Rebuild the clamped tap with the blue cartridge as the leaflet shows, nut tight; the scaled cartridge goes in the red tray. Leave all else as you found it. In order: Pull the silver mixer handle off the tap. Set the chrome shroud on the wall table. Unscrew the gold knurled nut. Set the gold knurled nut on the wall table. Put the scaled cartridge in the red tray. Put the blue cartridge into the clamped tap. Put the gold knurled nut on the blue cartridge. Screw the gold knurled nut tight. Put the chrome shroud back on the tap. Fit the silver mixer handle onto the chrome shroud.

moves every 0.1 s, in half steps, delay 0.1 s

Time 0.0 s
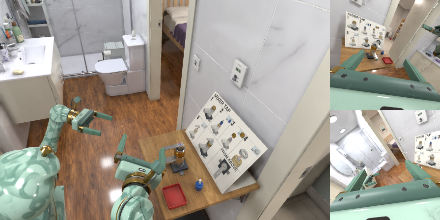C540 R491626359503507600592539494110e516662251 L445669421597511480482483403110e363724406

hold
R498496498 L498496500
R498486498e497498506 L498486498e490484499
R496474498e493494511 L498474498e482470498
R494464499e489482507 L496466498e482458498
R496456498500500498500e486472505 L496456498500500498500e482452500
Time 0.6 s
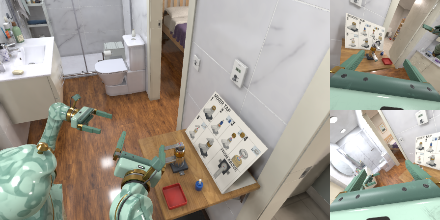C540 R490622359503507600592538494110e516661252 L444665420597511480482483403110e361721407

R498448498e486466505 L498448498e483446508
R500448500e486464505 L500446500e487446513
R500452500e486464503 L500452500e491452507
R498458500e486466499 L498458500e490454501
R498460498e488466499 L498460498e488456499
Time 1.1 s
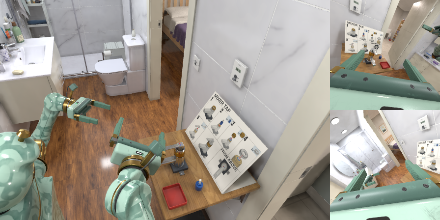C540 R490609359503507600592538494110e512651253 L444652420597510480482483403110e358707408

R500458498e488464499 L500458498e490454503
R500458500e488464499 L500458500e490454505
R500460500e490466499 L500460500e492456503
R500464500e490468499 L498464500e492460499
R500460500e490466499 L500462500e492458501
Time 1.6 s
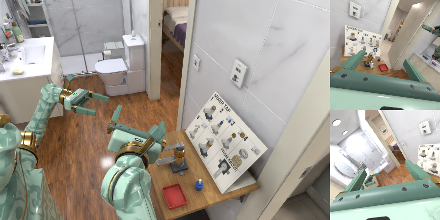C540 R490598359503507600592538494110e509642253 L444641420597510480482483403110e355694409

R500458500e490464499 L500460500e492454503
R500460500e490466499 L500458500e492454503
R500462500e490466499 L500458500e492456503
R500460500e490464499 L500460500e492456503
R502462500e492466499 L500464498e492458501
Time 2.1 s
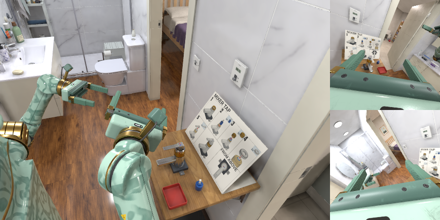C540 R490587359503507600592538494110e506632253 L444630421597510480482483403110e353682410

R502464500500500502500e492470499 L500464500e492458501
R502466500e492470501 L500464500e492458501
R500470500e492472499 L500470500500500502500e492460497
R500480500e494482499 L500480500e491470493
Le493484495
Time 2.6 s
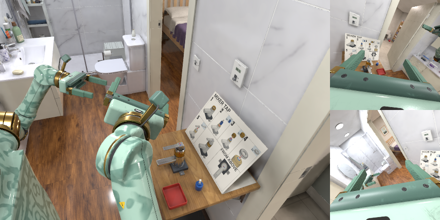C540 R490578359503507600592539495110e504623253 L445621421597511480482483403110e351671410

R502498500
hold
hold
hold
hold
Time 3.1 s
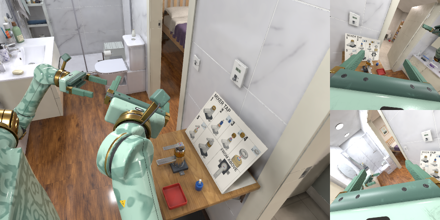C540 R491578359503507600592539494110e503622253 L445621421597511480482483403110e350669409

B502503500
B505511500
B509519500
B513527500
B517536500
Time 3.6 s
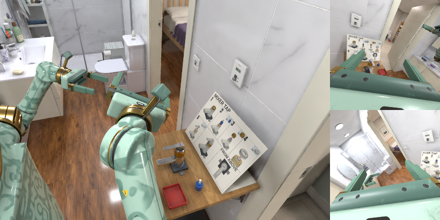C540 R491577365503507600592538495110e504622258 L445620427597511480482483403110e350669414

B520543500
B523548500
B526553500
B527557501
B528560501
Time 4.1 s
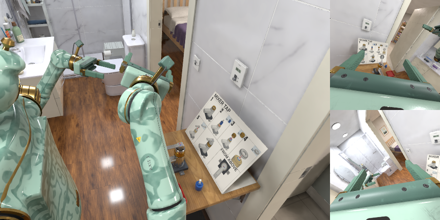C540 R494578394503507600592539494110e506622285 L448620456597511480482483403110e353669441

B530562500
B530561500
B528559500
B526556500
B525553500
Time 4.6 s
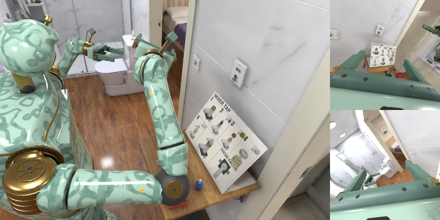C540 R498578431503507600592539495110e510622321 L451621493597512480482483403110e356669477

B523547500
B519540500
B516534500
B512525500
B508516500
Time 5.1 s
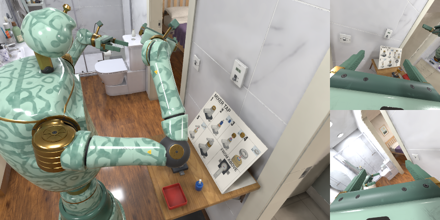C540 R500578457503507600592539495110e512622348 L453621518597511480482483403110e358669504

B503507500
R499498492
hold
hold
hold
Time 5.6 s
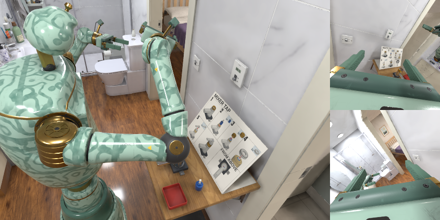C540 R500577459503507600592538495110e512622353 L453620520597511480482483403110e359669509

hold
L500498498
hold
hold
hold
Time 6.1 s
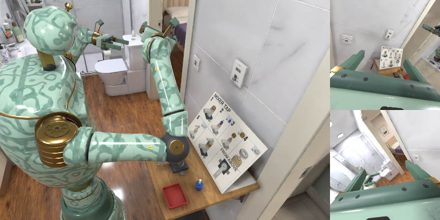C540 R500578459503507600592539495110e512622353 L454620520597511480482483403110e359669509

R502504496501502490460 L511496487507508505460
R507510487502502476500 L523490472513518511460
R512518477502504458500 L541484450524532516460
R517526468500506440500 L557480428532542519486
R520536458498506424500 L567478409532548519500
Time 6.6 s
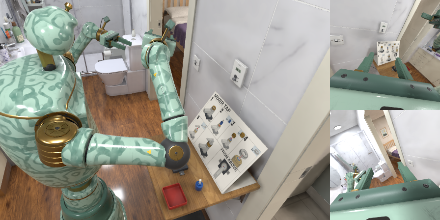C540 R502581455507504600599515492070e512623348 L461618512591524465466494406056e361660518

R521542450497506414500 L572478398526550517500
R522548441493506410500 L565484405503536506500
R521554434489506411500 L554490420474518497500
R520566424483504411500e460488381 L546494437447502491500e511472507
R523574413480502418500 L542498454429490491500
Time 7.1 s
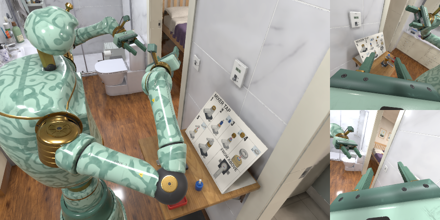C540 R508594440516501599577437489070e509625325 L479614488574529439438492422056e372624536

R526582399479502434500 L540504462417484494500
R527588391479504454500 L539508466409482497500
R531592386482510480500 L539514464404484502500
R529590391488514505500 L540520462406488507500
R529582405498516524500 L544526459413490515500
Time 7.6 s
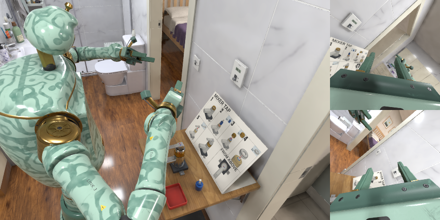C540 R516618411524510597541409500070e488621291 L490617478583480448448435444056e378642534

R530576419506520538500 L548532457420492520500
R531572432511522547500 L557542448426492528500
R533568444517524553500 L566554433435490537500
R532558459517522549500 L561556429458492540500
R526544475514520539500 L546548439484494536500
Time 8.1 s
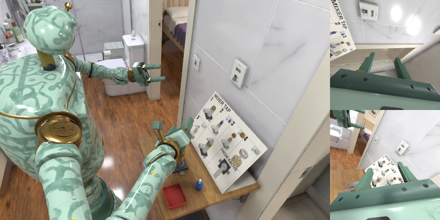C540 R524638391538514592571433480070e470618278 L505629463593474474472404497056e399660525

R521536486511518533500e502504500 L537544448495496533500e572508473
R521538486511520531500 L535546446503496534500e584510475
R530548481514526541500 L547562431521496544500
R540554478515532547500 L552568418539500550500
R536562478513534547500 L544576415556504553500
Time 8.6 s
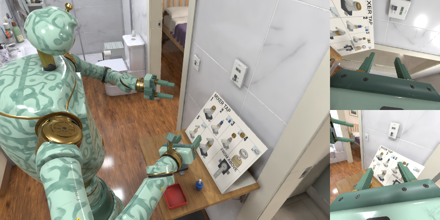C540 R532650387551518584583464458070e470620279 L518643447597510478508401490056e423662517

R534562476508534543500 L532574422570508551500
R531562473502536542500 L521570432577514548500
R529562471496536541500 L514566442579518544500
R527564469490536537500 L505560451581520542500
R523562466486534538500 L498554458578520540500
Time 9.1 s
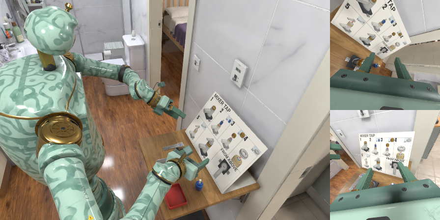C540 R541667379565539565572497430070e475623281 L526663428579561495540442429056e453649498

R516560462482532538500 L495544468568518535500
R510558459476528537500 L494534477555516531500
R504548463475522533500 L493522487536512520500
R501538472479516528500 L495512492521506512500
R500524480484510520500 L496506496511502507500
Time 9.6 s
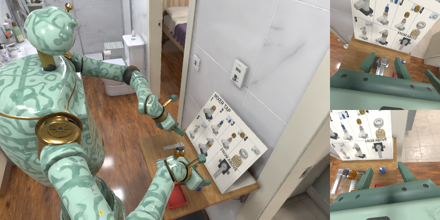C540 R545683369561570538551502414070e481623285 L525673421561576521536497407056e466639478

R499514486489506511500
hold
R498500498498502502500 L500498500
hold
hold
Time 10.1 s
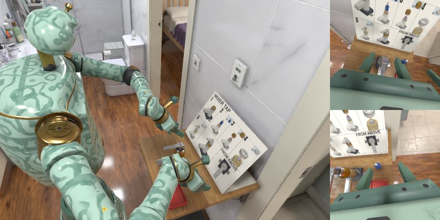C540 R544686367557577530548500412070e483623287 L524673420560577523535501406056e466638476

L504514498
L508532497500502498500
L516556494
L519574494500502500500
L512572497
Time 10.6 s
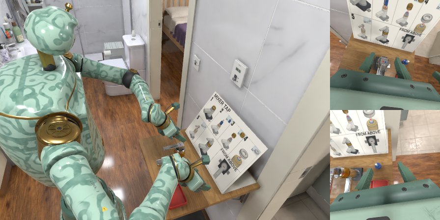C540 R544686367557577530547500412070e484623287 L527683419560577523535500406056e465642474

L504558500
L498542500
L498528498
L498514500
hold
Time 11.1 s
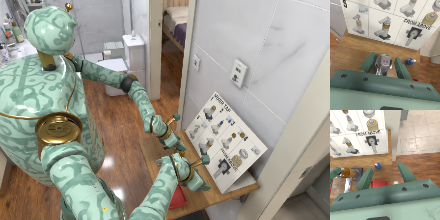C540 R544686367557577530548500412070e484623287 L528695419560577522534500406056e463648472

hold
L500498500
L500498500500500500460
L500498498500500500460
L498498496500500500472
hold
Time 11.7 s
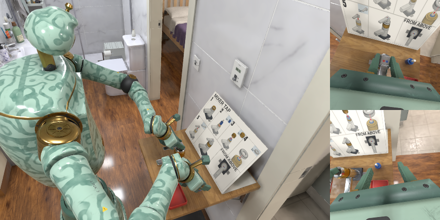C540 R544686366557577530547500412070e483623287 L528695419561577522534500406025e463648472

hold
hold
hold
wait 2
L498488500
L500476500
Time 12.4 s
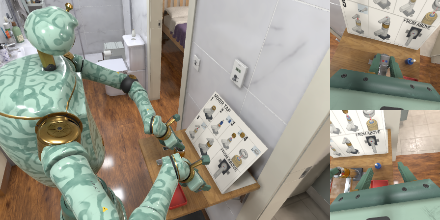C540 R544686367556577530547500412070e484623287 L528695419560577522534500406026e463648472

L498458500
L496444502
L490448517500502500500
L479462534500504500500
R498500502 L464484558500506500500
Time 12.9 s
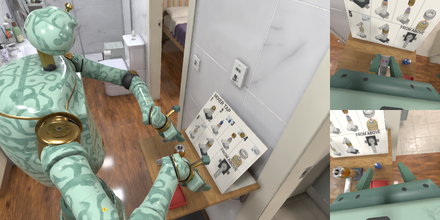C540 R544686366556577531548500412070e484623287 L527684421561577521533500405026e465644475

L452502577500506500500
L447510588500506500500
R498498502 L443510592500508500500
R495500515500498500500 L441510594500508502500
R489500535500496500500e522498518 L441512594502508502500
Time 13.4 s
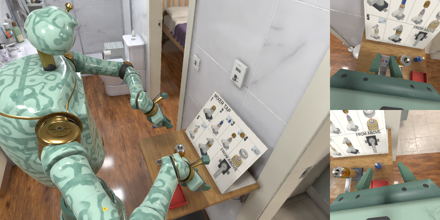C540 R544686367556577531548500412070e484623287 L513684443563576516526499403026e455645499

R478502563500494500500 L441512594502508500500
R473500587500492500500 L443512592500508500500
R468502600500492500500 L443512592500508502500
R466504604500492500500 L443510592500508502500
R465506606500490500500 L441510592500508500500
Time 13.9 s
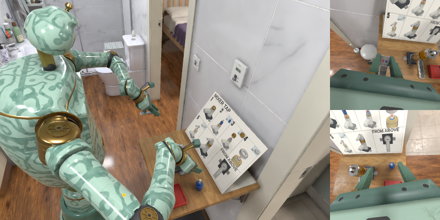C540 R538687388554577534553500415070e494626298 L497687468563577511518500402026e432642524

R464506604500490500500 L441508590500508500500
R468510598500492500500 L444508586500508500500
R471516591500492500500 L450508579500508500500
R477516569500494500500e523514566 L462506562500508500500
R484510542502496500500 L476502539502506500500
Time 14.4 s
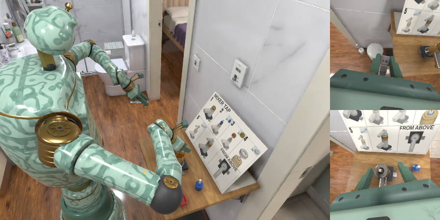C540 R529690415551577538560500420070e506632322 L482690491564577506510500401026e400633537

R492504519502496500500 L488500517
L496500504500500500500
L500500500
R500498500
hold
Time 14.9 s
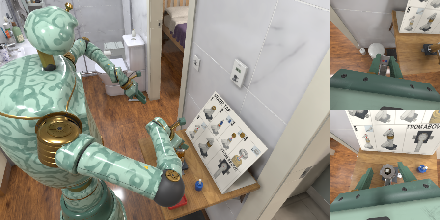C540 R528691419550577540562500421070e508633327 L480690495564577506509500400026e392630538

hold
R502508498
R502518496
R500528496
R500534496
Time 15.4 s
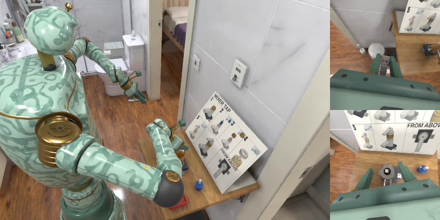C540 R528694419550577540562500421070e508634327 L480690495564577506509500400026e392630538

R500530498
R500522498
R498510500
R500502500
hold
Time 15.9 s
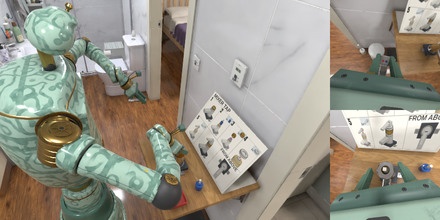C540 R528700418550577540562500421070e507638327 L480690495564577506509500400026e392630538

hold
R498498496500500500466
hold
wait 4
R500492498
R498480498
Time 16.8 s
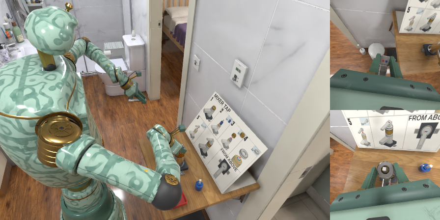C540 R528700418550577540562500421048e507638327 L480690495564577506509500400026e392630538

R498460498
R500444502
R501440510
R502444522
R505464546500504500500
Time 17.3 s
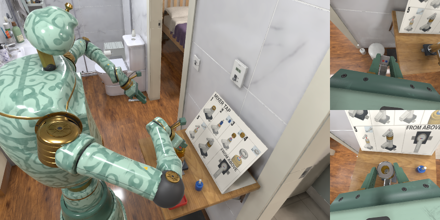C540 R528689419550577540562500421048e508632327 L480690495564577506509500400026e392630538

R509484569500510500500
R511496589500516498500
R512500599500518498500
R511516593500520500500
R510538579502520500500
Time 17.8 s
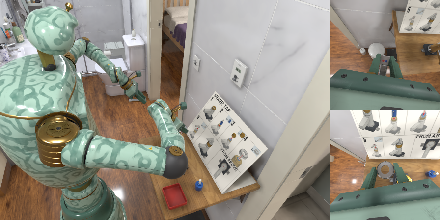C540 R531684438554577534553500415048e511631349 L480690495564577506509500400026e392630538

R507566554502520498500
R503586530502520498500
R501600510502520500500
R500606500500520500500
R500606496500516498500
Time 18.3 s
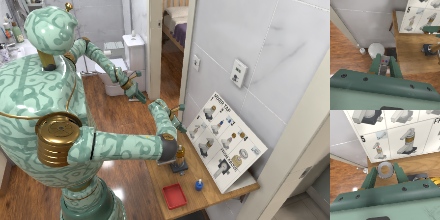C540 R533703451560577523536500407048e505643369 L480690495564577506509500400026e392630538

R500602496500510498500
R498586496502504500500
R498562496e481522514
R500542496
R498528498500500500500
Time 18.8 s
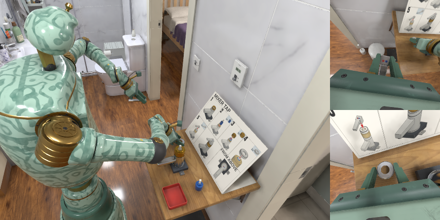C540 R533727451562576518527500404048e497654376 L480690495564577506509500400026e392630538

R498514498
hold
R500504498
hold
R500500500
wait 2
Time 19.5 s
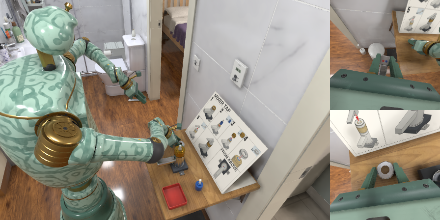C540 R533731451562576518527500404048e495656377 L480690495564577506509500400026e392630538

hold
R500500498500500500522
hold
hold
hold
hold
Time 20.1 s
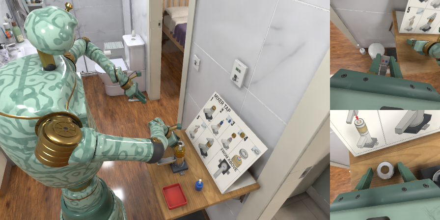C540 R533731451562576518527500404070e495656377 L480690495564577505509500400026e392630538

R500488500
R500476498
R500464498
R498456500500500502500
R498454500509512507500
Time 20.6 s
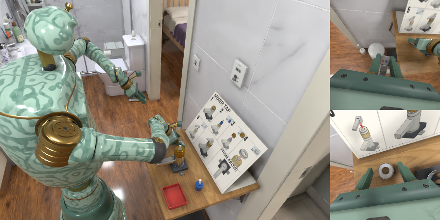C540 R532725451562577518527500404070e497654375 L480690495564577505509500400026e392630538

R500454500522528514500
R498456500536548522500
R496456498545564530500
R496456500550574533500
R498456500548578533500e501500492
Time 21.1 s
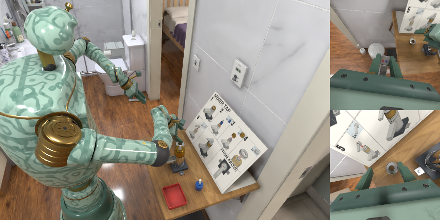C540 R532712451553583518484531406070e500652371 L480690495564577505509500400026e392630538

R496456498543578532500
R496454498541580532500
R495456494537582532500
R495458490535582533500
R494460484531584531500
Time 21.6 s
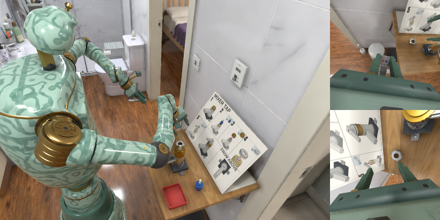C540 R531700450540590516418543462070e500653370 L480690495564577506509500400026e392630538

R496462476529586531500e507494493
R495468468525588530500
R494474462521588530500
R494484456519590528500
R493492452515590527500
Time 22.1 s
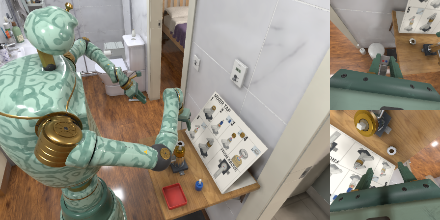C540 R530691442525596513413517546070e501652367 L480690495564577505509500400026e392630538

R495498450513590527500
R495502450511592525500
R495506450506592523500
R495506452502592522500
R493506450500594520500
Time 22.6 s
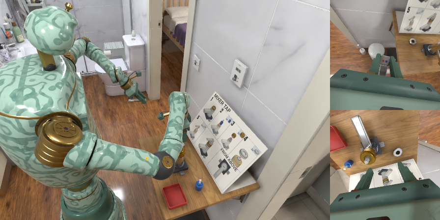C540 R528692429511599507480496598070e504652358 L480690495564577505509500400026e392630538

R493506450498590518500
R495504454495578515500
R496504462495558511500
R498502476499532506500
R499500490500512502500
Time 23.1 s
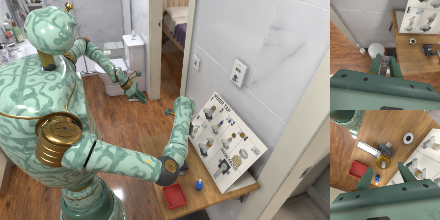C540 R527693418501600500548500588070e506647350 L480690495564577506509500400026e392630538

hold
hold
R498508502
R498518502
R498530500e488524505
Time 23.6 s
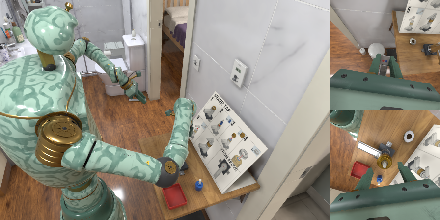C540 R527694417500600500550500587070e506647348 L480690495564577506509500400026e392630538

R498538500e486530505
R498544500
R500544500500500500500
R500532500
R498522500
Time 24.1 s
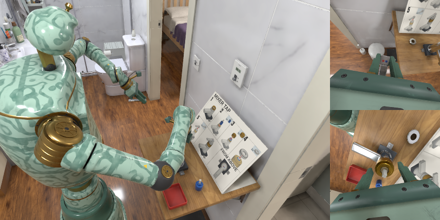C540 R527705417500600500550500587070e503654350 L480690495564577505509500400026e392630538

R500510500
hold
hold
R498498498
hold
R498500500500500500469
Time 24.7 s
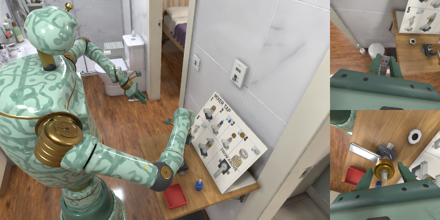C540 R527707417500600500550500587070e502655350 L480690495564577506509500400026e392630538

R500500500
hold
hold
R500498500500496500500
R500498500500472500500
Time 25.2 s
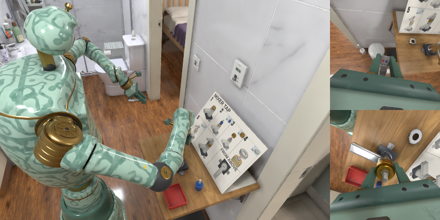C540 R527707417500600500549500587051e502655350 L480690495564577506509500400026e392630538

R500498500500444500500
R500498500500418500500
R500498500500398500500
R500498500500392498500e492510505
R500498500500390498500
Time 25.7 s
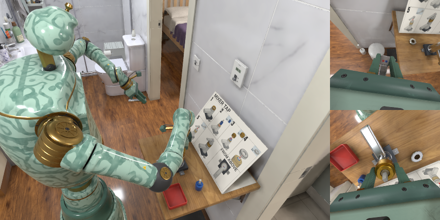C540 R527707417500600500482500598051e502656350 L480690495564577506509500400026e392630538

R500498502500392498500
R500498502500390498500
R500498502500390498500
R500498500500390498500e494510503
R500498502500392498500
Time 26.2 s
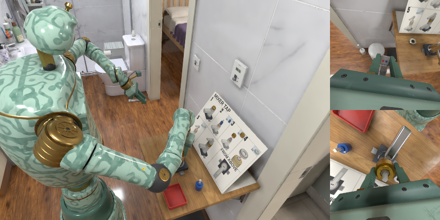C540 R527707417499600500406499534051e501657350 L480690495564577506509500400026e392630538

R500498502500392498500
R500498502500390498500
R500498502500390498500
R500498502502390498500e494512503
R500498502502392498500
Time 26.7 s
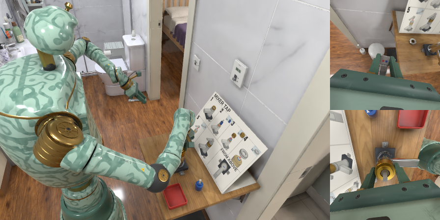C540 R527707417499600499423499436051e500659351 L480690495564577506509500400026e392630538

R500498502502392498500
R500498502502392498500
R500498500502390498500
R498498500502392498500e492510501
R498498500502392500500
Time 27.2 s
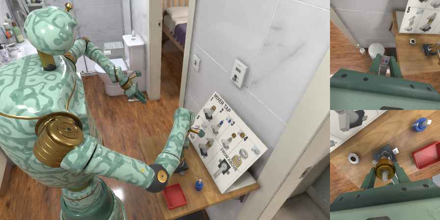C540 R527707417500600499516499401051e499661352 L480690495564577506509500400026e392630538

R498498500502390500500
R498498500502392500500
R498498500500396500500
R498498500500408500500e494508503
R498498500500430500500
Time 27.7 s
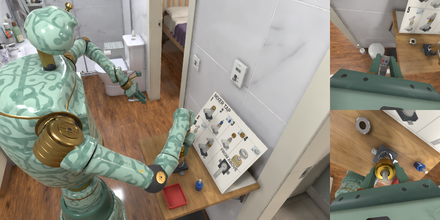C540 R527707417500600500592500461051e498662352 L480690495564577506509500400026e392630538

R500498498500462500500
R500498498500488500500
hold
hold
hold
R500498498500500500513
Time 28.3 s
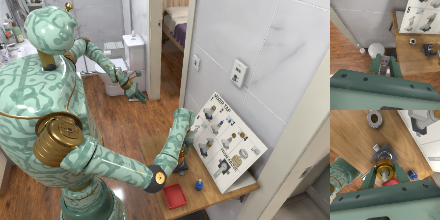C540 R527707417500600500599500485051e497663353 L480690495564577506509500400026e392630538

hold
R498498500
hold
R498498500500504500500
R500500500500528500500
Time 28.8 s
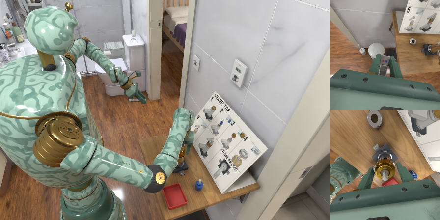C540 R527707417500600500599500484064e497663353 L480690495564577506509500400026e392630538

R500500498500556500500
R500500498500582500500
R500500500502600500500
R500500500502608500500e500500500
R498498500500608500500
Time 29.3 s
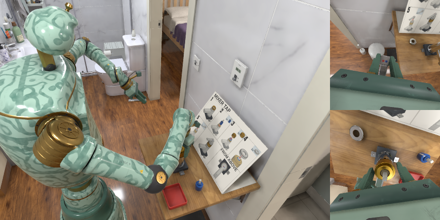C540 R527707417500600500566500424064e498662352 L480690495564577506509500400026e392630538

R498498500500608502500
R500500500500608502500
R500500500500608500500
R500500498500608500500e502498498
R498498498500608500500
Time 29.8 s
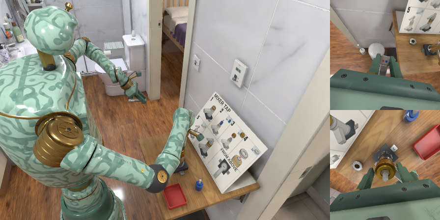C540 R527707417500600500469500405064e499660351 L480690495564577506509500400026e392630538

R498498500500608502500
R500500500500610502500
R500500498500610500500e502498498
R500500498500608500500
R498500500500610500500
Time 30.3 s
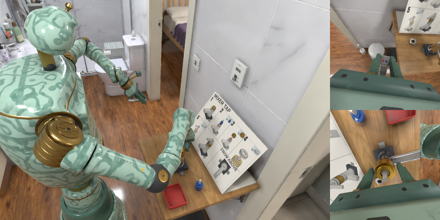C540 R527707417500600500402500479064e500659351 L480690495564577505509500400026e392630538

R498498500500610500500
R500498500502608502500
R500498500502610502500e502498498
R500500498500608500500
R498500500500610500500
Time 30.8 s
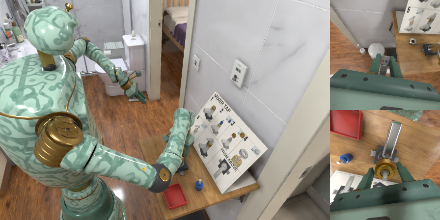C540 R527707417500600500432500574064e501658350 L480690495564577506509500400026e392630538

R500498500500610500500
R500500498500608502500
R500500498502606502500e502496498
R498498500502590500500
R498498500500568500500
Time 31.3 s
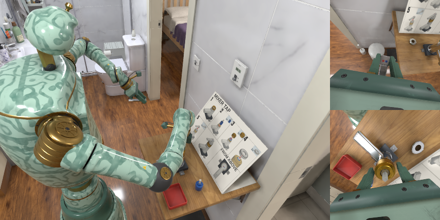C540 R527707417500600500527500596064e502656350 L480690495564577506509500400026e392630538

R500498500500540500500
R500500500
hold
hold
R498498498500500500475
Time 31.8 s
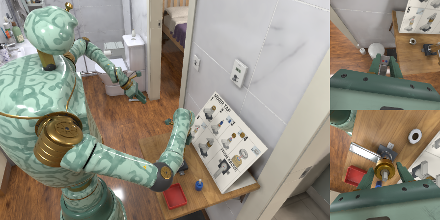C540 R527707417500600500550500587064e502655349 L480690495564577506509500400026e392630538

hold
R500500500
hold
R500500500500494500500
R500500500500472500500
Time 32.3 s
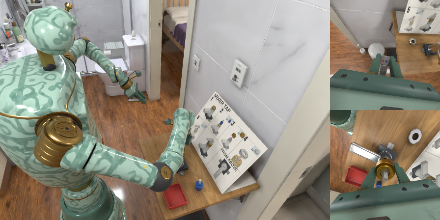C540 R527707417500600500549500587050e502655349 L480690495564577506509500400026e392630538

R500500500500444500500
R500500500500418500500
R500500500500400500500e494512503
R500500500500394498500
R500500500500390498500
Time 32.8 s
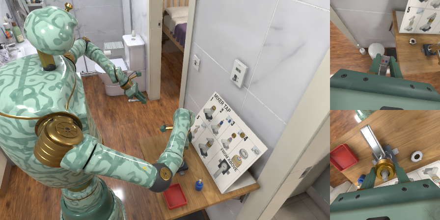C540 R527707417500600500482500598050e502656350 L480690495564577505509500400026e392630538

R500500500500392498500
R500500500500390498500
R500500500500390498500e492510505
R500500500500390498500
R500500500500392498500
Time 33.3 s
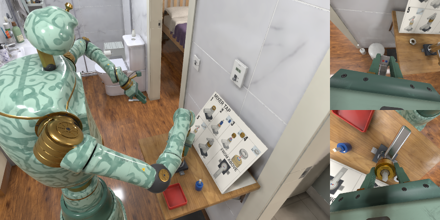C540 R527707417499600500406499535050e500658350 L480690495564577506509500400026e392630538

R500500500500390498500
R500500500500390498500
R500500500500392496500e492510503
R500500500500390496500
R500498500502392498500
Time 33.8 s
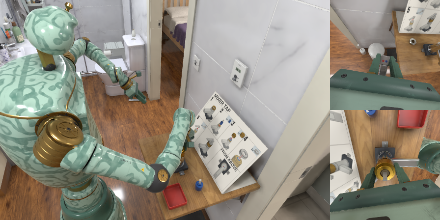C540 R527707417499600499423499437050e499659351 L480690495564577506509500400026e392630538

R500498500502390498500
R500498500502390498500e494512501
R500498500502392498500
R500498500502390498500
R500498500502390500500
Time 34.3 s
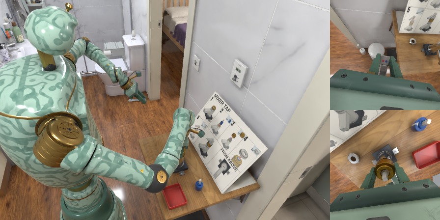C540 R527707417500600499516499401050e498661352 L480690495564577505509500400026e392630538

R500498500502390500500
R500498500502392500500e492508503
R500498500500394500500
R500498500500410500500
R500500500500430500500
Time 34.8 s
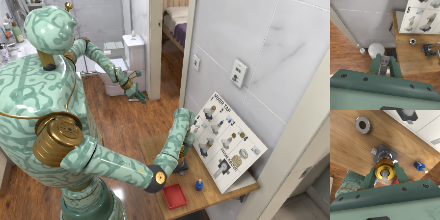C540 R527707417500600500592500461050e497662352 L480690495564577506509500400026e392630538

R500500500500460500500
hold
hold
R500500500500500500513
R500498500
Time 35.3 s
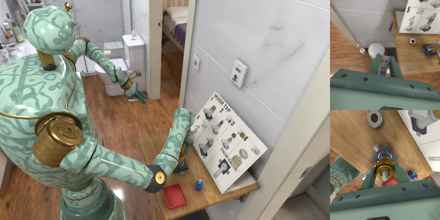C540 R527707417500600500599500485050e497663353 L480690495564577506509500400026e392630538

hold
hold
R498500500500504500500
R498500500500528500500
R500500500500556500500
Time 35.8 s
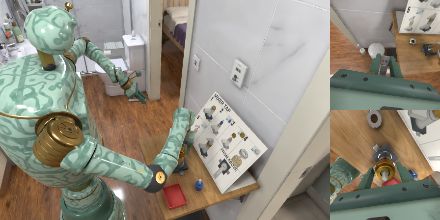C540 R527707417500600500598500481063e497662353 L480690495564577506509500400026e392630538

R500500498502582500500e500502498
R500500498502600500500
R498500500500608500500
R498498500500608500500
R500498500500608500500
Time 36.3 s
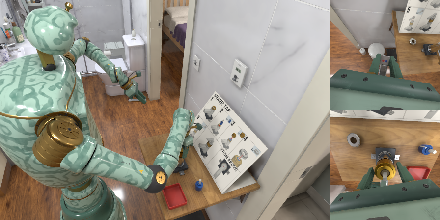C540 R527707417500600500549500413063e498662352 L480690495564577506509500400026e392630538

R500498500500610502500e502498500
R500500498500610502500
R498500500500610500500
R500498500500610500500
R500500498500608502500
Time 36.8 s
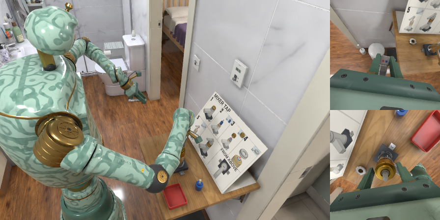C540 R527707417500600500449500414063e499661351 L480690495564577505509500400026e392630538

R500500498500608502500e502498498
R498500500500608500500
R498500500500610500500
R500498498500610500500
R500498500500608502500
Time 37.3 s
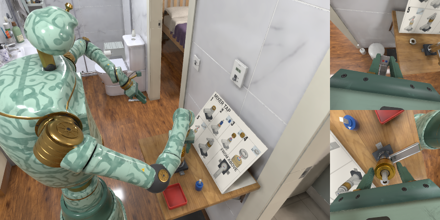C540 R527707417500600500400500500063e500659351 L480690495564577505509500400026e392630538

R500498500500610502500e500498500
R500498500500608500500
R498500500500608500500
R498500498500610500500
R500500498502610500500
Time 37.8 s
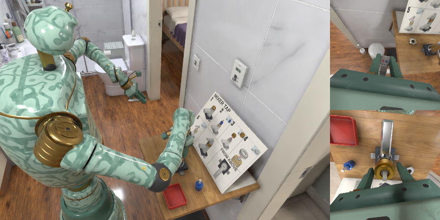C540 R527707417500600500449500586063e501657350 L480690495564577506509500400026e392630538

R500500498502608500500
R500498500500608502500
R500498500500590502500e500498502
R498498500500568500500
R498500500500540500500
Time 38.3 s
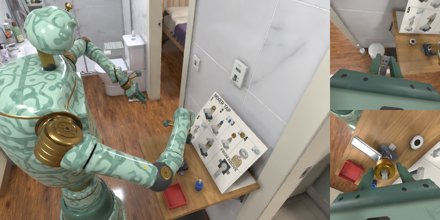C540 R527707417500600500539500592063e502655350 L480690495564577506509500400026e392630538

hold
hold
R498500498500500500475
hold
hold
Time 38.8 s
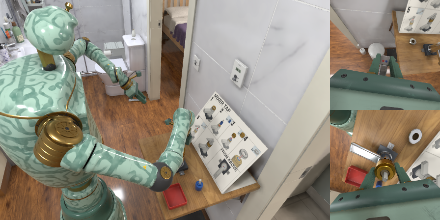C540 R527707417500600500550500587051e502655350 L480690495564577505509500400026e392630538

hold
R500498500500494500500
R500498500500472500500
R500498500500444500500
R500498500500418500500
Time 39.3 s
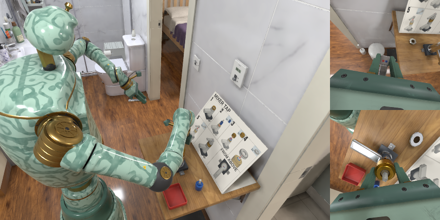C540 R527707417500600500537500593051e502655350 L480690495564577506509500400026e392630538

R500498500500400500500
R500498500500392498500
R500498500500390498500e494512503
R500498500500392500500
R500498500500392500500
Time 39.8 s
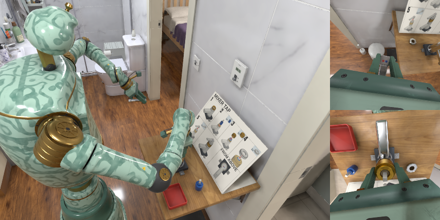C540 R527707417500600500444500583051e501657350 L480690495564577505509500400026e392630538

R500498500500392498500
R500498500500390498500
R500498500500390498500e492510503
R500498500500392498500
R500498500500392498500
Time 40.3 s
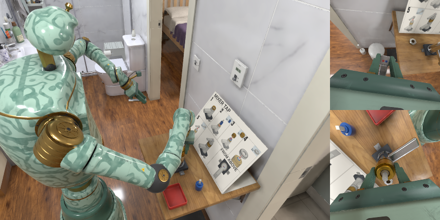C540 R527707417499600500400499493051e500659351 L480690495564577506509500400026e392630538

R498498500500392498500
R498498500502390498500
R498498500502390498500e494510503
R498498500502390498500
R498498500502390498500
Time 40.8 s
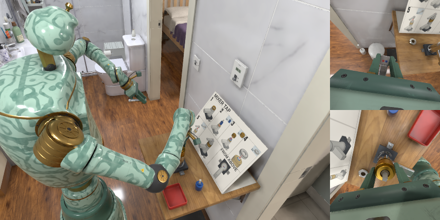C540 R527707417499600499455499411051e499660351 L480690495564577505509500400026e392630538

R498498500502390498500
R498498500502392498500
R498498500502390500500e492510503
R498498500502392500500
R498498500500392500500
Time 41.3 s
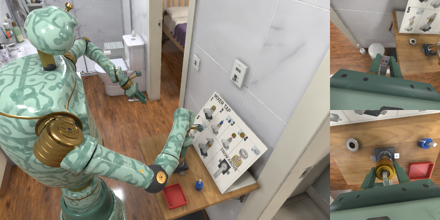C540 R527707417500600499554500416051e498662352 L480690495564577506509500400026e392630538

R498498500500394500500
R498498500500410500500
R498498500500430500500
R498494500500462500500
R498488500500488500500
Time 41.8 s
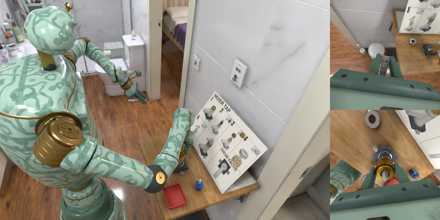C540 R527707417500600500598500482051e497662352 L480690495564577506509500400026e392630538

R498488500500498500500
hold
hold
R496498498
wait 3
R498498500
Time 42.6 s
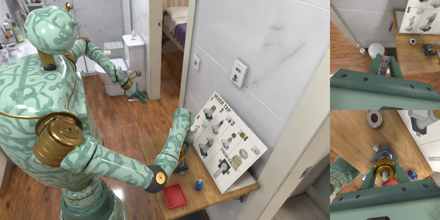C540 R527707417500600500599500485051e497662352 L480690495564577506509500400026e392630538

hold
hold
hold
R498498498500500500512
R498492500
R498488500
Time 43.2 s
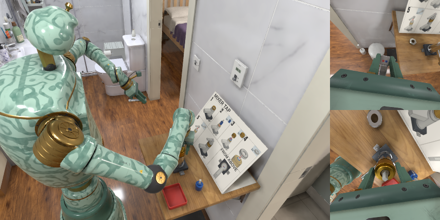C540 R527707417500600500599500485063e497662352 L480690495564577506509500400026e392630538

R500492498
R500498498500506500500
R500500500500530500500
R500500500500558500500
R500500498500584500500
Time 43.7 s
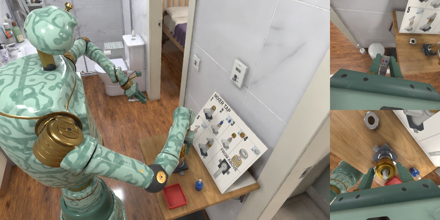C540 R527706417500600500595500469063e498661352 L480690495564577506509500400026e392630538

R500502498500602500500
R500502500500608500500e502498498
R500500500502610500500
R498500500502608500500
R500500498500608502500
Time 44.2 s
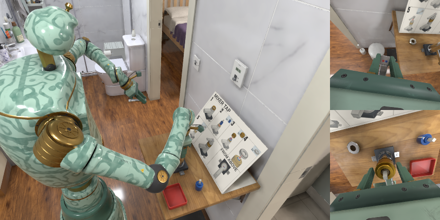C540 R527706417500600500528500404063e499660351 L480690495564577505509500400026e392630538

R500500498500610502500
R500500500500610500500e500498500
R498500500500608500500
R498500500500608502500
R500500498500608502500
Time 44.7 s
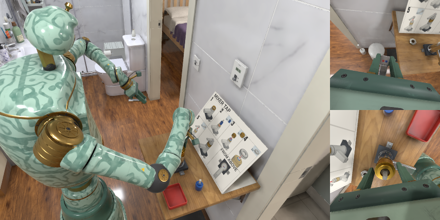C540 R527706417500600500431500427063e500659351 L480690495564577506509500400026e392630538

R500500498500610500500
R500500500500608500500
R498500500500608502500e502498500
R498500498500608502500
R500500500500610500500
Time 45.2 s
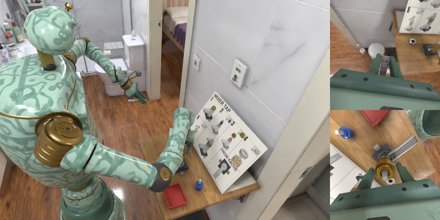C540 R527707417500600500403500522063e501657350 L480690495564577505509500400026e392630538

R500500500500610500500
R500500498502608500500
R500500498502608500500e500498498
R498500500500608502500
R498502500500608502500
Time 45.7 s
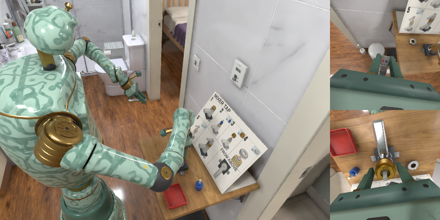C540 R527707417500600500470500595063e502655349 L480690495564577506509500400026e392630538

R500502500500606500500
R500500500500588500500
R500498500502566500500
R500498498502536500500
hold
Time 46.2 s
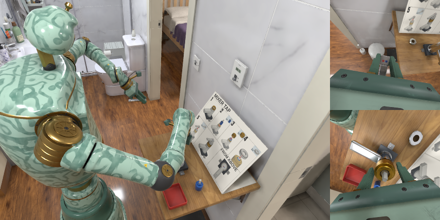C540 R527707417500600500548500588063e503653349 L480690495564577506509500400026e392630538

hold
R498500500500500500476
hold
hold
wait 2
R498500500500482500500
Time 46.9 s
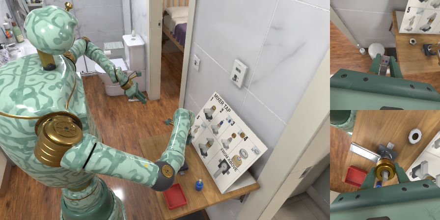C540 R527707417500600500550500587050e503653349 L480690495564577506509500400026e392630538

R498500500500454500500
R498500500500428500500
R498498500498406500500e494512505
R498498500500394498500
R498498500500392498500
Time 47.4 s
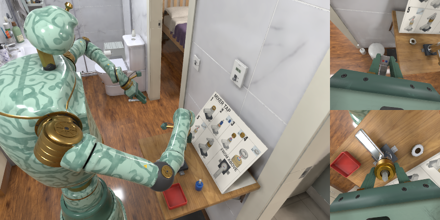C540 R527707417500600500501500600050e503654349 L480690495564577505509500400026e392630538

R498498500500390498500
R498498500500390498500
R500498500500392498500
R500498500498392498500
R500498500500390498500e492510505
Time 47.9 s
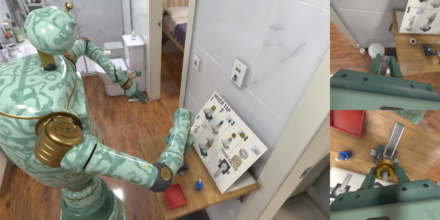C540 R527707417499600500414499552050e502656349 L480690495564577506509500400026e392630538

R500498500500390498500
R500498500500392498500
R500498500500392498500
R500498500500392498500
R500498500502390498500e494512501
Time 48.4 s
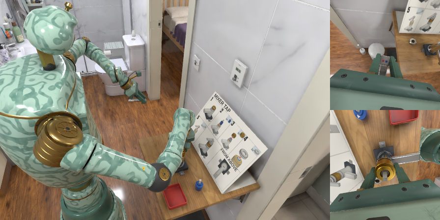C540 R527707417499600500412499453050e501657351 L480690495564577506509500400026e392630538

R500498500502392498500
R500498500502390498500
R500498502502390498500
R500498502502390498500
R500500500502392498500
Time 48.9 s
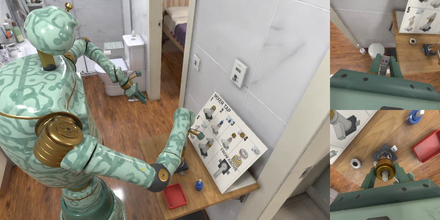C540 R527707417499600499497499400050e500659352 L480690495564577506509500400026e392630538

R500500500502392500500e492510501
R500498502502392500500
R500498502500392498500
R500498502500404498500
R500500502502422500500
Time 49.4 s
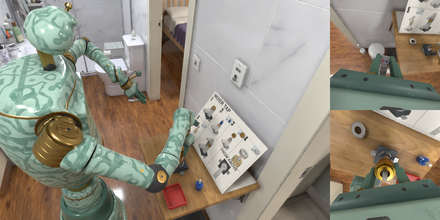C540 R527707417500600499585500447050e499661352 L480690495564577506509500400026e392630538

R500496502502448500500
R500490502
R500490502500496500500
hold
hold
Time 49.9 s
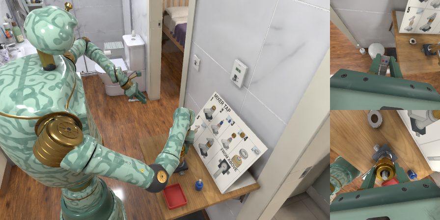C540 R527706417500600499599500485050e499660352 L480690495564577506509500400026e392630538

R498486500
R498474500
R500456500
R500440498500500500500e518472498
R502432496
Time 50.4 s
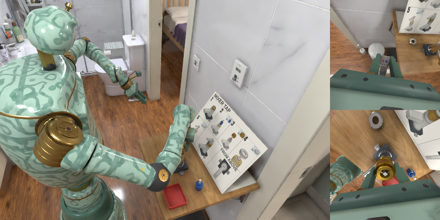C540 R527701417500600500599500485050e501658351 L480690495564577506509500400026e392630538

R505434491500504500500
R520450478500520502500
R536472462500538502500
R548488453500560502500
R553500448500578500500
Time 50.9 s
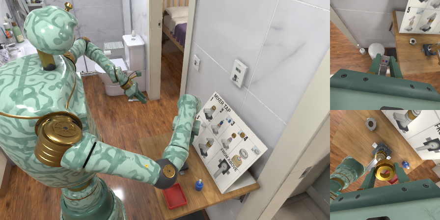C540 R531687413500600500596500470050e506648347 L480690495564577505509500400026e392630538

R549516449500586500500
R544534455500588498500
R531554469500588498500
R516568482500586500500e486532497
R505574493500586500500
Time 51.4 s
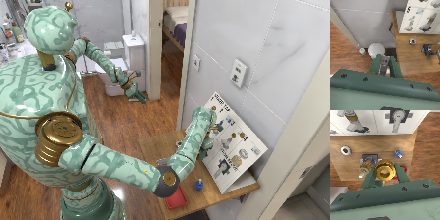C540 R544694401500600500545500411050e506647340 L480690495564577506509500400026e392630538

R500576498500586500500
R498576500500586498500
R498578500500584498500
R496578502500568500500
R496576502500548500500
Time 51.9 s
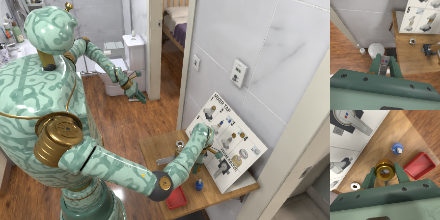C540 R545715400500600500465500406050e501656342 L480690495564577506509500400026e392630538

R498566502502526498500
R498552500
R496538500
R498524502
R498510502
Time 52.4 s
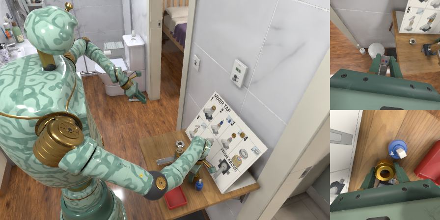C540 R544731399500600500444500417050e498662346 L480690495564577506509500400026e392630538

R498504500
hold
hold
R500498500
hold
hold
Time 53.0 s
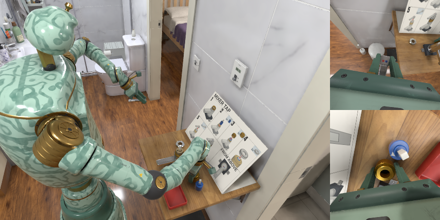C540 R545732400500600500444500417050e498662347 L480690495564577506509500400026e392630538

hold
R498500500500500500520
hold
hold
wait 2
R500488500
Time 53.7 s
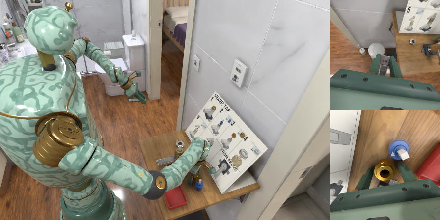C540 R545732400500600500444500417070e498662347 L480690495564577506509500400026e392630538

R498474500
R498448500
R500420498
R502400500504490496500
R502394502507478487500
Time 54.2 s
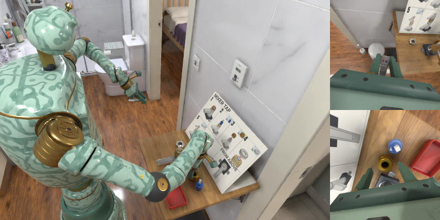C540 R545719400501600501445501416070e500659343 L480690495564577505509500400026e392630538

R499392508510462475500
R493396515510448463500
R477412528507442453500
R456438545501442450500
R443464556493444448500
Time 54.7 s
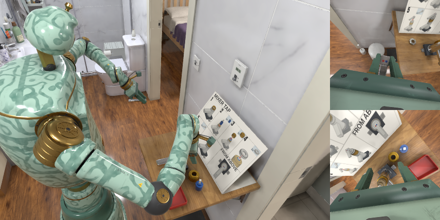C540 R541693405530594515489519402070e501653331 L480690495564577506509500400026e392630538

R436486561484448445500
R443496552483456451500
R461498534486468463500
R480500516492482479500
R491500507497494492500
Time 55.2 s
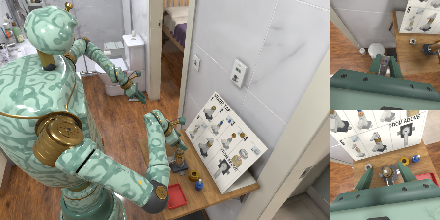C540 R528689417559578522533501406070e499658334 L480690495564577505509500400026e392630538

hold
hold
R500508498500500500462
R500516498
R500526498
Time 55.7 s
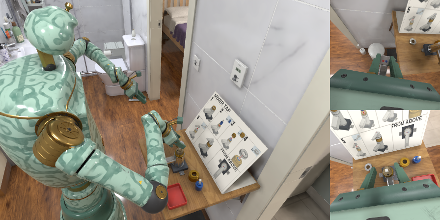C540 R528691418560577522534500406036e498659334 L480690495564577505509500400026e392630538

R500532498
R500530498
R500520498
R500510500
hold
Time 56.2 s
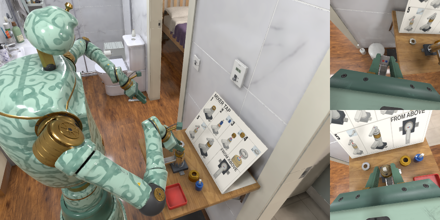C540 R528698417560577522534500406032e497661333 L480690495564577506509500400026e392630538

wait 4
R500498498
hold
hold
R498498500
hold
R498498500500500500468
hold
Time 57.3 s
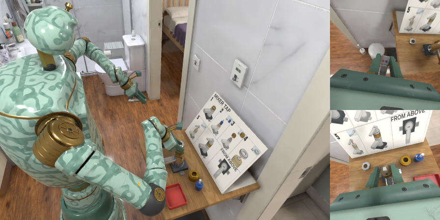C540 R528697417560577522534500406028e497661333 L480690495564577506509500400026e392630538

R500500500
hold
R500498498
R500486498
R500470500
R500450500
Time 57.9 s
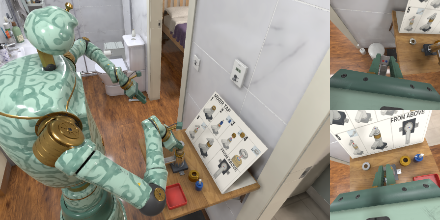C540 R528695417560577522534500406008e497661333 L480690495564577506509500400026e392630538

R498440496
R496448478500496500500
R494462456500492500500
R491480431500488500500
R489494409500486500500
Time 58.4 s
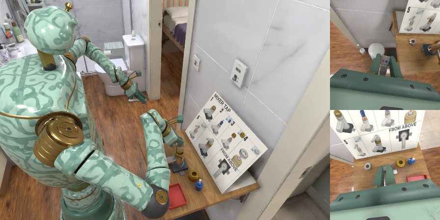C540 R527683411559577525538501408008e499656329 L480690495564577505509500400026e392630538

R486502397500484500500
R485502391498484500500
R485506393498484500500
R486516401500482500500
R488540425500482500500
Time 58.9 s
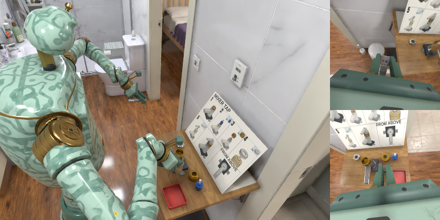C540 R523684383555577533551500414008e487643296 L480690495564577505508500400026e392630538

R491564449500484500500
R495584474500484500500
R497590492500484500500
R496572500500486500500
R496546500500490500500
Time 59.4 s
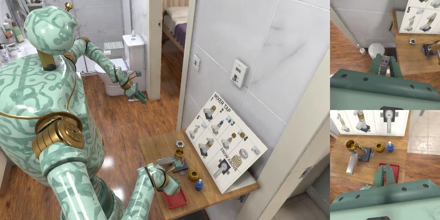C540 R522704373549577541564500423008e476637285 L480690495564577506509500400026e392630538

R498522500
hold
hold
hold
R502510502
R504524502
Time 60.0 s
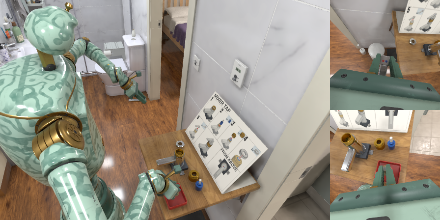C540 R521708374548577543567500425008e476639286 L480690495564577506509500400026e392630538

R502532502
R500534500
R500530500
R498522500
hold
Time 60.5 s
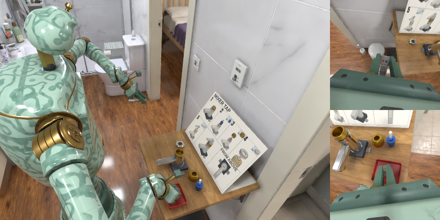C540 R522716374548577543567500425008e476644288 L480690495564577506509500400026e392630538

R498504498
hold
hold
R500500500500500500500
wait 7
R500500500500500500540
R500500500500500500540
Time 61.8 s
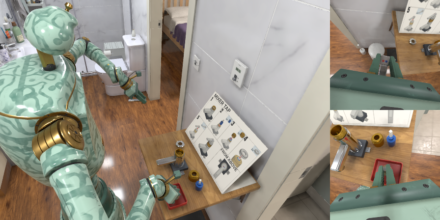C540 R522717374548576543567500425008e476645288 L480690495564577506509500400026e392630538

R500500500500500500540
R500498500500500500513
R500496500
R498486498
R498472498
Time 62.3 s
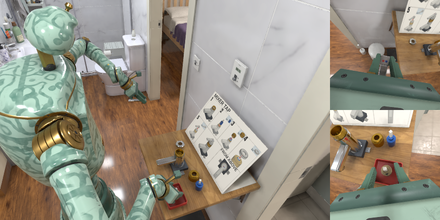C540 R522716374548577543567500425050e476645288 L480690495564577506509500400026e392630538

R500458500
R502448502502504504500
R508446503505518514500
R515452507511534527500
R525462510518556540500
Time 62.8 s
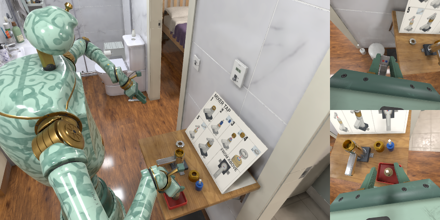C540 R523704374547579541559507419050e477639286 L480690495564577506509500400026e392630538

R536472514521574548500
R542484518519582550500
R544492518517584549500
R544498518515586547500
R544500520512590543500
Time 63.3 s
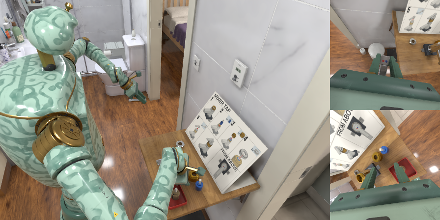C540 R534699379533591527482534408050e487643296 L480690495564577506509500400026e392630538

R544502520510592539500
R544504520506592538500
R544512518504594536500
R538520516499594530500
R527534511495596529500
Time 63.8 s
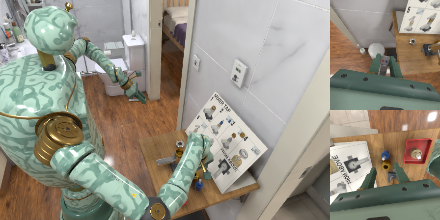C540 R546701384514598511409518462050e499646315 L480690495564577506509500400026e392630538

R519542506492592525500
R508540501492574517500
R500532500495552511500
R498518498496528504500
hold
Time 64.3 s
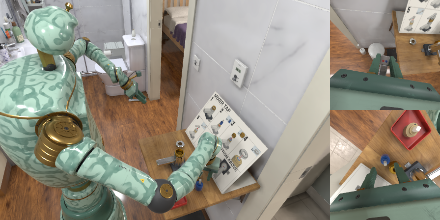C540 R549711385500600500404500528050e503648330 L480690495564577506509500400026e392630538

hold
R500500500500498500482
R500506500
R498516500
R496526500
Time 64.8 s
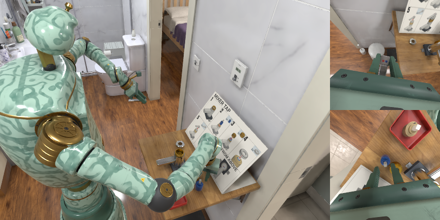C540 R549712385500600499404500529032e504648330 L480690495564577506509500400026e392630538

R496534502
R498530500
R500518500
R500508500
hold
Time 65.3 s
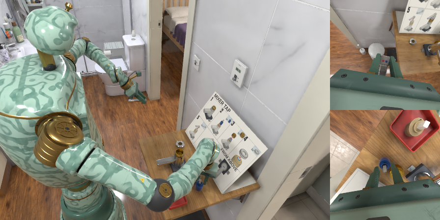C540 R549719385500600499404500529032e502652332 L480690495564577506509500400026e392630538

hold
R500500500502500500468
hold
hold
hold
R498496498
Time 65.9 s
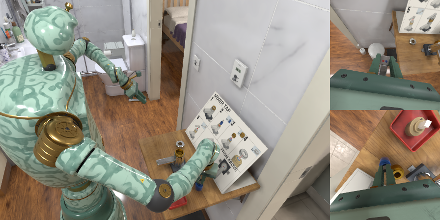C540 R549720386500600500404500529008e502652332 L480690495564577506509500400026e392630538

R498484498
R500470500
R500452500
R498440500500498500500
R500434498498480500500
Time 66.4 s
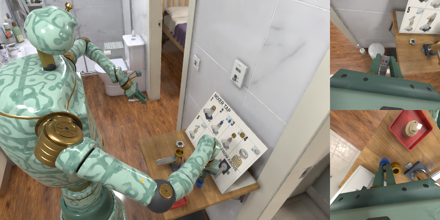C540 R549712385500600500404500529008e503649330 L480690495564577505509500400026e392630538

R500434498498458500500
R496436504500432500500
R493438511500414500500
R484444520498406500500
R477454532498404500500
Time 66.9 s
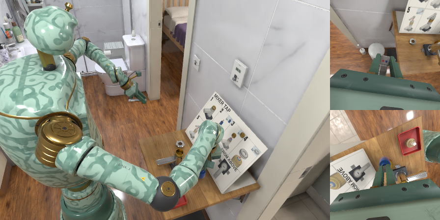C540 R548694387500600500404500472008e505642328 L480690495564577506509500400026e392630538

R470468543500404500500
R465482550500404500500
R463494550500404500500
R463502552500404500500
R461504552500404500500
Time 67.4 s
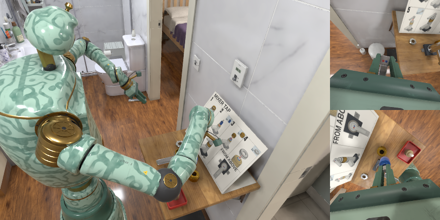C540 R539689399500600500465500407008e507642335 L480690495564577506509500400026e392630538

R461504554500408500500
R463504552500426500500
R465504550500446500500
R468502543502470500500
R477502532
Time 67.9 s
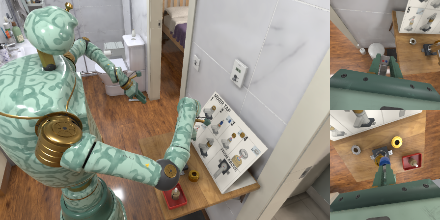C540 R529690414500600500533500406008e507647346 L480690495564577506509500400026e392630538

R487500515
R496498504500500500500
hold
hold
R498500498
R498502498
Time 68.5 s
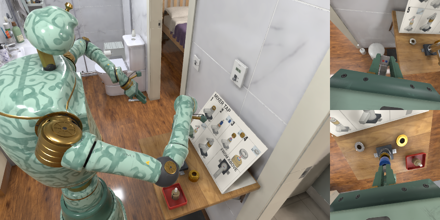C540 R527690417500600500534500406008e506647349 L480690495564577506509500400026e392630538

R498506498
R500508500
R500508500
R500510500
R498510500
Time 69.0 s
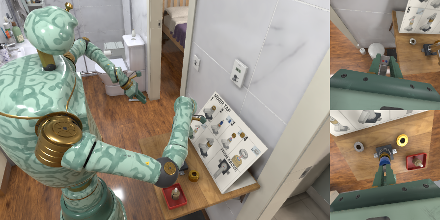C540 R527692417500600500534500406008e506648349 L480690495564577506509500400026e392630538

R498510500
R498510498
R500510498e494514503
R500510500
R498510500
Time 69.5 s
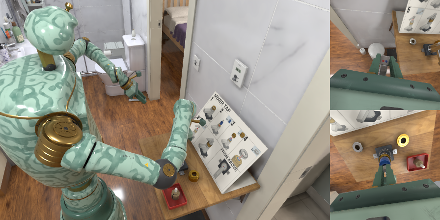C540 R527695417500600500534500406008e505651349 L480690495564577505509500400026e392630538

R500510500
R500510500
R498510500
R498510500
R500510498
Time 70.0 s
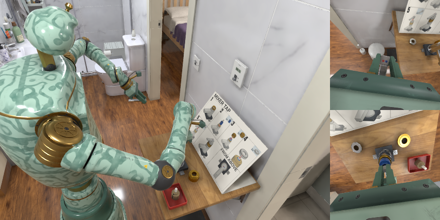C540 R527698417500600500534500406008e504653349 L480690495564577506509500400026e392630538

R500510498
R500498500
hold
hold
hold
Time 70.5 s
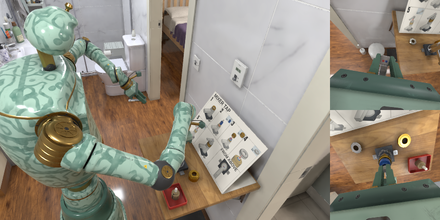C540 R527699417500600500534500406008e503653350 L480690495564577506509500400026e392630538

hold
hold
R500500498500500500540
R500500498500500500540
R498500498500500500540
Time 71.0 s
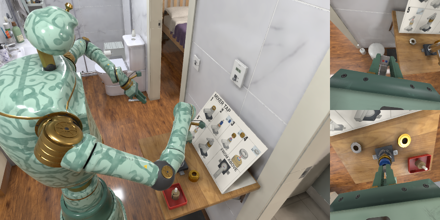C540 R527699417500600500534500406008e503653349 L480690495564577506509500400026e392630538

R498498500500500500533
hold
hold
hold
hold
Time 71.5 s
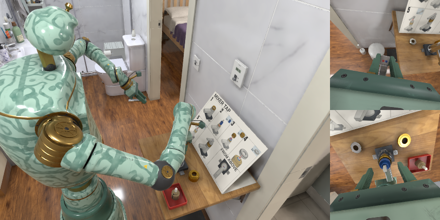C540 R527699417500600500534500406070e503653349 L480690495564577506509500400026e392630538

R500494498
R502480498
R509468491500504500500
R522466478500514500500
R536476460500528500500
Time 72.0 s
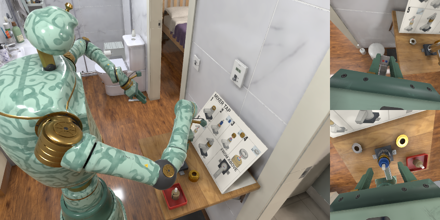C540 R528694416500600500531500405070e505651349 L480690495564577505509500400026e392630538

R554490442500538500500
R562508435500546500500
R555530444500550500500
R540554460500548500500
R524576477500548498500
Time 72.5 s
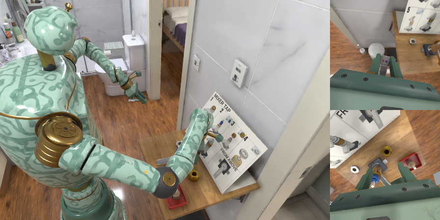C540 R542697401499600500492500400070e506648340 L480690495564577506509500400026e392630538

R509592491500550498500
R502594498500548498500
R500582500500544498500
R498558502500534498500
R498534500502522498500
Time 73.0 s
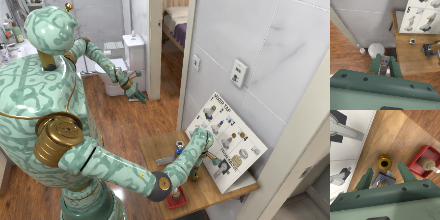C540 R545720399500600499450499413070e501657342 L480690495564577506509500400026e392630538

R498514500
R498502500500502500500
hold
hold
hold
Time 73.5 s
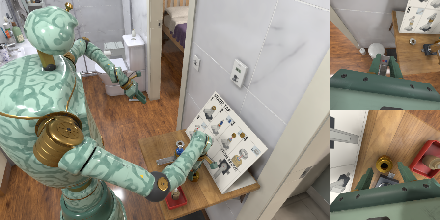C540 R544723399500600500444500417070e500659343 L480690495564577506509500400026e392630538

R500508500
R500520502
R500532502
R500538500
R500534500
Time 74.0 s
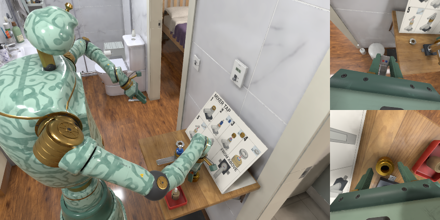C540 R545728399500600500444500417070e499660345 L480690495564577506509500400026e392630538

R500522500
R498510500
hold
R500500500
hold
hold
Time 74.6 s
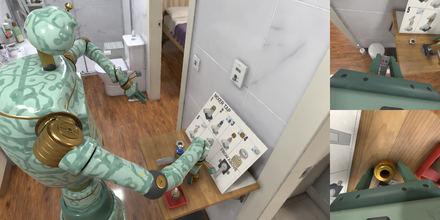C540 R545732400500600500444500417070e498662347 L480690495564577506509500400026e392630538

R500498500500500500468
hold
hold
hold
R498496500
R498486500
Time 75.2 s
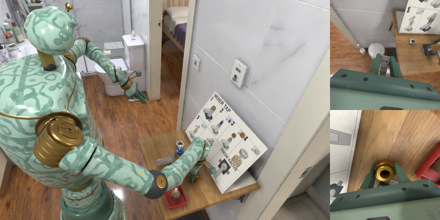C540 R545732400500600500444500417050e498662347 L480690495564577506509500400026e392630538

R500470498
R500450498
R500432498500496500500
R498424500500482500500
R498422500500462500500
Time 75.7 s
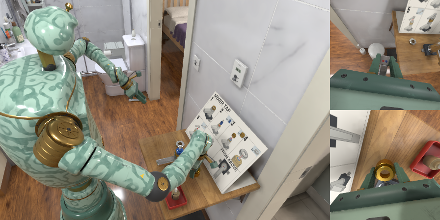C540 R545720399501600500447500415050e500659343 L480690495564577505509500400026e392630538

R498422500498438502500
R500422500498422502500
R496422502500414500500
R491424507500412500500
R478434520498410500500
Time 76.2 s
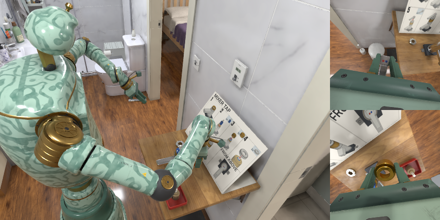C540 R544699400501600500510500400050e504651340 L480690495564577505509500400026e392630538

R465448534498410500500
R452466545498412500500e501502528
R447484550500412500500
R447498550500412502500
R452506545500418500500
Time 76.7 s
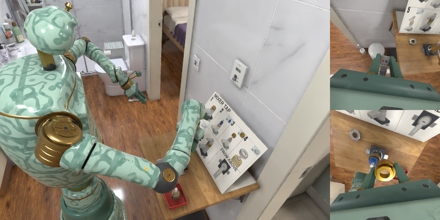C540 R533690411501600500581499442050e505649345 L480690495564577506509500400026e392630538

R467522531500434500500
R482536518500452500500
R493538507500474500500
R498532500
R498518500
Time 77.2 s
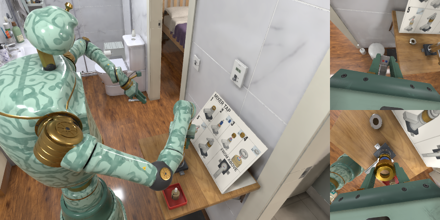C540 R527697417500600500599500485050e502656351 L480690495564577505509500400026e392630538

hold
hold
R500498498500500500500
R500500498
R500508500
R500518502e490518505
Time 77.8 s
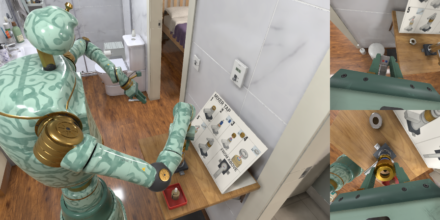C540 R527699417500600500599500485050e501657351 L480690495564577506509500400026e392630538

R500528500e486522505
R500532500e486520503
R500526500
R500520498
R500510500
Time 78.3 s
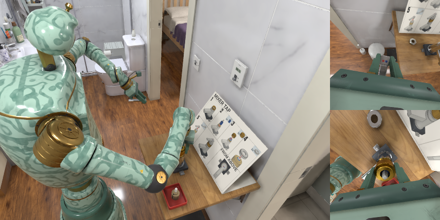C540 R527706417500600500599500485051e498662352 L480690495564577506509500400026e392630538

hold
hold
R500506500
R502502500
R502502502
R500502502
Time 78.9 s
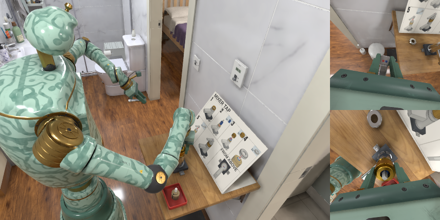C540 R527706417500600500599500485050e498662352 L480690495564577506509500400026e392630538

R498502502
R496502502
R496500498
hold
R500498496
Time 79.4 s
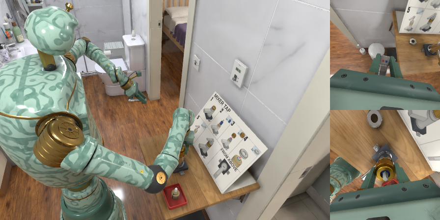C540 R527707417501600500599499485050e498662352 L480690495564577505509500400026e392630538

R502498496
R504498496
R504498498
R504498500
R504498502
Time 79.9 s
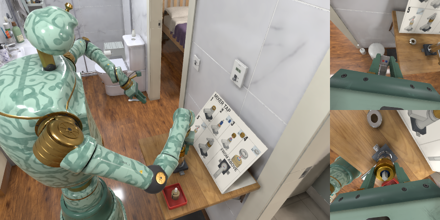C540 R527707417500600500599500485050e498662352 L480690495564577506509500400026e392630538

R502498500
R500498498
hold
hold
R498502500
R498504500500504500500
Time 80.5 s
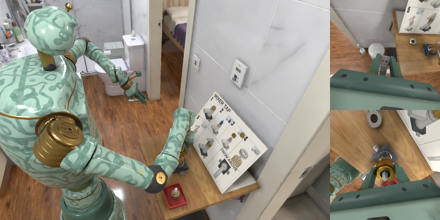C540 R527707417500600500599500485050e498662352 L480690495564577505509500400026e392630538

R500504500500528500500
R500502500500556500500
R500502498502582500500
R500502498502600500500
R500502498502608502500e500500500
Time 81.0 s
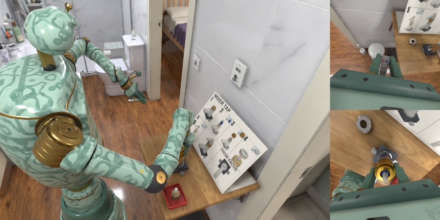C540 R527707417501600500586499449050e498662352 L480690495564577506509500400026e392630538

R500502498502610502500
R500502498502610500500
R500502498502610502500
R500502498502610502500
R500502498502608500500e500502496
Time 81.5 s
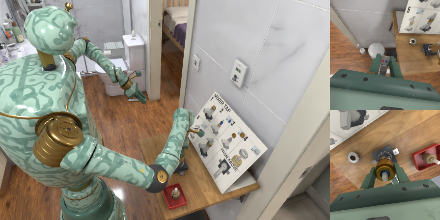C540 R527707417500600499499499400050e499660351 L480690495564577506509500400026e392630538

R500502498502610500500
R500502498502610500500
R500502496502610500500
R500502496504610500500
R500502496502608500500e499502494
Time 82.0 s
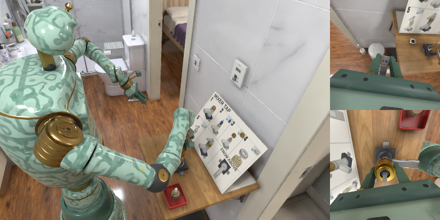C540 R527708417500600499413500450050e500659351 L480690495564577505509500400026e392630538

R500502496502610500500
R500502496502610500500
R498502496500610500500
R498500496500608500500
R498500496500610500500
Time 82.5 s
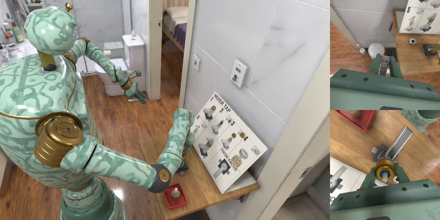C540 R527708417500600500413500549050e501658350 L480690495564577505509500400026e392630538

R498500496500608500500e500498498
R498498496502608500500
R498496498502610500500
R498496498502608502500
R498494498502592502500
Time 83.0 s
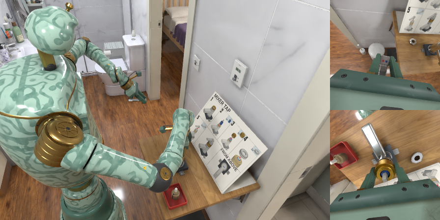C540 R527708417501600499498501600050e502656350 L480690495564577505509500400026e392630538

R498494498502570500500
R498494498502540500500
hold
hold
R498498498500500500500
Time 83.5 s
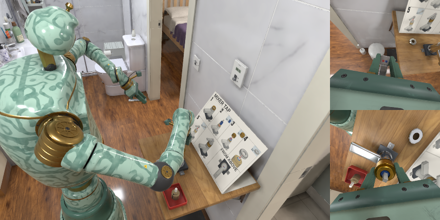C540 R527708417500600499550501587050e503655349 L480690495564577505509500400026e392630538

hold
hold
hold
R498498498500500500500
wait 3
R498498498500498500513
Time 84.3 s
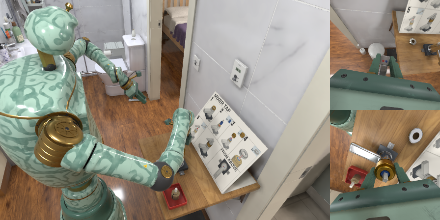C540 R527708417500600499551501586050e503654350 L480690495564577505509500400026e392630538

hold
R498494498502498500500
R500494500502482500500
R500498500500454500500
R500500500500428500500
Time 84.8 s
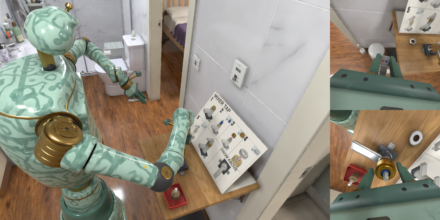C540 R527707417500600500541500591063e503654349 L480690495564577506509500400026e392630538

R500500500500406500500
R498500498500394500500
R498500500500390500500
R500500500500390498500e492512505
R500500500498390498500
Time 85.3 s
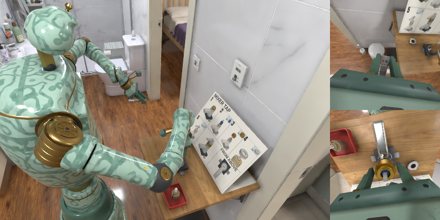C540 R527707417500600500451500587063e502656349 L480690495564577506509500400026e392630538

R498498500498392498500
R500498498500390500500
R500500498500390500500
R500500498498390498500e494512505
R500500500500392498500
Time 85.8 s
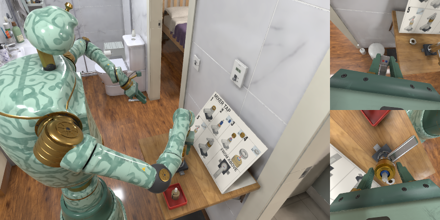C540 R527707417500600500400500502063e501657350 L480690495564577506509500400026e392630538

R500500500500392500500
R500500500500392498500
R498500500500390498500
R498498500498392500500
R500498500498392500500e493508507
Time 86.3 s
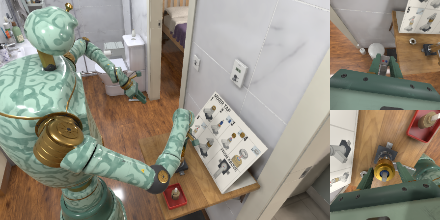C540 R527707417500600500448500415063e500660350 L480690495564577506509500400026e392630538

R500500500500390498500
R500500500500390498500
R500500498500390500500
R500500498500392500500
R500500500500392498500
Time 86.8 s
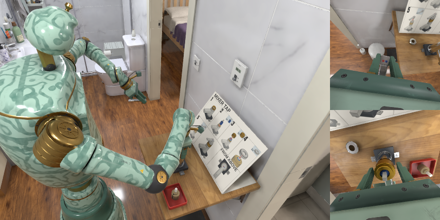C540 R527707417500600500547500412063e499661351 L480690495564577506509500400026e392630538

R500498500500390498500e492510505
R498498500500404500500
R498500500500420500500
R500500500500448500500
R500498500500480500500
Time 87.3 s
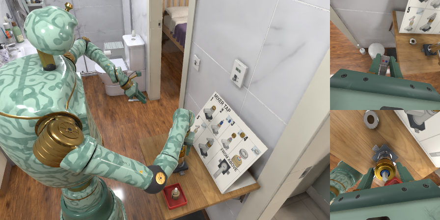C540 R527707417500600500598500481063e497662352 L480690495564577506509500400026e392630538

hold
hold
R500500498500500500475
hold
hold
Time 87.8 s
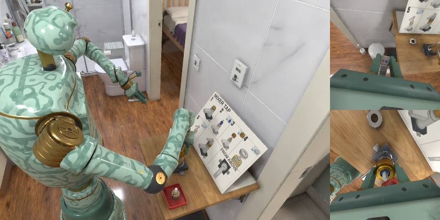C540 R527707417500600500599500485051e497662352 L480690495564577506509500400026e392630538

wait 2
R500500498500518500500
R500500498500544500500
R500500500500572500500
R500500500500594500500
R500500500500604500500e500500500
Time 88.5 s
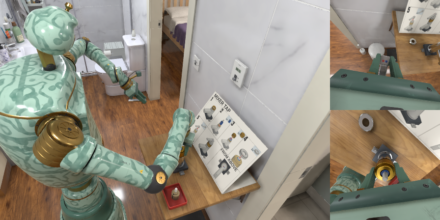C540 R527707417500600500589500455051e498662352 L480690495564577506509500400026e392630538

R500500498500608500500
R500500498502610500500
R500500498502610500500
R500500498502610502500
R500500498502610502500
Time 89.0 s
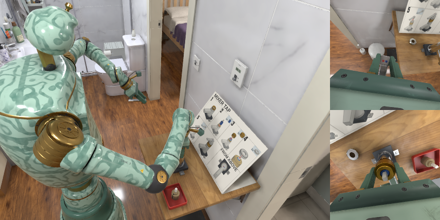C540 R527707417501600499508499400051e499661351 L480690495564577505509500400026e392630538

R500500498502610500500e500500498
R500500498502608500500
R500500498502610500500
R500500498502610500500
R500500498502610500500
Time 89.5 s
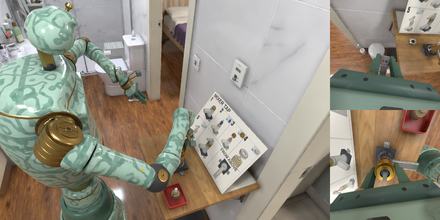C540 R527707417500600499418499443051e500659351 L480690495564577506509500400026e392630538

R500500498502610500500
R500500498502610500500e500500496
R500500498502610500500
R500500498502610500500
R500500498502610500500
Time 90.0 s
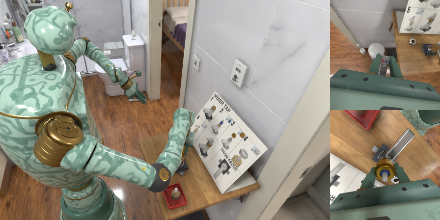C540 R527707417500600500409500542051e501658350 L480690495564577505509500400026e392630538

R500500498502608500500
R500500498500608500500
R500500498502610500500e502500498
R500500498502610500500
R500500498502596500500
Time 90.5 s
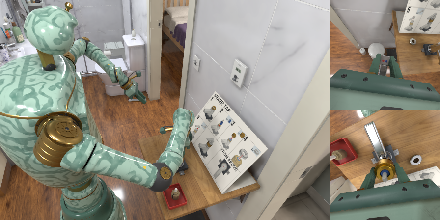C540 R527708417500600500491500600051e502656350 L480690495564577505509500400026e392630538

R500500500502580500500
R500500500502552500500
hold
R500500500502504500500
hold
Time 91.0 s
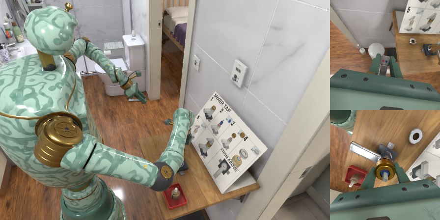C540 R527708417500600499549501587051e503655350 L480690495564577506509500400026e392630538

R500500500502500500512
hold
hold
R498498500
hold
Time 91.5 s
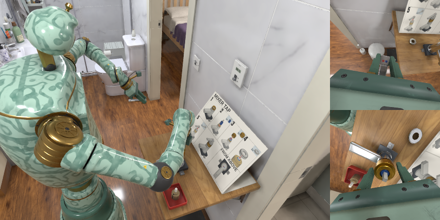C540 R527708417500600500550500587063e503655349 L480690495564577506509500400026e392630538

R498498498500482500500
R500500498500456500500
R500500500500428500500
R498500500500406500500e494510505
R498500500500394498500
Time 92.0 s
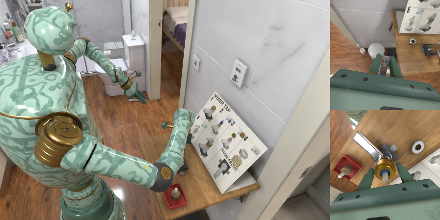C540 R527708417500600500511500599063e502655349 L480690495564577506509500400026e392630538

R500498500500390498500
R500498500498390498500
R500500500498392500500
R500500498500392500500e494510503
R500498498500390500500
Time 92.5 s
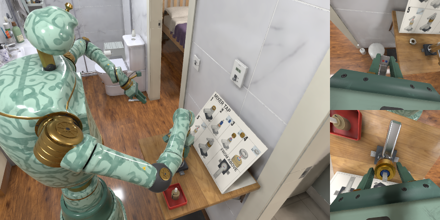C540 R527708417500600500420500560063e501657350 L480690495564577506509500400026e392630538

R498500498498392498500
R500498500500392498500
R500498500500390498500
R500498500500392498500e492510505
R498500500498392500500
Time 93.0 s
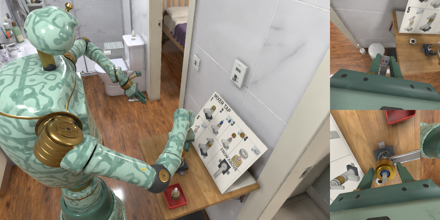C540 R527707417501600500408501461063e500658350 L480690495564577506509500400026e392630538

R498500500498392500500
R500500500500392498500
R500500498500390498500
R500498498500392500500e494508503
R500498498500390500500
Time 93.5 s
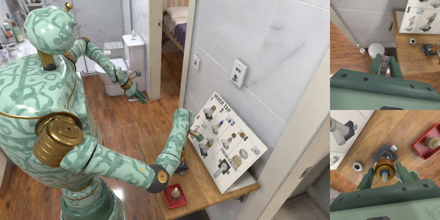C540 R527707417500600500487500401063e499660351 L480690495564577506509500400026e392630538

R498500500500392498500
R500500500500392498500
R500498500500390500500
R500498498498390500500e494508505
R500498500500404498500
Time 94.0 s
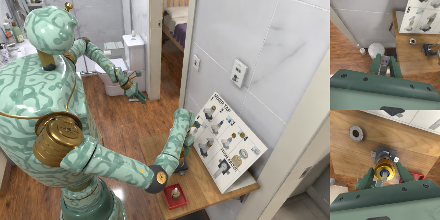C540 R527707417500600500579500439063e498661351 L480690495564577506509500400026e392630538

R498500500500422498500
R498500500500450500500
R498500500500478500500
hold
hold
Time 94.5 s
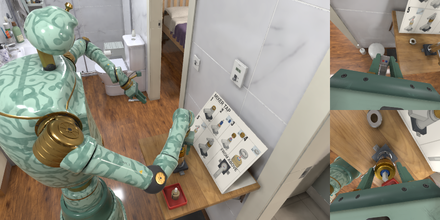C540 R527707417501600500599499485063e497663352 L480690495564577506509500400026e392630538

R500498498500500500476
hold
hold
hold
hold
R500500500500518500500
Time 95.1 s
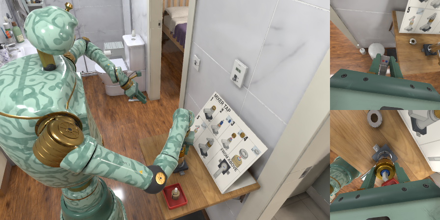C540 R527707417501600500599499485050e497663352 L480690495564577506509500400026e392630538

R500500500500546500500
R500500500500572502500
R500500500502594502500
R500500500502606502500
R500500500502610502500e500500500
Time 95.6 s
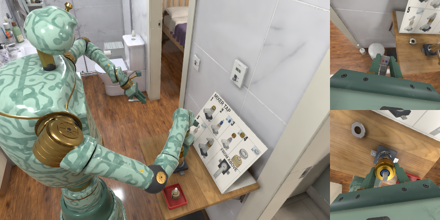C540 R527707417501600500572499431050e498662352 L480690495564577506509500400026e392630538

R500500500502608502500
R500500500502608502500
R500500500502610500500
R500500498502608500500
R500500498502608500500
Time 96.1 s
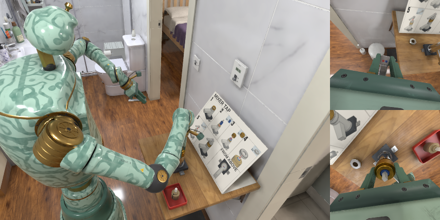C540 R527707417500600499477499403050e499660351 L480690495564577506509500400026e392630538

R500500498502610500500e500502496
R500500498504610500500
R500500498504608500500
R500500498502608500500
R500500498502608500500
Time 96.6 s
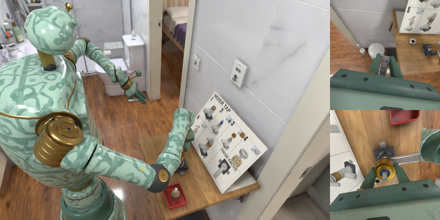C540 R527708417500600500404500471050e500659351 L480690495564577505509500400026e392630538

R500500498502610500500
R500500498500610500500e502498498
R500500498500610500500
R498500498500610500500
R498500498502608500500
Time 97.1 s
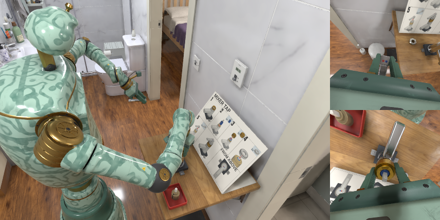C540 R527708417500600500426500568050e501658350 L480690495564577505509500400026e392630538

R498500498502610500500
R498500498502610500500e500498498
R498500498502608502500
R498500498502598502500
R498500498502578502500
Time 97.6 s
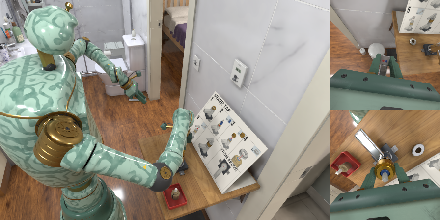C540 R527708417501600499521501598050e502656350 L480690495564577506509500400026e392630538

R498500500502550500500
R498500500502522500500
hold
hold
R498498500502498500513
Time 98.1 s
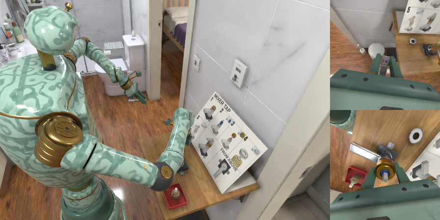C540 R527708417500600499550501587050e502655350 L480690495564577505509500400026e392630538

hold
hold
hold
R500498498500494500500
R500500498500470500500
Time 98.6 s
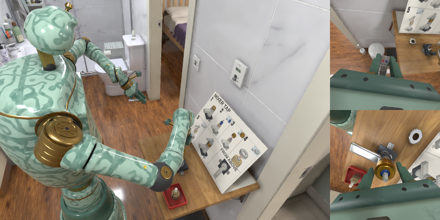C540 R527708417500600500549500587063e502655349 L480690495564577506509500400026e392630538

R500500500500442500500
R498500500500416500500
R498500500500400500500e494512503
R500498500500392498500
R500498500500390498500
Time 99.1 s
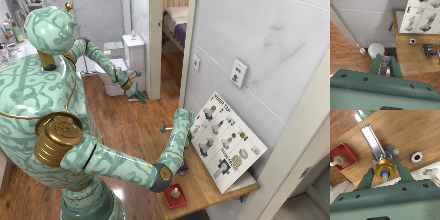C540 R527708417500600500480500598063e502656349 L480690495564577505509500400026e392630538

R500498498498392498500
R500500498498392500500
R500500500500392500500e492510505
R500500500500390500500
R500498500500390498500
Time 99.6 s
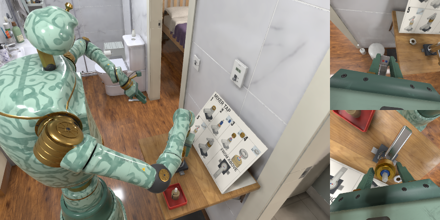C540 R527708417500600500405500532063e501658350 L480690495564577506509500400026e392630538

R498498500500392498500
R498500500498392498500
R500500500498390498500e494510505
R500498498500390500500
R498498498500390500500
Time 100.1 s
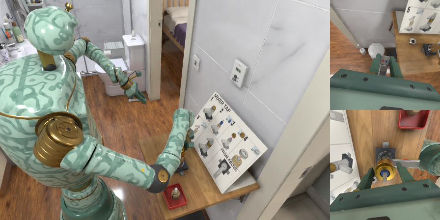C540 R527708417500600500424500435063e500659351 L480690495564577505509500400026e392630538

R500498498500392498500
R500500500500392498500
R500500500498392500500e495508507
R500498500498392500500
R498498500500390500500
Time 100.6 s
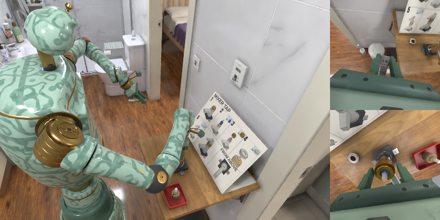C540 R527707417500600500518500402063e499661351 L480690495564577506509500400026e392630538

R498500500500392498500
R500500500500390498500
R500498500500396500500
R500498500500410500500e494508503
R500500498500432500500
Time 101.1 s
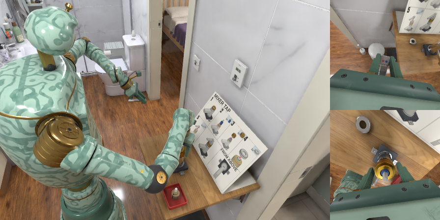C540 R527707417500600500593500463063e498662352 L480690495564577506509500400026e392630538

R500500498500464500500
hold
hold
R498500500500502500475
hold
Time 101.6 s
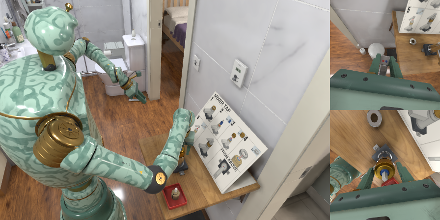C540 R527707417500600500599500485063e497663352 L480690495564577506509500400026e392630538

hold
R500498500
hold
hold
hold
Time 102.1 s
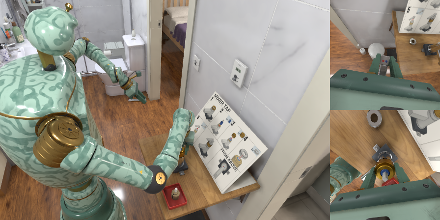C540 R527707417500600500599500485050e497663352 L480690495564577506509500400026e392630538

R500498500500514500500
R500498500500534500500
R500498500500562500500
R500498500500588500500
R500498500500600500500
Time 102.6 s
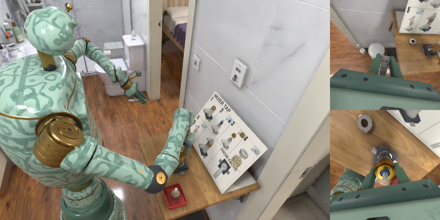C540 R527707417500600500587500451050e498662352 L480690495564577506509500400026e392630538

R500498500502602500500e500500498
R500498498502604500500
R500498498502604500500
R500498500502604500500
R500498500502604502500
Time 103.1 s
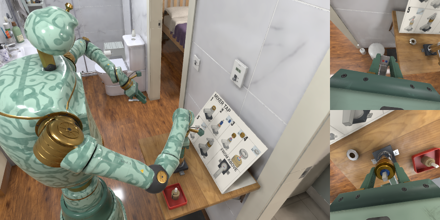C540 R527707417501600499508499400050e499661351 L480690495564577506509500400026e392630538

R500498498502604502500e500498498
R500498498502604500500
R500498498502604500500
R500498498502604500500
R500498498502606500500
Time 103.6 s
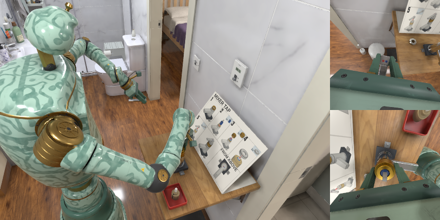C540 R527708417500600499421499439050e499659351 L480690495564577506509500400026e392630538

R500498498502604500500
R500500498502602498500e500500496
R500500498502604498500
R500498498502592500500
R500498498500568500500
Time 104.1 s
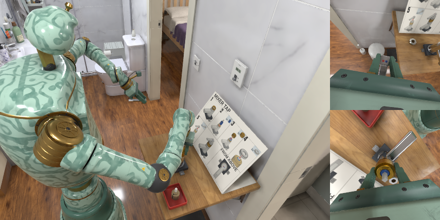C540 R527708417500600500405500532050e500658350 L480690495564577506509500400026e392630538

R500498498500554500500
R500498498500548500500
R500498498500546500500
R498498498500546500500
R498498498500544500500
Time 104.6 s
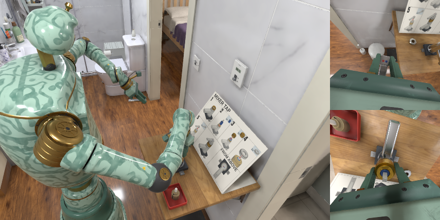C540 R527708417500600500432500573050e501657350 L480690495564577505509500400026e392630538

R500498498500544500500e498504500
R500498500500546500500
R500500500500548500500
R500500498500542500500
R500500498502530500500
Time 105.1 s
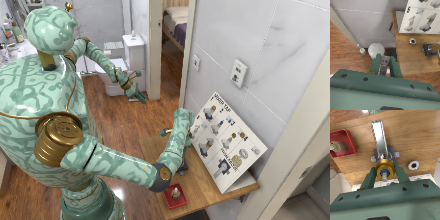C540 R527708417500600500466500594051e501657350 L480690495564577506509500400026e392630538

R500498498500522500500
R500498500500518500500
R502500500502516500500
R500500500500516500500
R500500498500524500500
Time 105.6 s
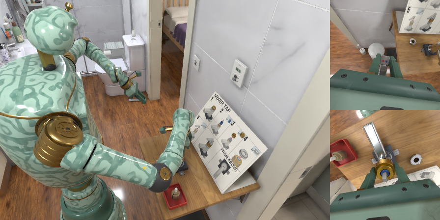C540 R527708417500600500483500599050e501656350 L480690495564577506509500400026e392630538

R500500498500536500500
R500500498502544500500
R498500498502548500500
R500498498502540500500
R500498500502526500500
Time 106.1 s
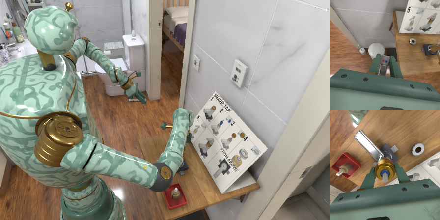C540 R527708417501600500517500598051e502656349 L480690495564577505509500400026e392630538

R500500498500518500500
R498500498502516502500
R498500498502516502500
R498500498502516500500
R500500498502526500500
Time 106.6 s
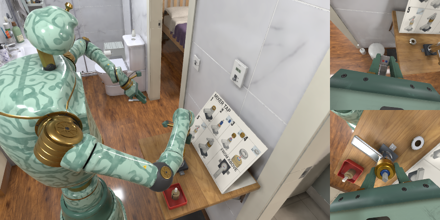C540 R527708417500600500533500595050e502655349 L480690495564577505509500400026e392630538

R500500498500540500500
R500500498500538500500
R500498498502528500500
R500498498502520500500
R502498498502518500500
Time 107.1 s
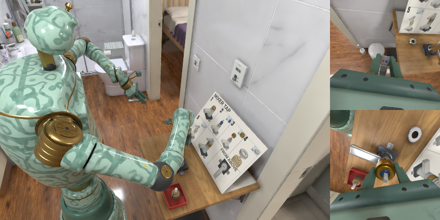C540 R527708417500600499556500583051e503654349 L480690495564577505509500400026e392630538

R500498498502516500500
R498498498502516500500
R498498500500512500500
hold
hold
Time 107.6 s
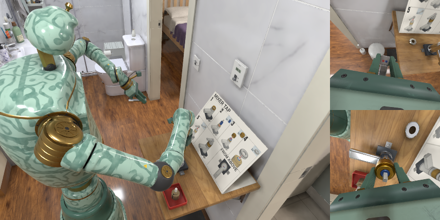C540 R527708417500600499565501576050e503654349 L480690495564577505509500400026e392630538

hold
R500498498502504498513
hold
R498498500500502500500
hold
R500500500500494500500e496508500
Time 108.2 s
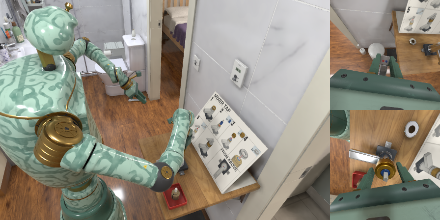C540 R527708417500600500566500575063e503654349 L480690495564577506509500400026e392630538

R500500498500472500500
R498500498500444500500
R498500500500418500500
R500500500500402500500
R500498500500398498500
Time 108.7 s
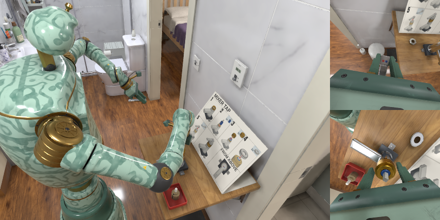C540 R527708417500600500532500595063e502655349 L480690495564577506509500400026e392630538

R500498500500396498500
R500498500498396500500e492510505
R500500500498396500500
R498500500500396498500
R498500498500394498500
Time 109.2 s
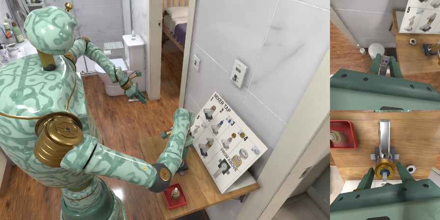C540 R527707417500600500439500579063e501657350 L480690495564577506509500400026e392630538

R500498498498394500500
R500498498498394500500
R500498500500396498500e494510503
R500500500500396498500
R498500500500396500500
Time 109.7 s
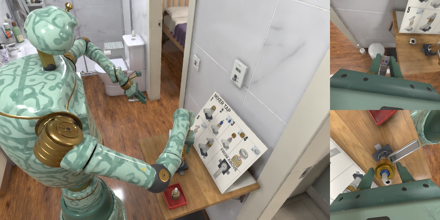C540 R527707417500600500400500490063e500659350 L480690495564577505509500400026e392630538

R500498500500396500500
R500498500500394498500
R498500500500396498500e494508505
R498500498498396500500
R500498498498396500500
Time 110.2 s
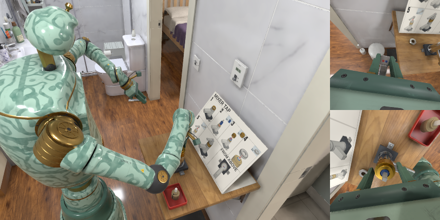C540 R527707417500600500455500411063e499660351 L480690495564577506509500400026e392630538

R500498500500396498500
R500500500500396498500e494510503
R500500498500396500500
R500500498500394500500
R500498500500394500500
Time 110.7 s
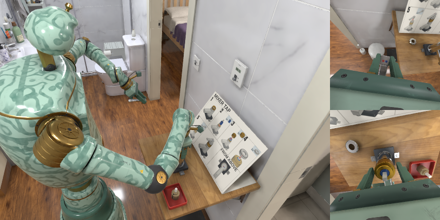C540 R527708417500600500550500413063e498662352 L480690495564577505509500400026e392630538

R500498500500400498500
R500498500500416498500e494506503
R498500500500436500500
R498500500500466500500
R500500498500490500500
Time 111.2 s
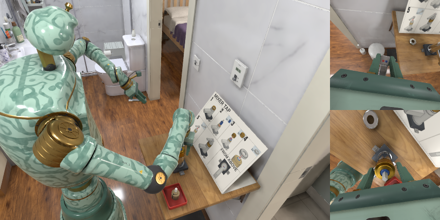C540 R527707417500600500598500481063e497663352 L480690495564577506509500400026e392630538

hold
hold
R498498500500502500476
hold
hold
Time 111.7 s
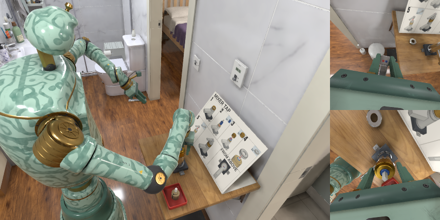C540 R527707417500600500599500485059e497663352 L480690495564577506509500400026e392630538

hold
R500500500500506500500
R500500500500528500500
R500500500500558500500
R500500498500584500500
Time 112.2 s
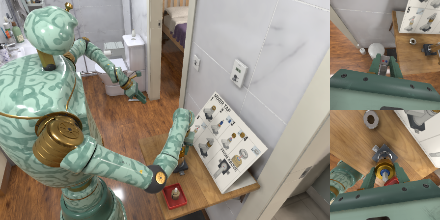C540 R527707417500600500596500471050e497662352 L480690495564577506509500400026e392630538

R500500498500594500500
R500498500500576500500
R500498498500550500500e498502500
R500498500500494500500
R500500500
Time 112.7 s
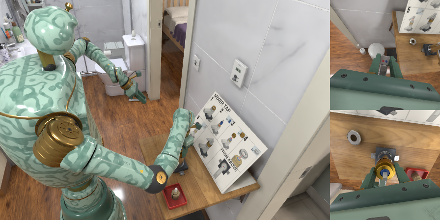C540 R527707417500600500563500422051e498662352 L480690495564577506509500400026e392630538

hold
hold
hold
R500500498500498500520
hold
hold
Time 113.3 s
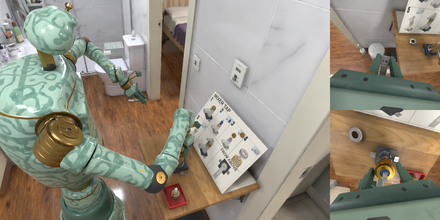C540 R527708417500600500570500429071e498662352 L480690495564577506509500400026e392630538

R498498500
R498496500
R498484500
R500468500
R501446506
R500432516
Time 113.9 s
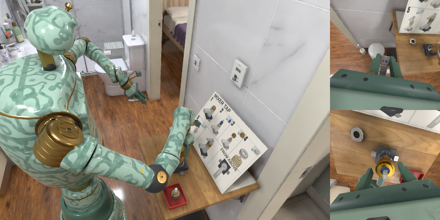C540 R527704417500600500570500429070e499660352 L480690495564577505509500400026e392630538

R500444542503504494500
R503464570509510487500
R507484592514518480500
R511498605519524474500
R510522598521526470500
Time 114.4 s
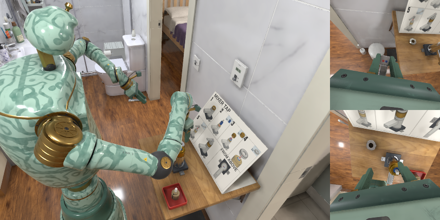C540 R528692432509599506565498424070e502654362 L480690495564577506509500400026e392630538

R508542584521526466500
R508566556521524466500
R509586529521524466500
R509596511521524466500
R506592503519524466500
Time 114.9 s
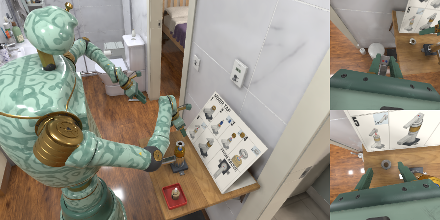C540 R531706451540590516543497410070e493662371 L480690495564577505509500400026e392630538

R504572500515518472500
R502546500512512479500
R502524500507508487500
hold
hold
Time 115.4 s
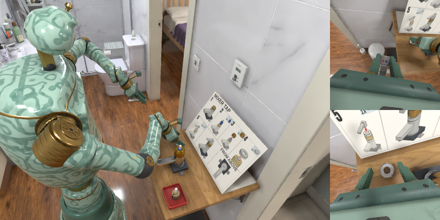C540 R532723451561577518528500404070e486670371 L480690495564577506509500400026e392630538

hold
hold
R500506496
R502516496
R502526496
R500530498
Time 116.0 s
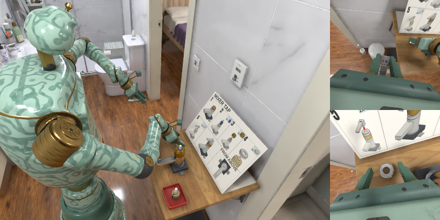C540 R532725451562577518528500404070e486671371 L480690495564577506509500400026e392630538

R500526498
R500516500
R498508500
R498502500
hold
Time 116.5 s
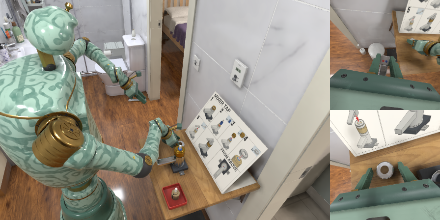C540 R532731451562577518528500404070e485671372 L480690495564577506509500400026e392630538

hold
R500498500500500500466
hold
hold
R500500498
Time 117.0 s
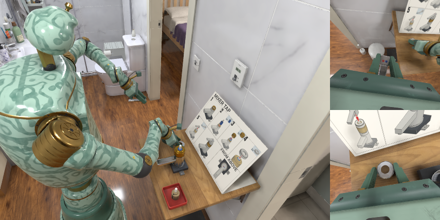C540 R532731451562577518528500404048e485671372 L480690495564577506509500400026e392630538

R500498498
R498486498
R498468500
R500444500
R500420498
R500406498500496500500
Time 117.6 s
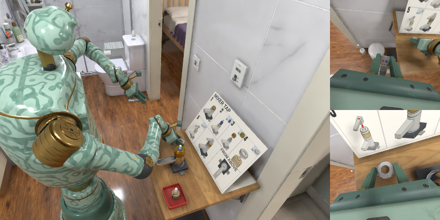C540 R532724451562577519529500404048e486671370 L480690495564577505509500400026e392630538

R500398500500490500500
R500396496498482498500
R497402488498478498500
R497420466500476500500
R492444442500474500500
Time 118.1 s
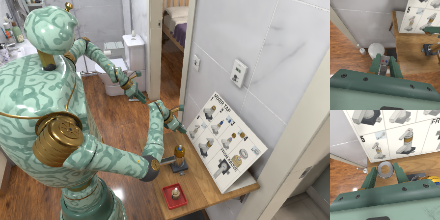C540 R532697450559576526540500408048e492666364 L480690495564577505509500400026e392630538

R490472421500474500500
R489494407500476500500
R488504403498480502500
R489508411498486502500
R491506433500492500500
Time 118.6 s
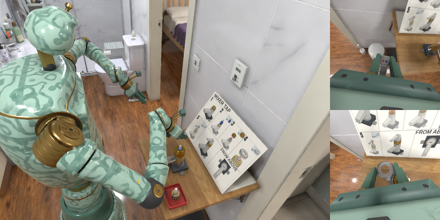C540 R529690428552576538559500420048e496664337 L480690495564577505508500400026e392630538

R494504456
R498502478
hold
hold
hold
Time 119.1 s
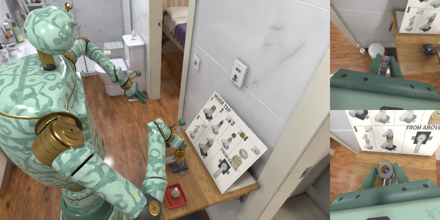C540 R528691418551576540562500422048e494662325 L480690495564577506509500400026e392630538

R498510500
R498520500
R500530500
R500534500
R498530500
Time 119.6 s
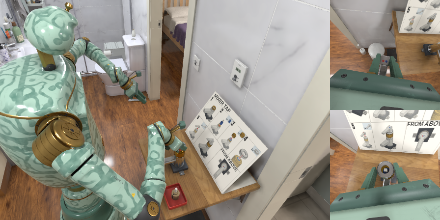C540 R528696418551576540562500422048e493663325 L480690495564577506509500400026e392630538

R498520500
hold
hold
R502504500
hold
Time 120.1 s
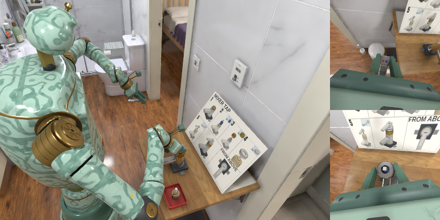C540 R528699418551576540562500422048e491665325 L480690495564577506509500400026e392630538

R500504500
R500508500
R498514500
R498516500
R500516500
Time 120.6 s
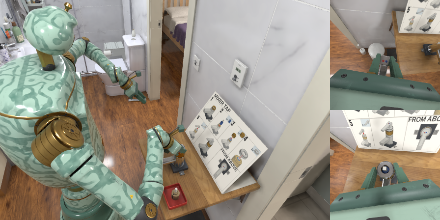C540 R528700418552575541562500422048e491665324 L480690495564577506509500400026e392630538

R500512500
R500508500
R500506500
hold
hold
R498500500
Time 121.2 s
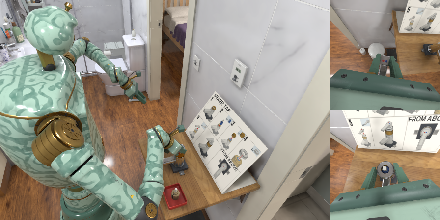C540 R528700418551576540562500422048e491665324 L480690495564577506509500400026e392630538

R498496500
hold
hold
R498496500500500500522
hold
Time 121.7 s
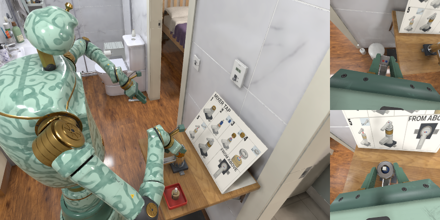C540 R528700418551576540562500422048e491665325 L480690495564577506509500400026e392630538

R500496498
hold
R500498498 L502500498
R498486500 L507498487500498500500
R498470498 L515496470500496500500
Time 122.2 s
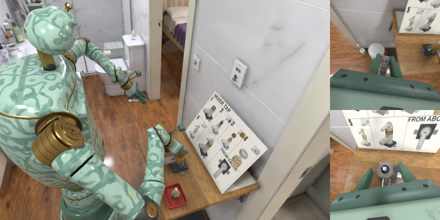C540 R528699418551576540562500422070e491664325 L481690494564577506509500400026e392630538

R501454494 L531494447500492500500
R505446487 L545492429500490500500
R511456467 L552490416500490500500
R517472446500504500500 L553490410500490500500
R520486424500508500500 L555490410500490500500
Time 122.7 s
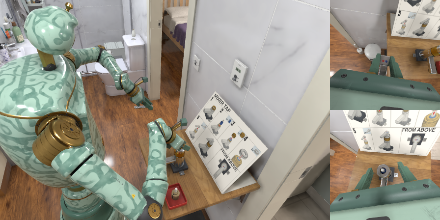C540 R529687413551576540562500421070e494659322 L491689477563577510517500401026e414639533

R527492409500508502500 L555490410500492500500
R528492403500508502500 L553490410500492500500
R528492403500508500500 L553490412500490500500
R528492403500510500500 L553488412500490500500
R528492403500510500500 L553488410500490500500
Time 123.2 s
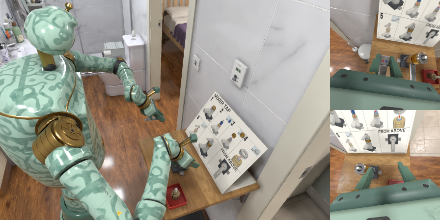C540 R537685387554577536555500417070e488648301 L507686453562577517526500403026e443646513

R527492407500508500500 L553490412500492500500
R524494415500508500500 L553490412500492498500
R518494438500508500500 L551490412500492498500
R512496461500506500500 L550494417
R506496481 L541506431498498500500
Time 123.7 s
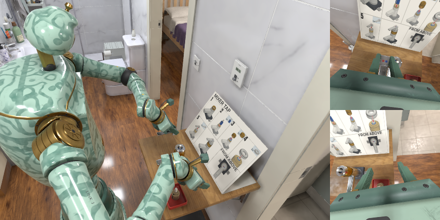C540 R543683366556577531548501412070e479634286 L522684428560577523534501406026e461646486

R501498494 L531520451
L515530474
L505532491
L500520500
L500506502
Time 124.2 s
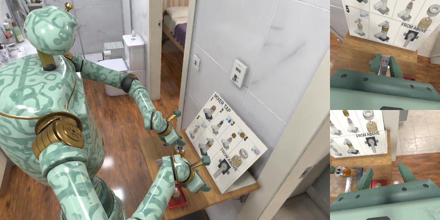C540 R544683364556576531548500412070e477633285 L528690419560577522535500406026e464646472

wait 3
L498498500
hold
R498500502
hold
hold
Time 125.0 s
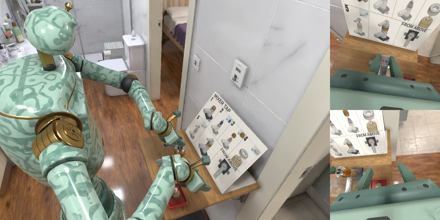C540 R544683365556576531548500412070e478633285 L528690419560577522534500406026e464647472

hold
L498502500
L498506500
L500510500
L500510500
L498510500
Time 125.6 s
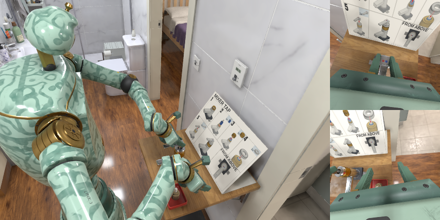C540 R544683365556576531548500412070e478633285 L528692419560577522534500406026e464647472

L498510500
L498510500
L498510500
L498510500
L498506500
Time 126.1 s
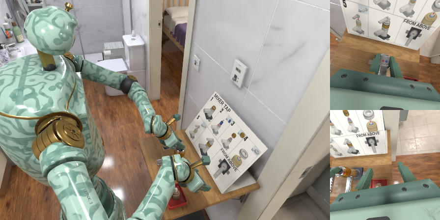C540 R544683365556576531548500412070e478633285 L528695419560577522534500406026e463649472

hold
L498498500
hold
hold
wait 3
L498508500
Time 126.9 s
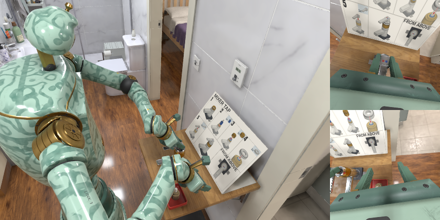C540 R544683365556576531548500412070e478633285 L528695419560577522534500406026e463649472

L498516500
L498520502
L498522502
L498514502
L498508502
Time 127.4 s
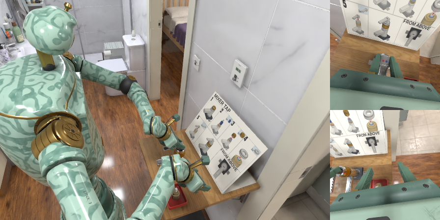C540 R543683364557576531548500412070e478633285 L528695419561576522534500406026e463649471

L498506502
hold
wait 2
L498500500
L498496500
hold
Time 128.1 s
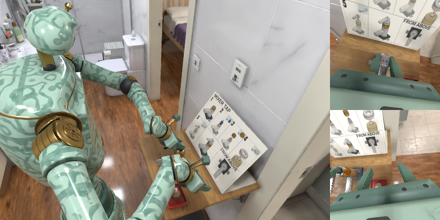C540 R544683364556576531548500412070e478633285 L528695419561576523534500406026e463649471

hold
L498496500500500500530
hold
hold
hold
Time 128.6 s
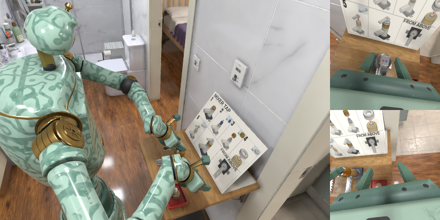C540 R544683365557576531548500412070e478633285 L528695419560577522534501406056e463649471

L498496500
L498482500
L498464502
L493446507
L481438512
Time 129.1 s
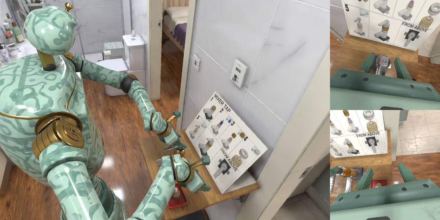C540 R544683365556576531548500412070e478633285 L528689419560577522534500406056e463647472

L461444530
L439456548500500500500
L425462558
L425466558
L442474546
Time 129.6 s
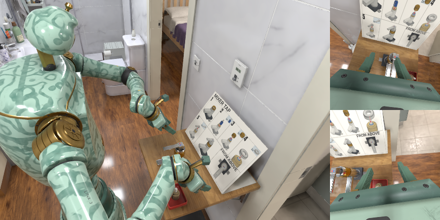C540 R544683365556576531548501412070e478633285 L513676430561576521533499406056e461644485

L463484530
L481492514
L492498505
hold
hold
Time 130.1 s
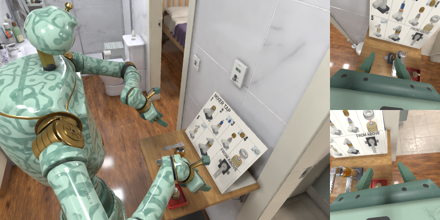C540 R544683365556576531548500412070e478633285 L506673435561577522534500406056e459642493

hold
hold
hold
hold
hold
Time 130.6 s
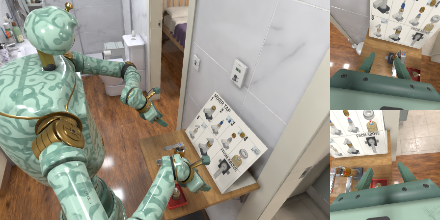C540 R544683365556576531548500412070e478633285 L506673435560577522534500406056e459642493

hold
hold
hold
hold
hold
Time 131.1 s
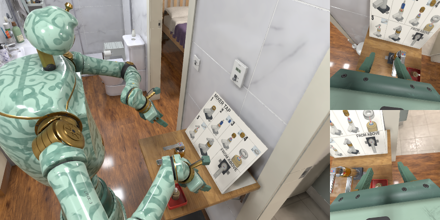C540 R544683365556576531548500412070e478633285 L506673435560577522534500406056e459642493

done
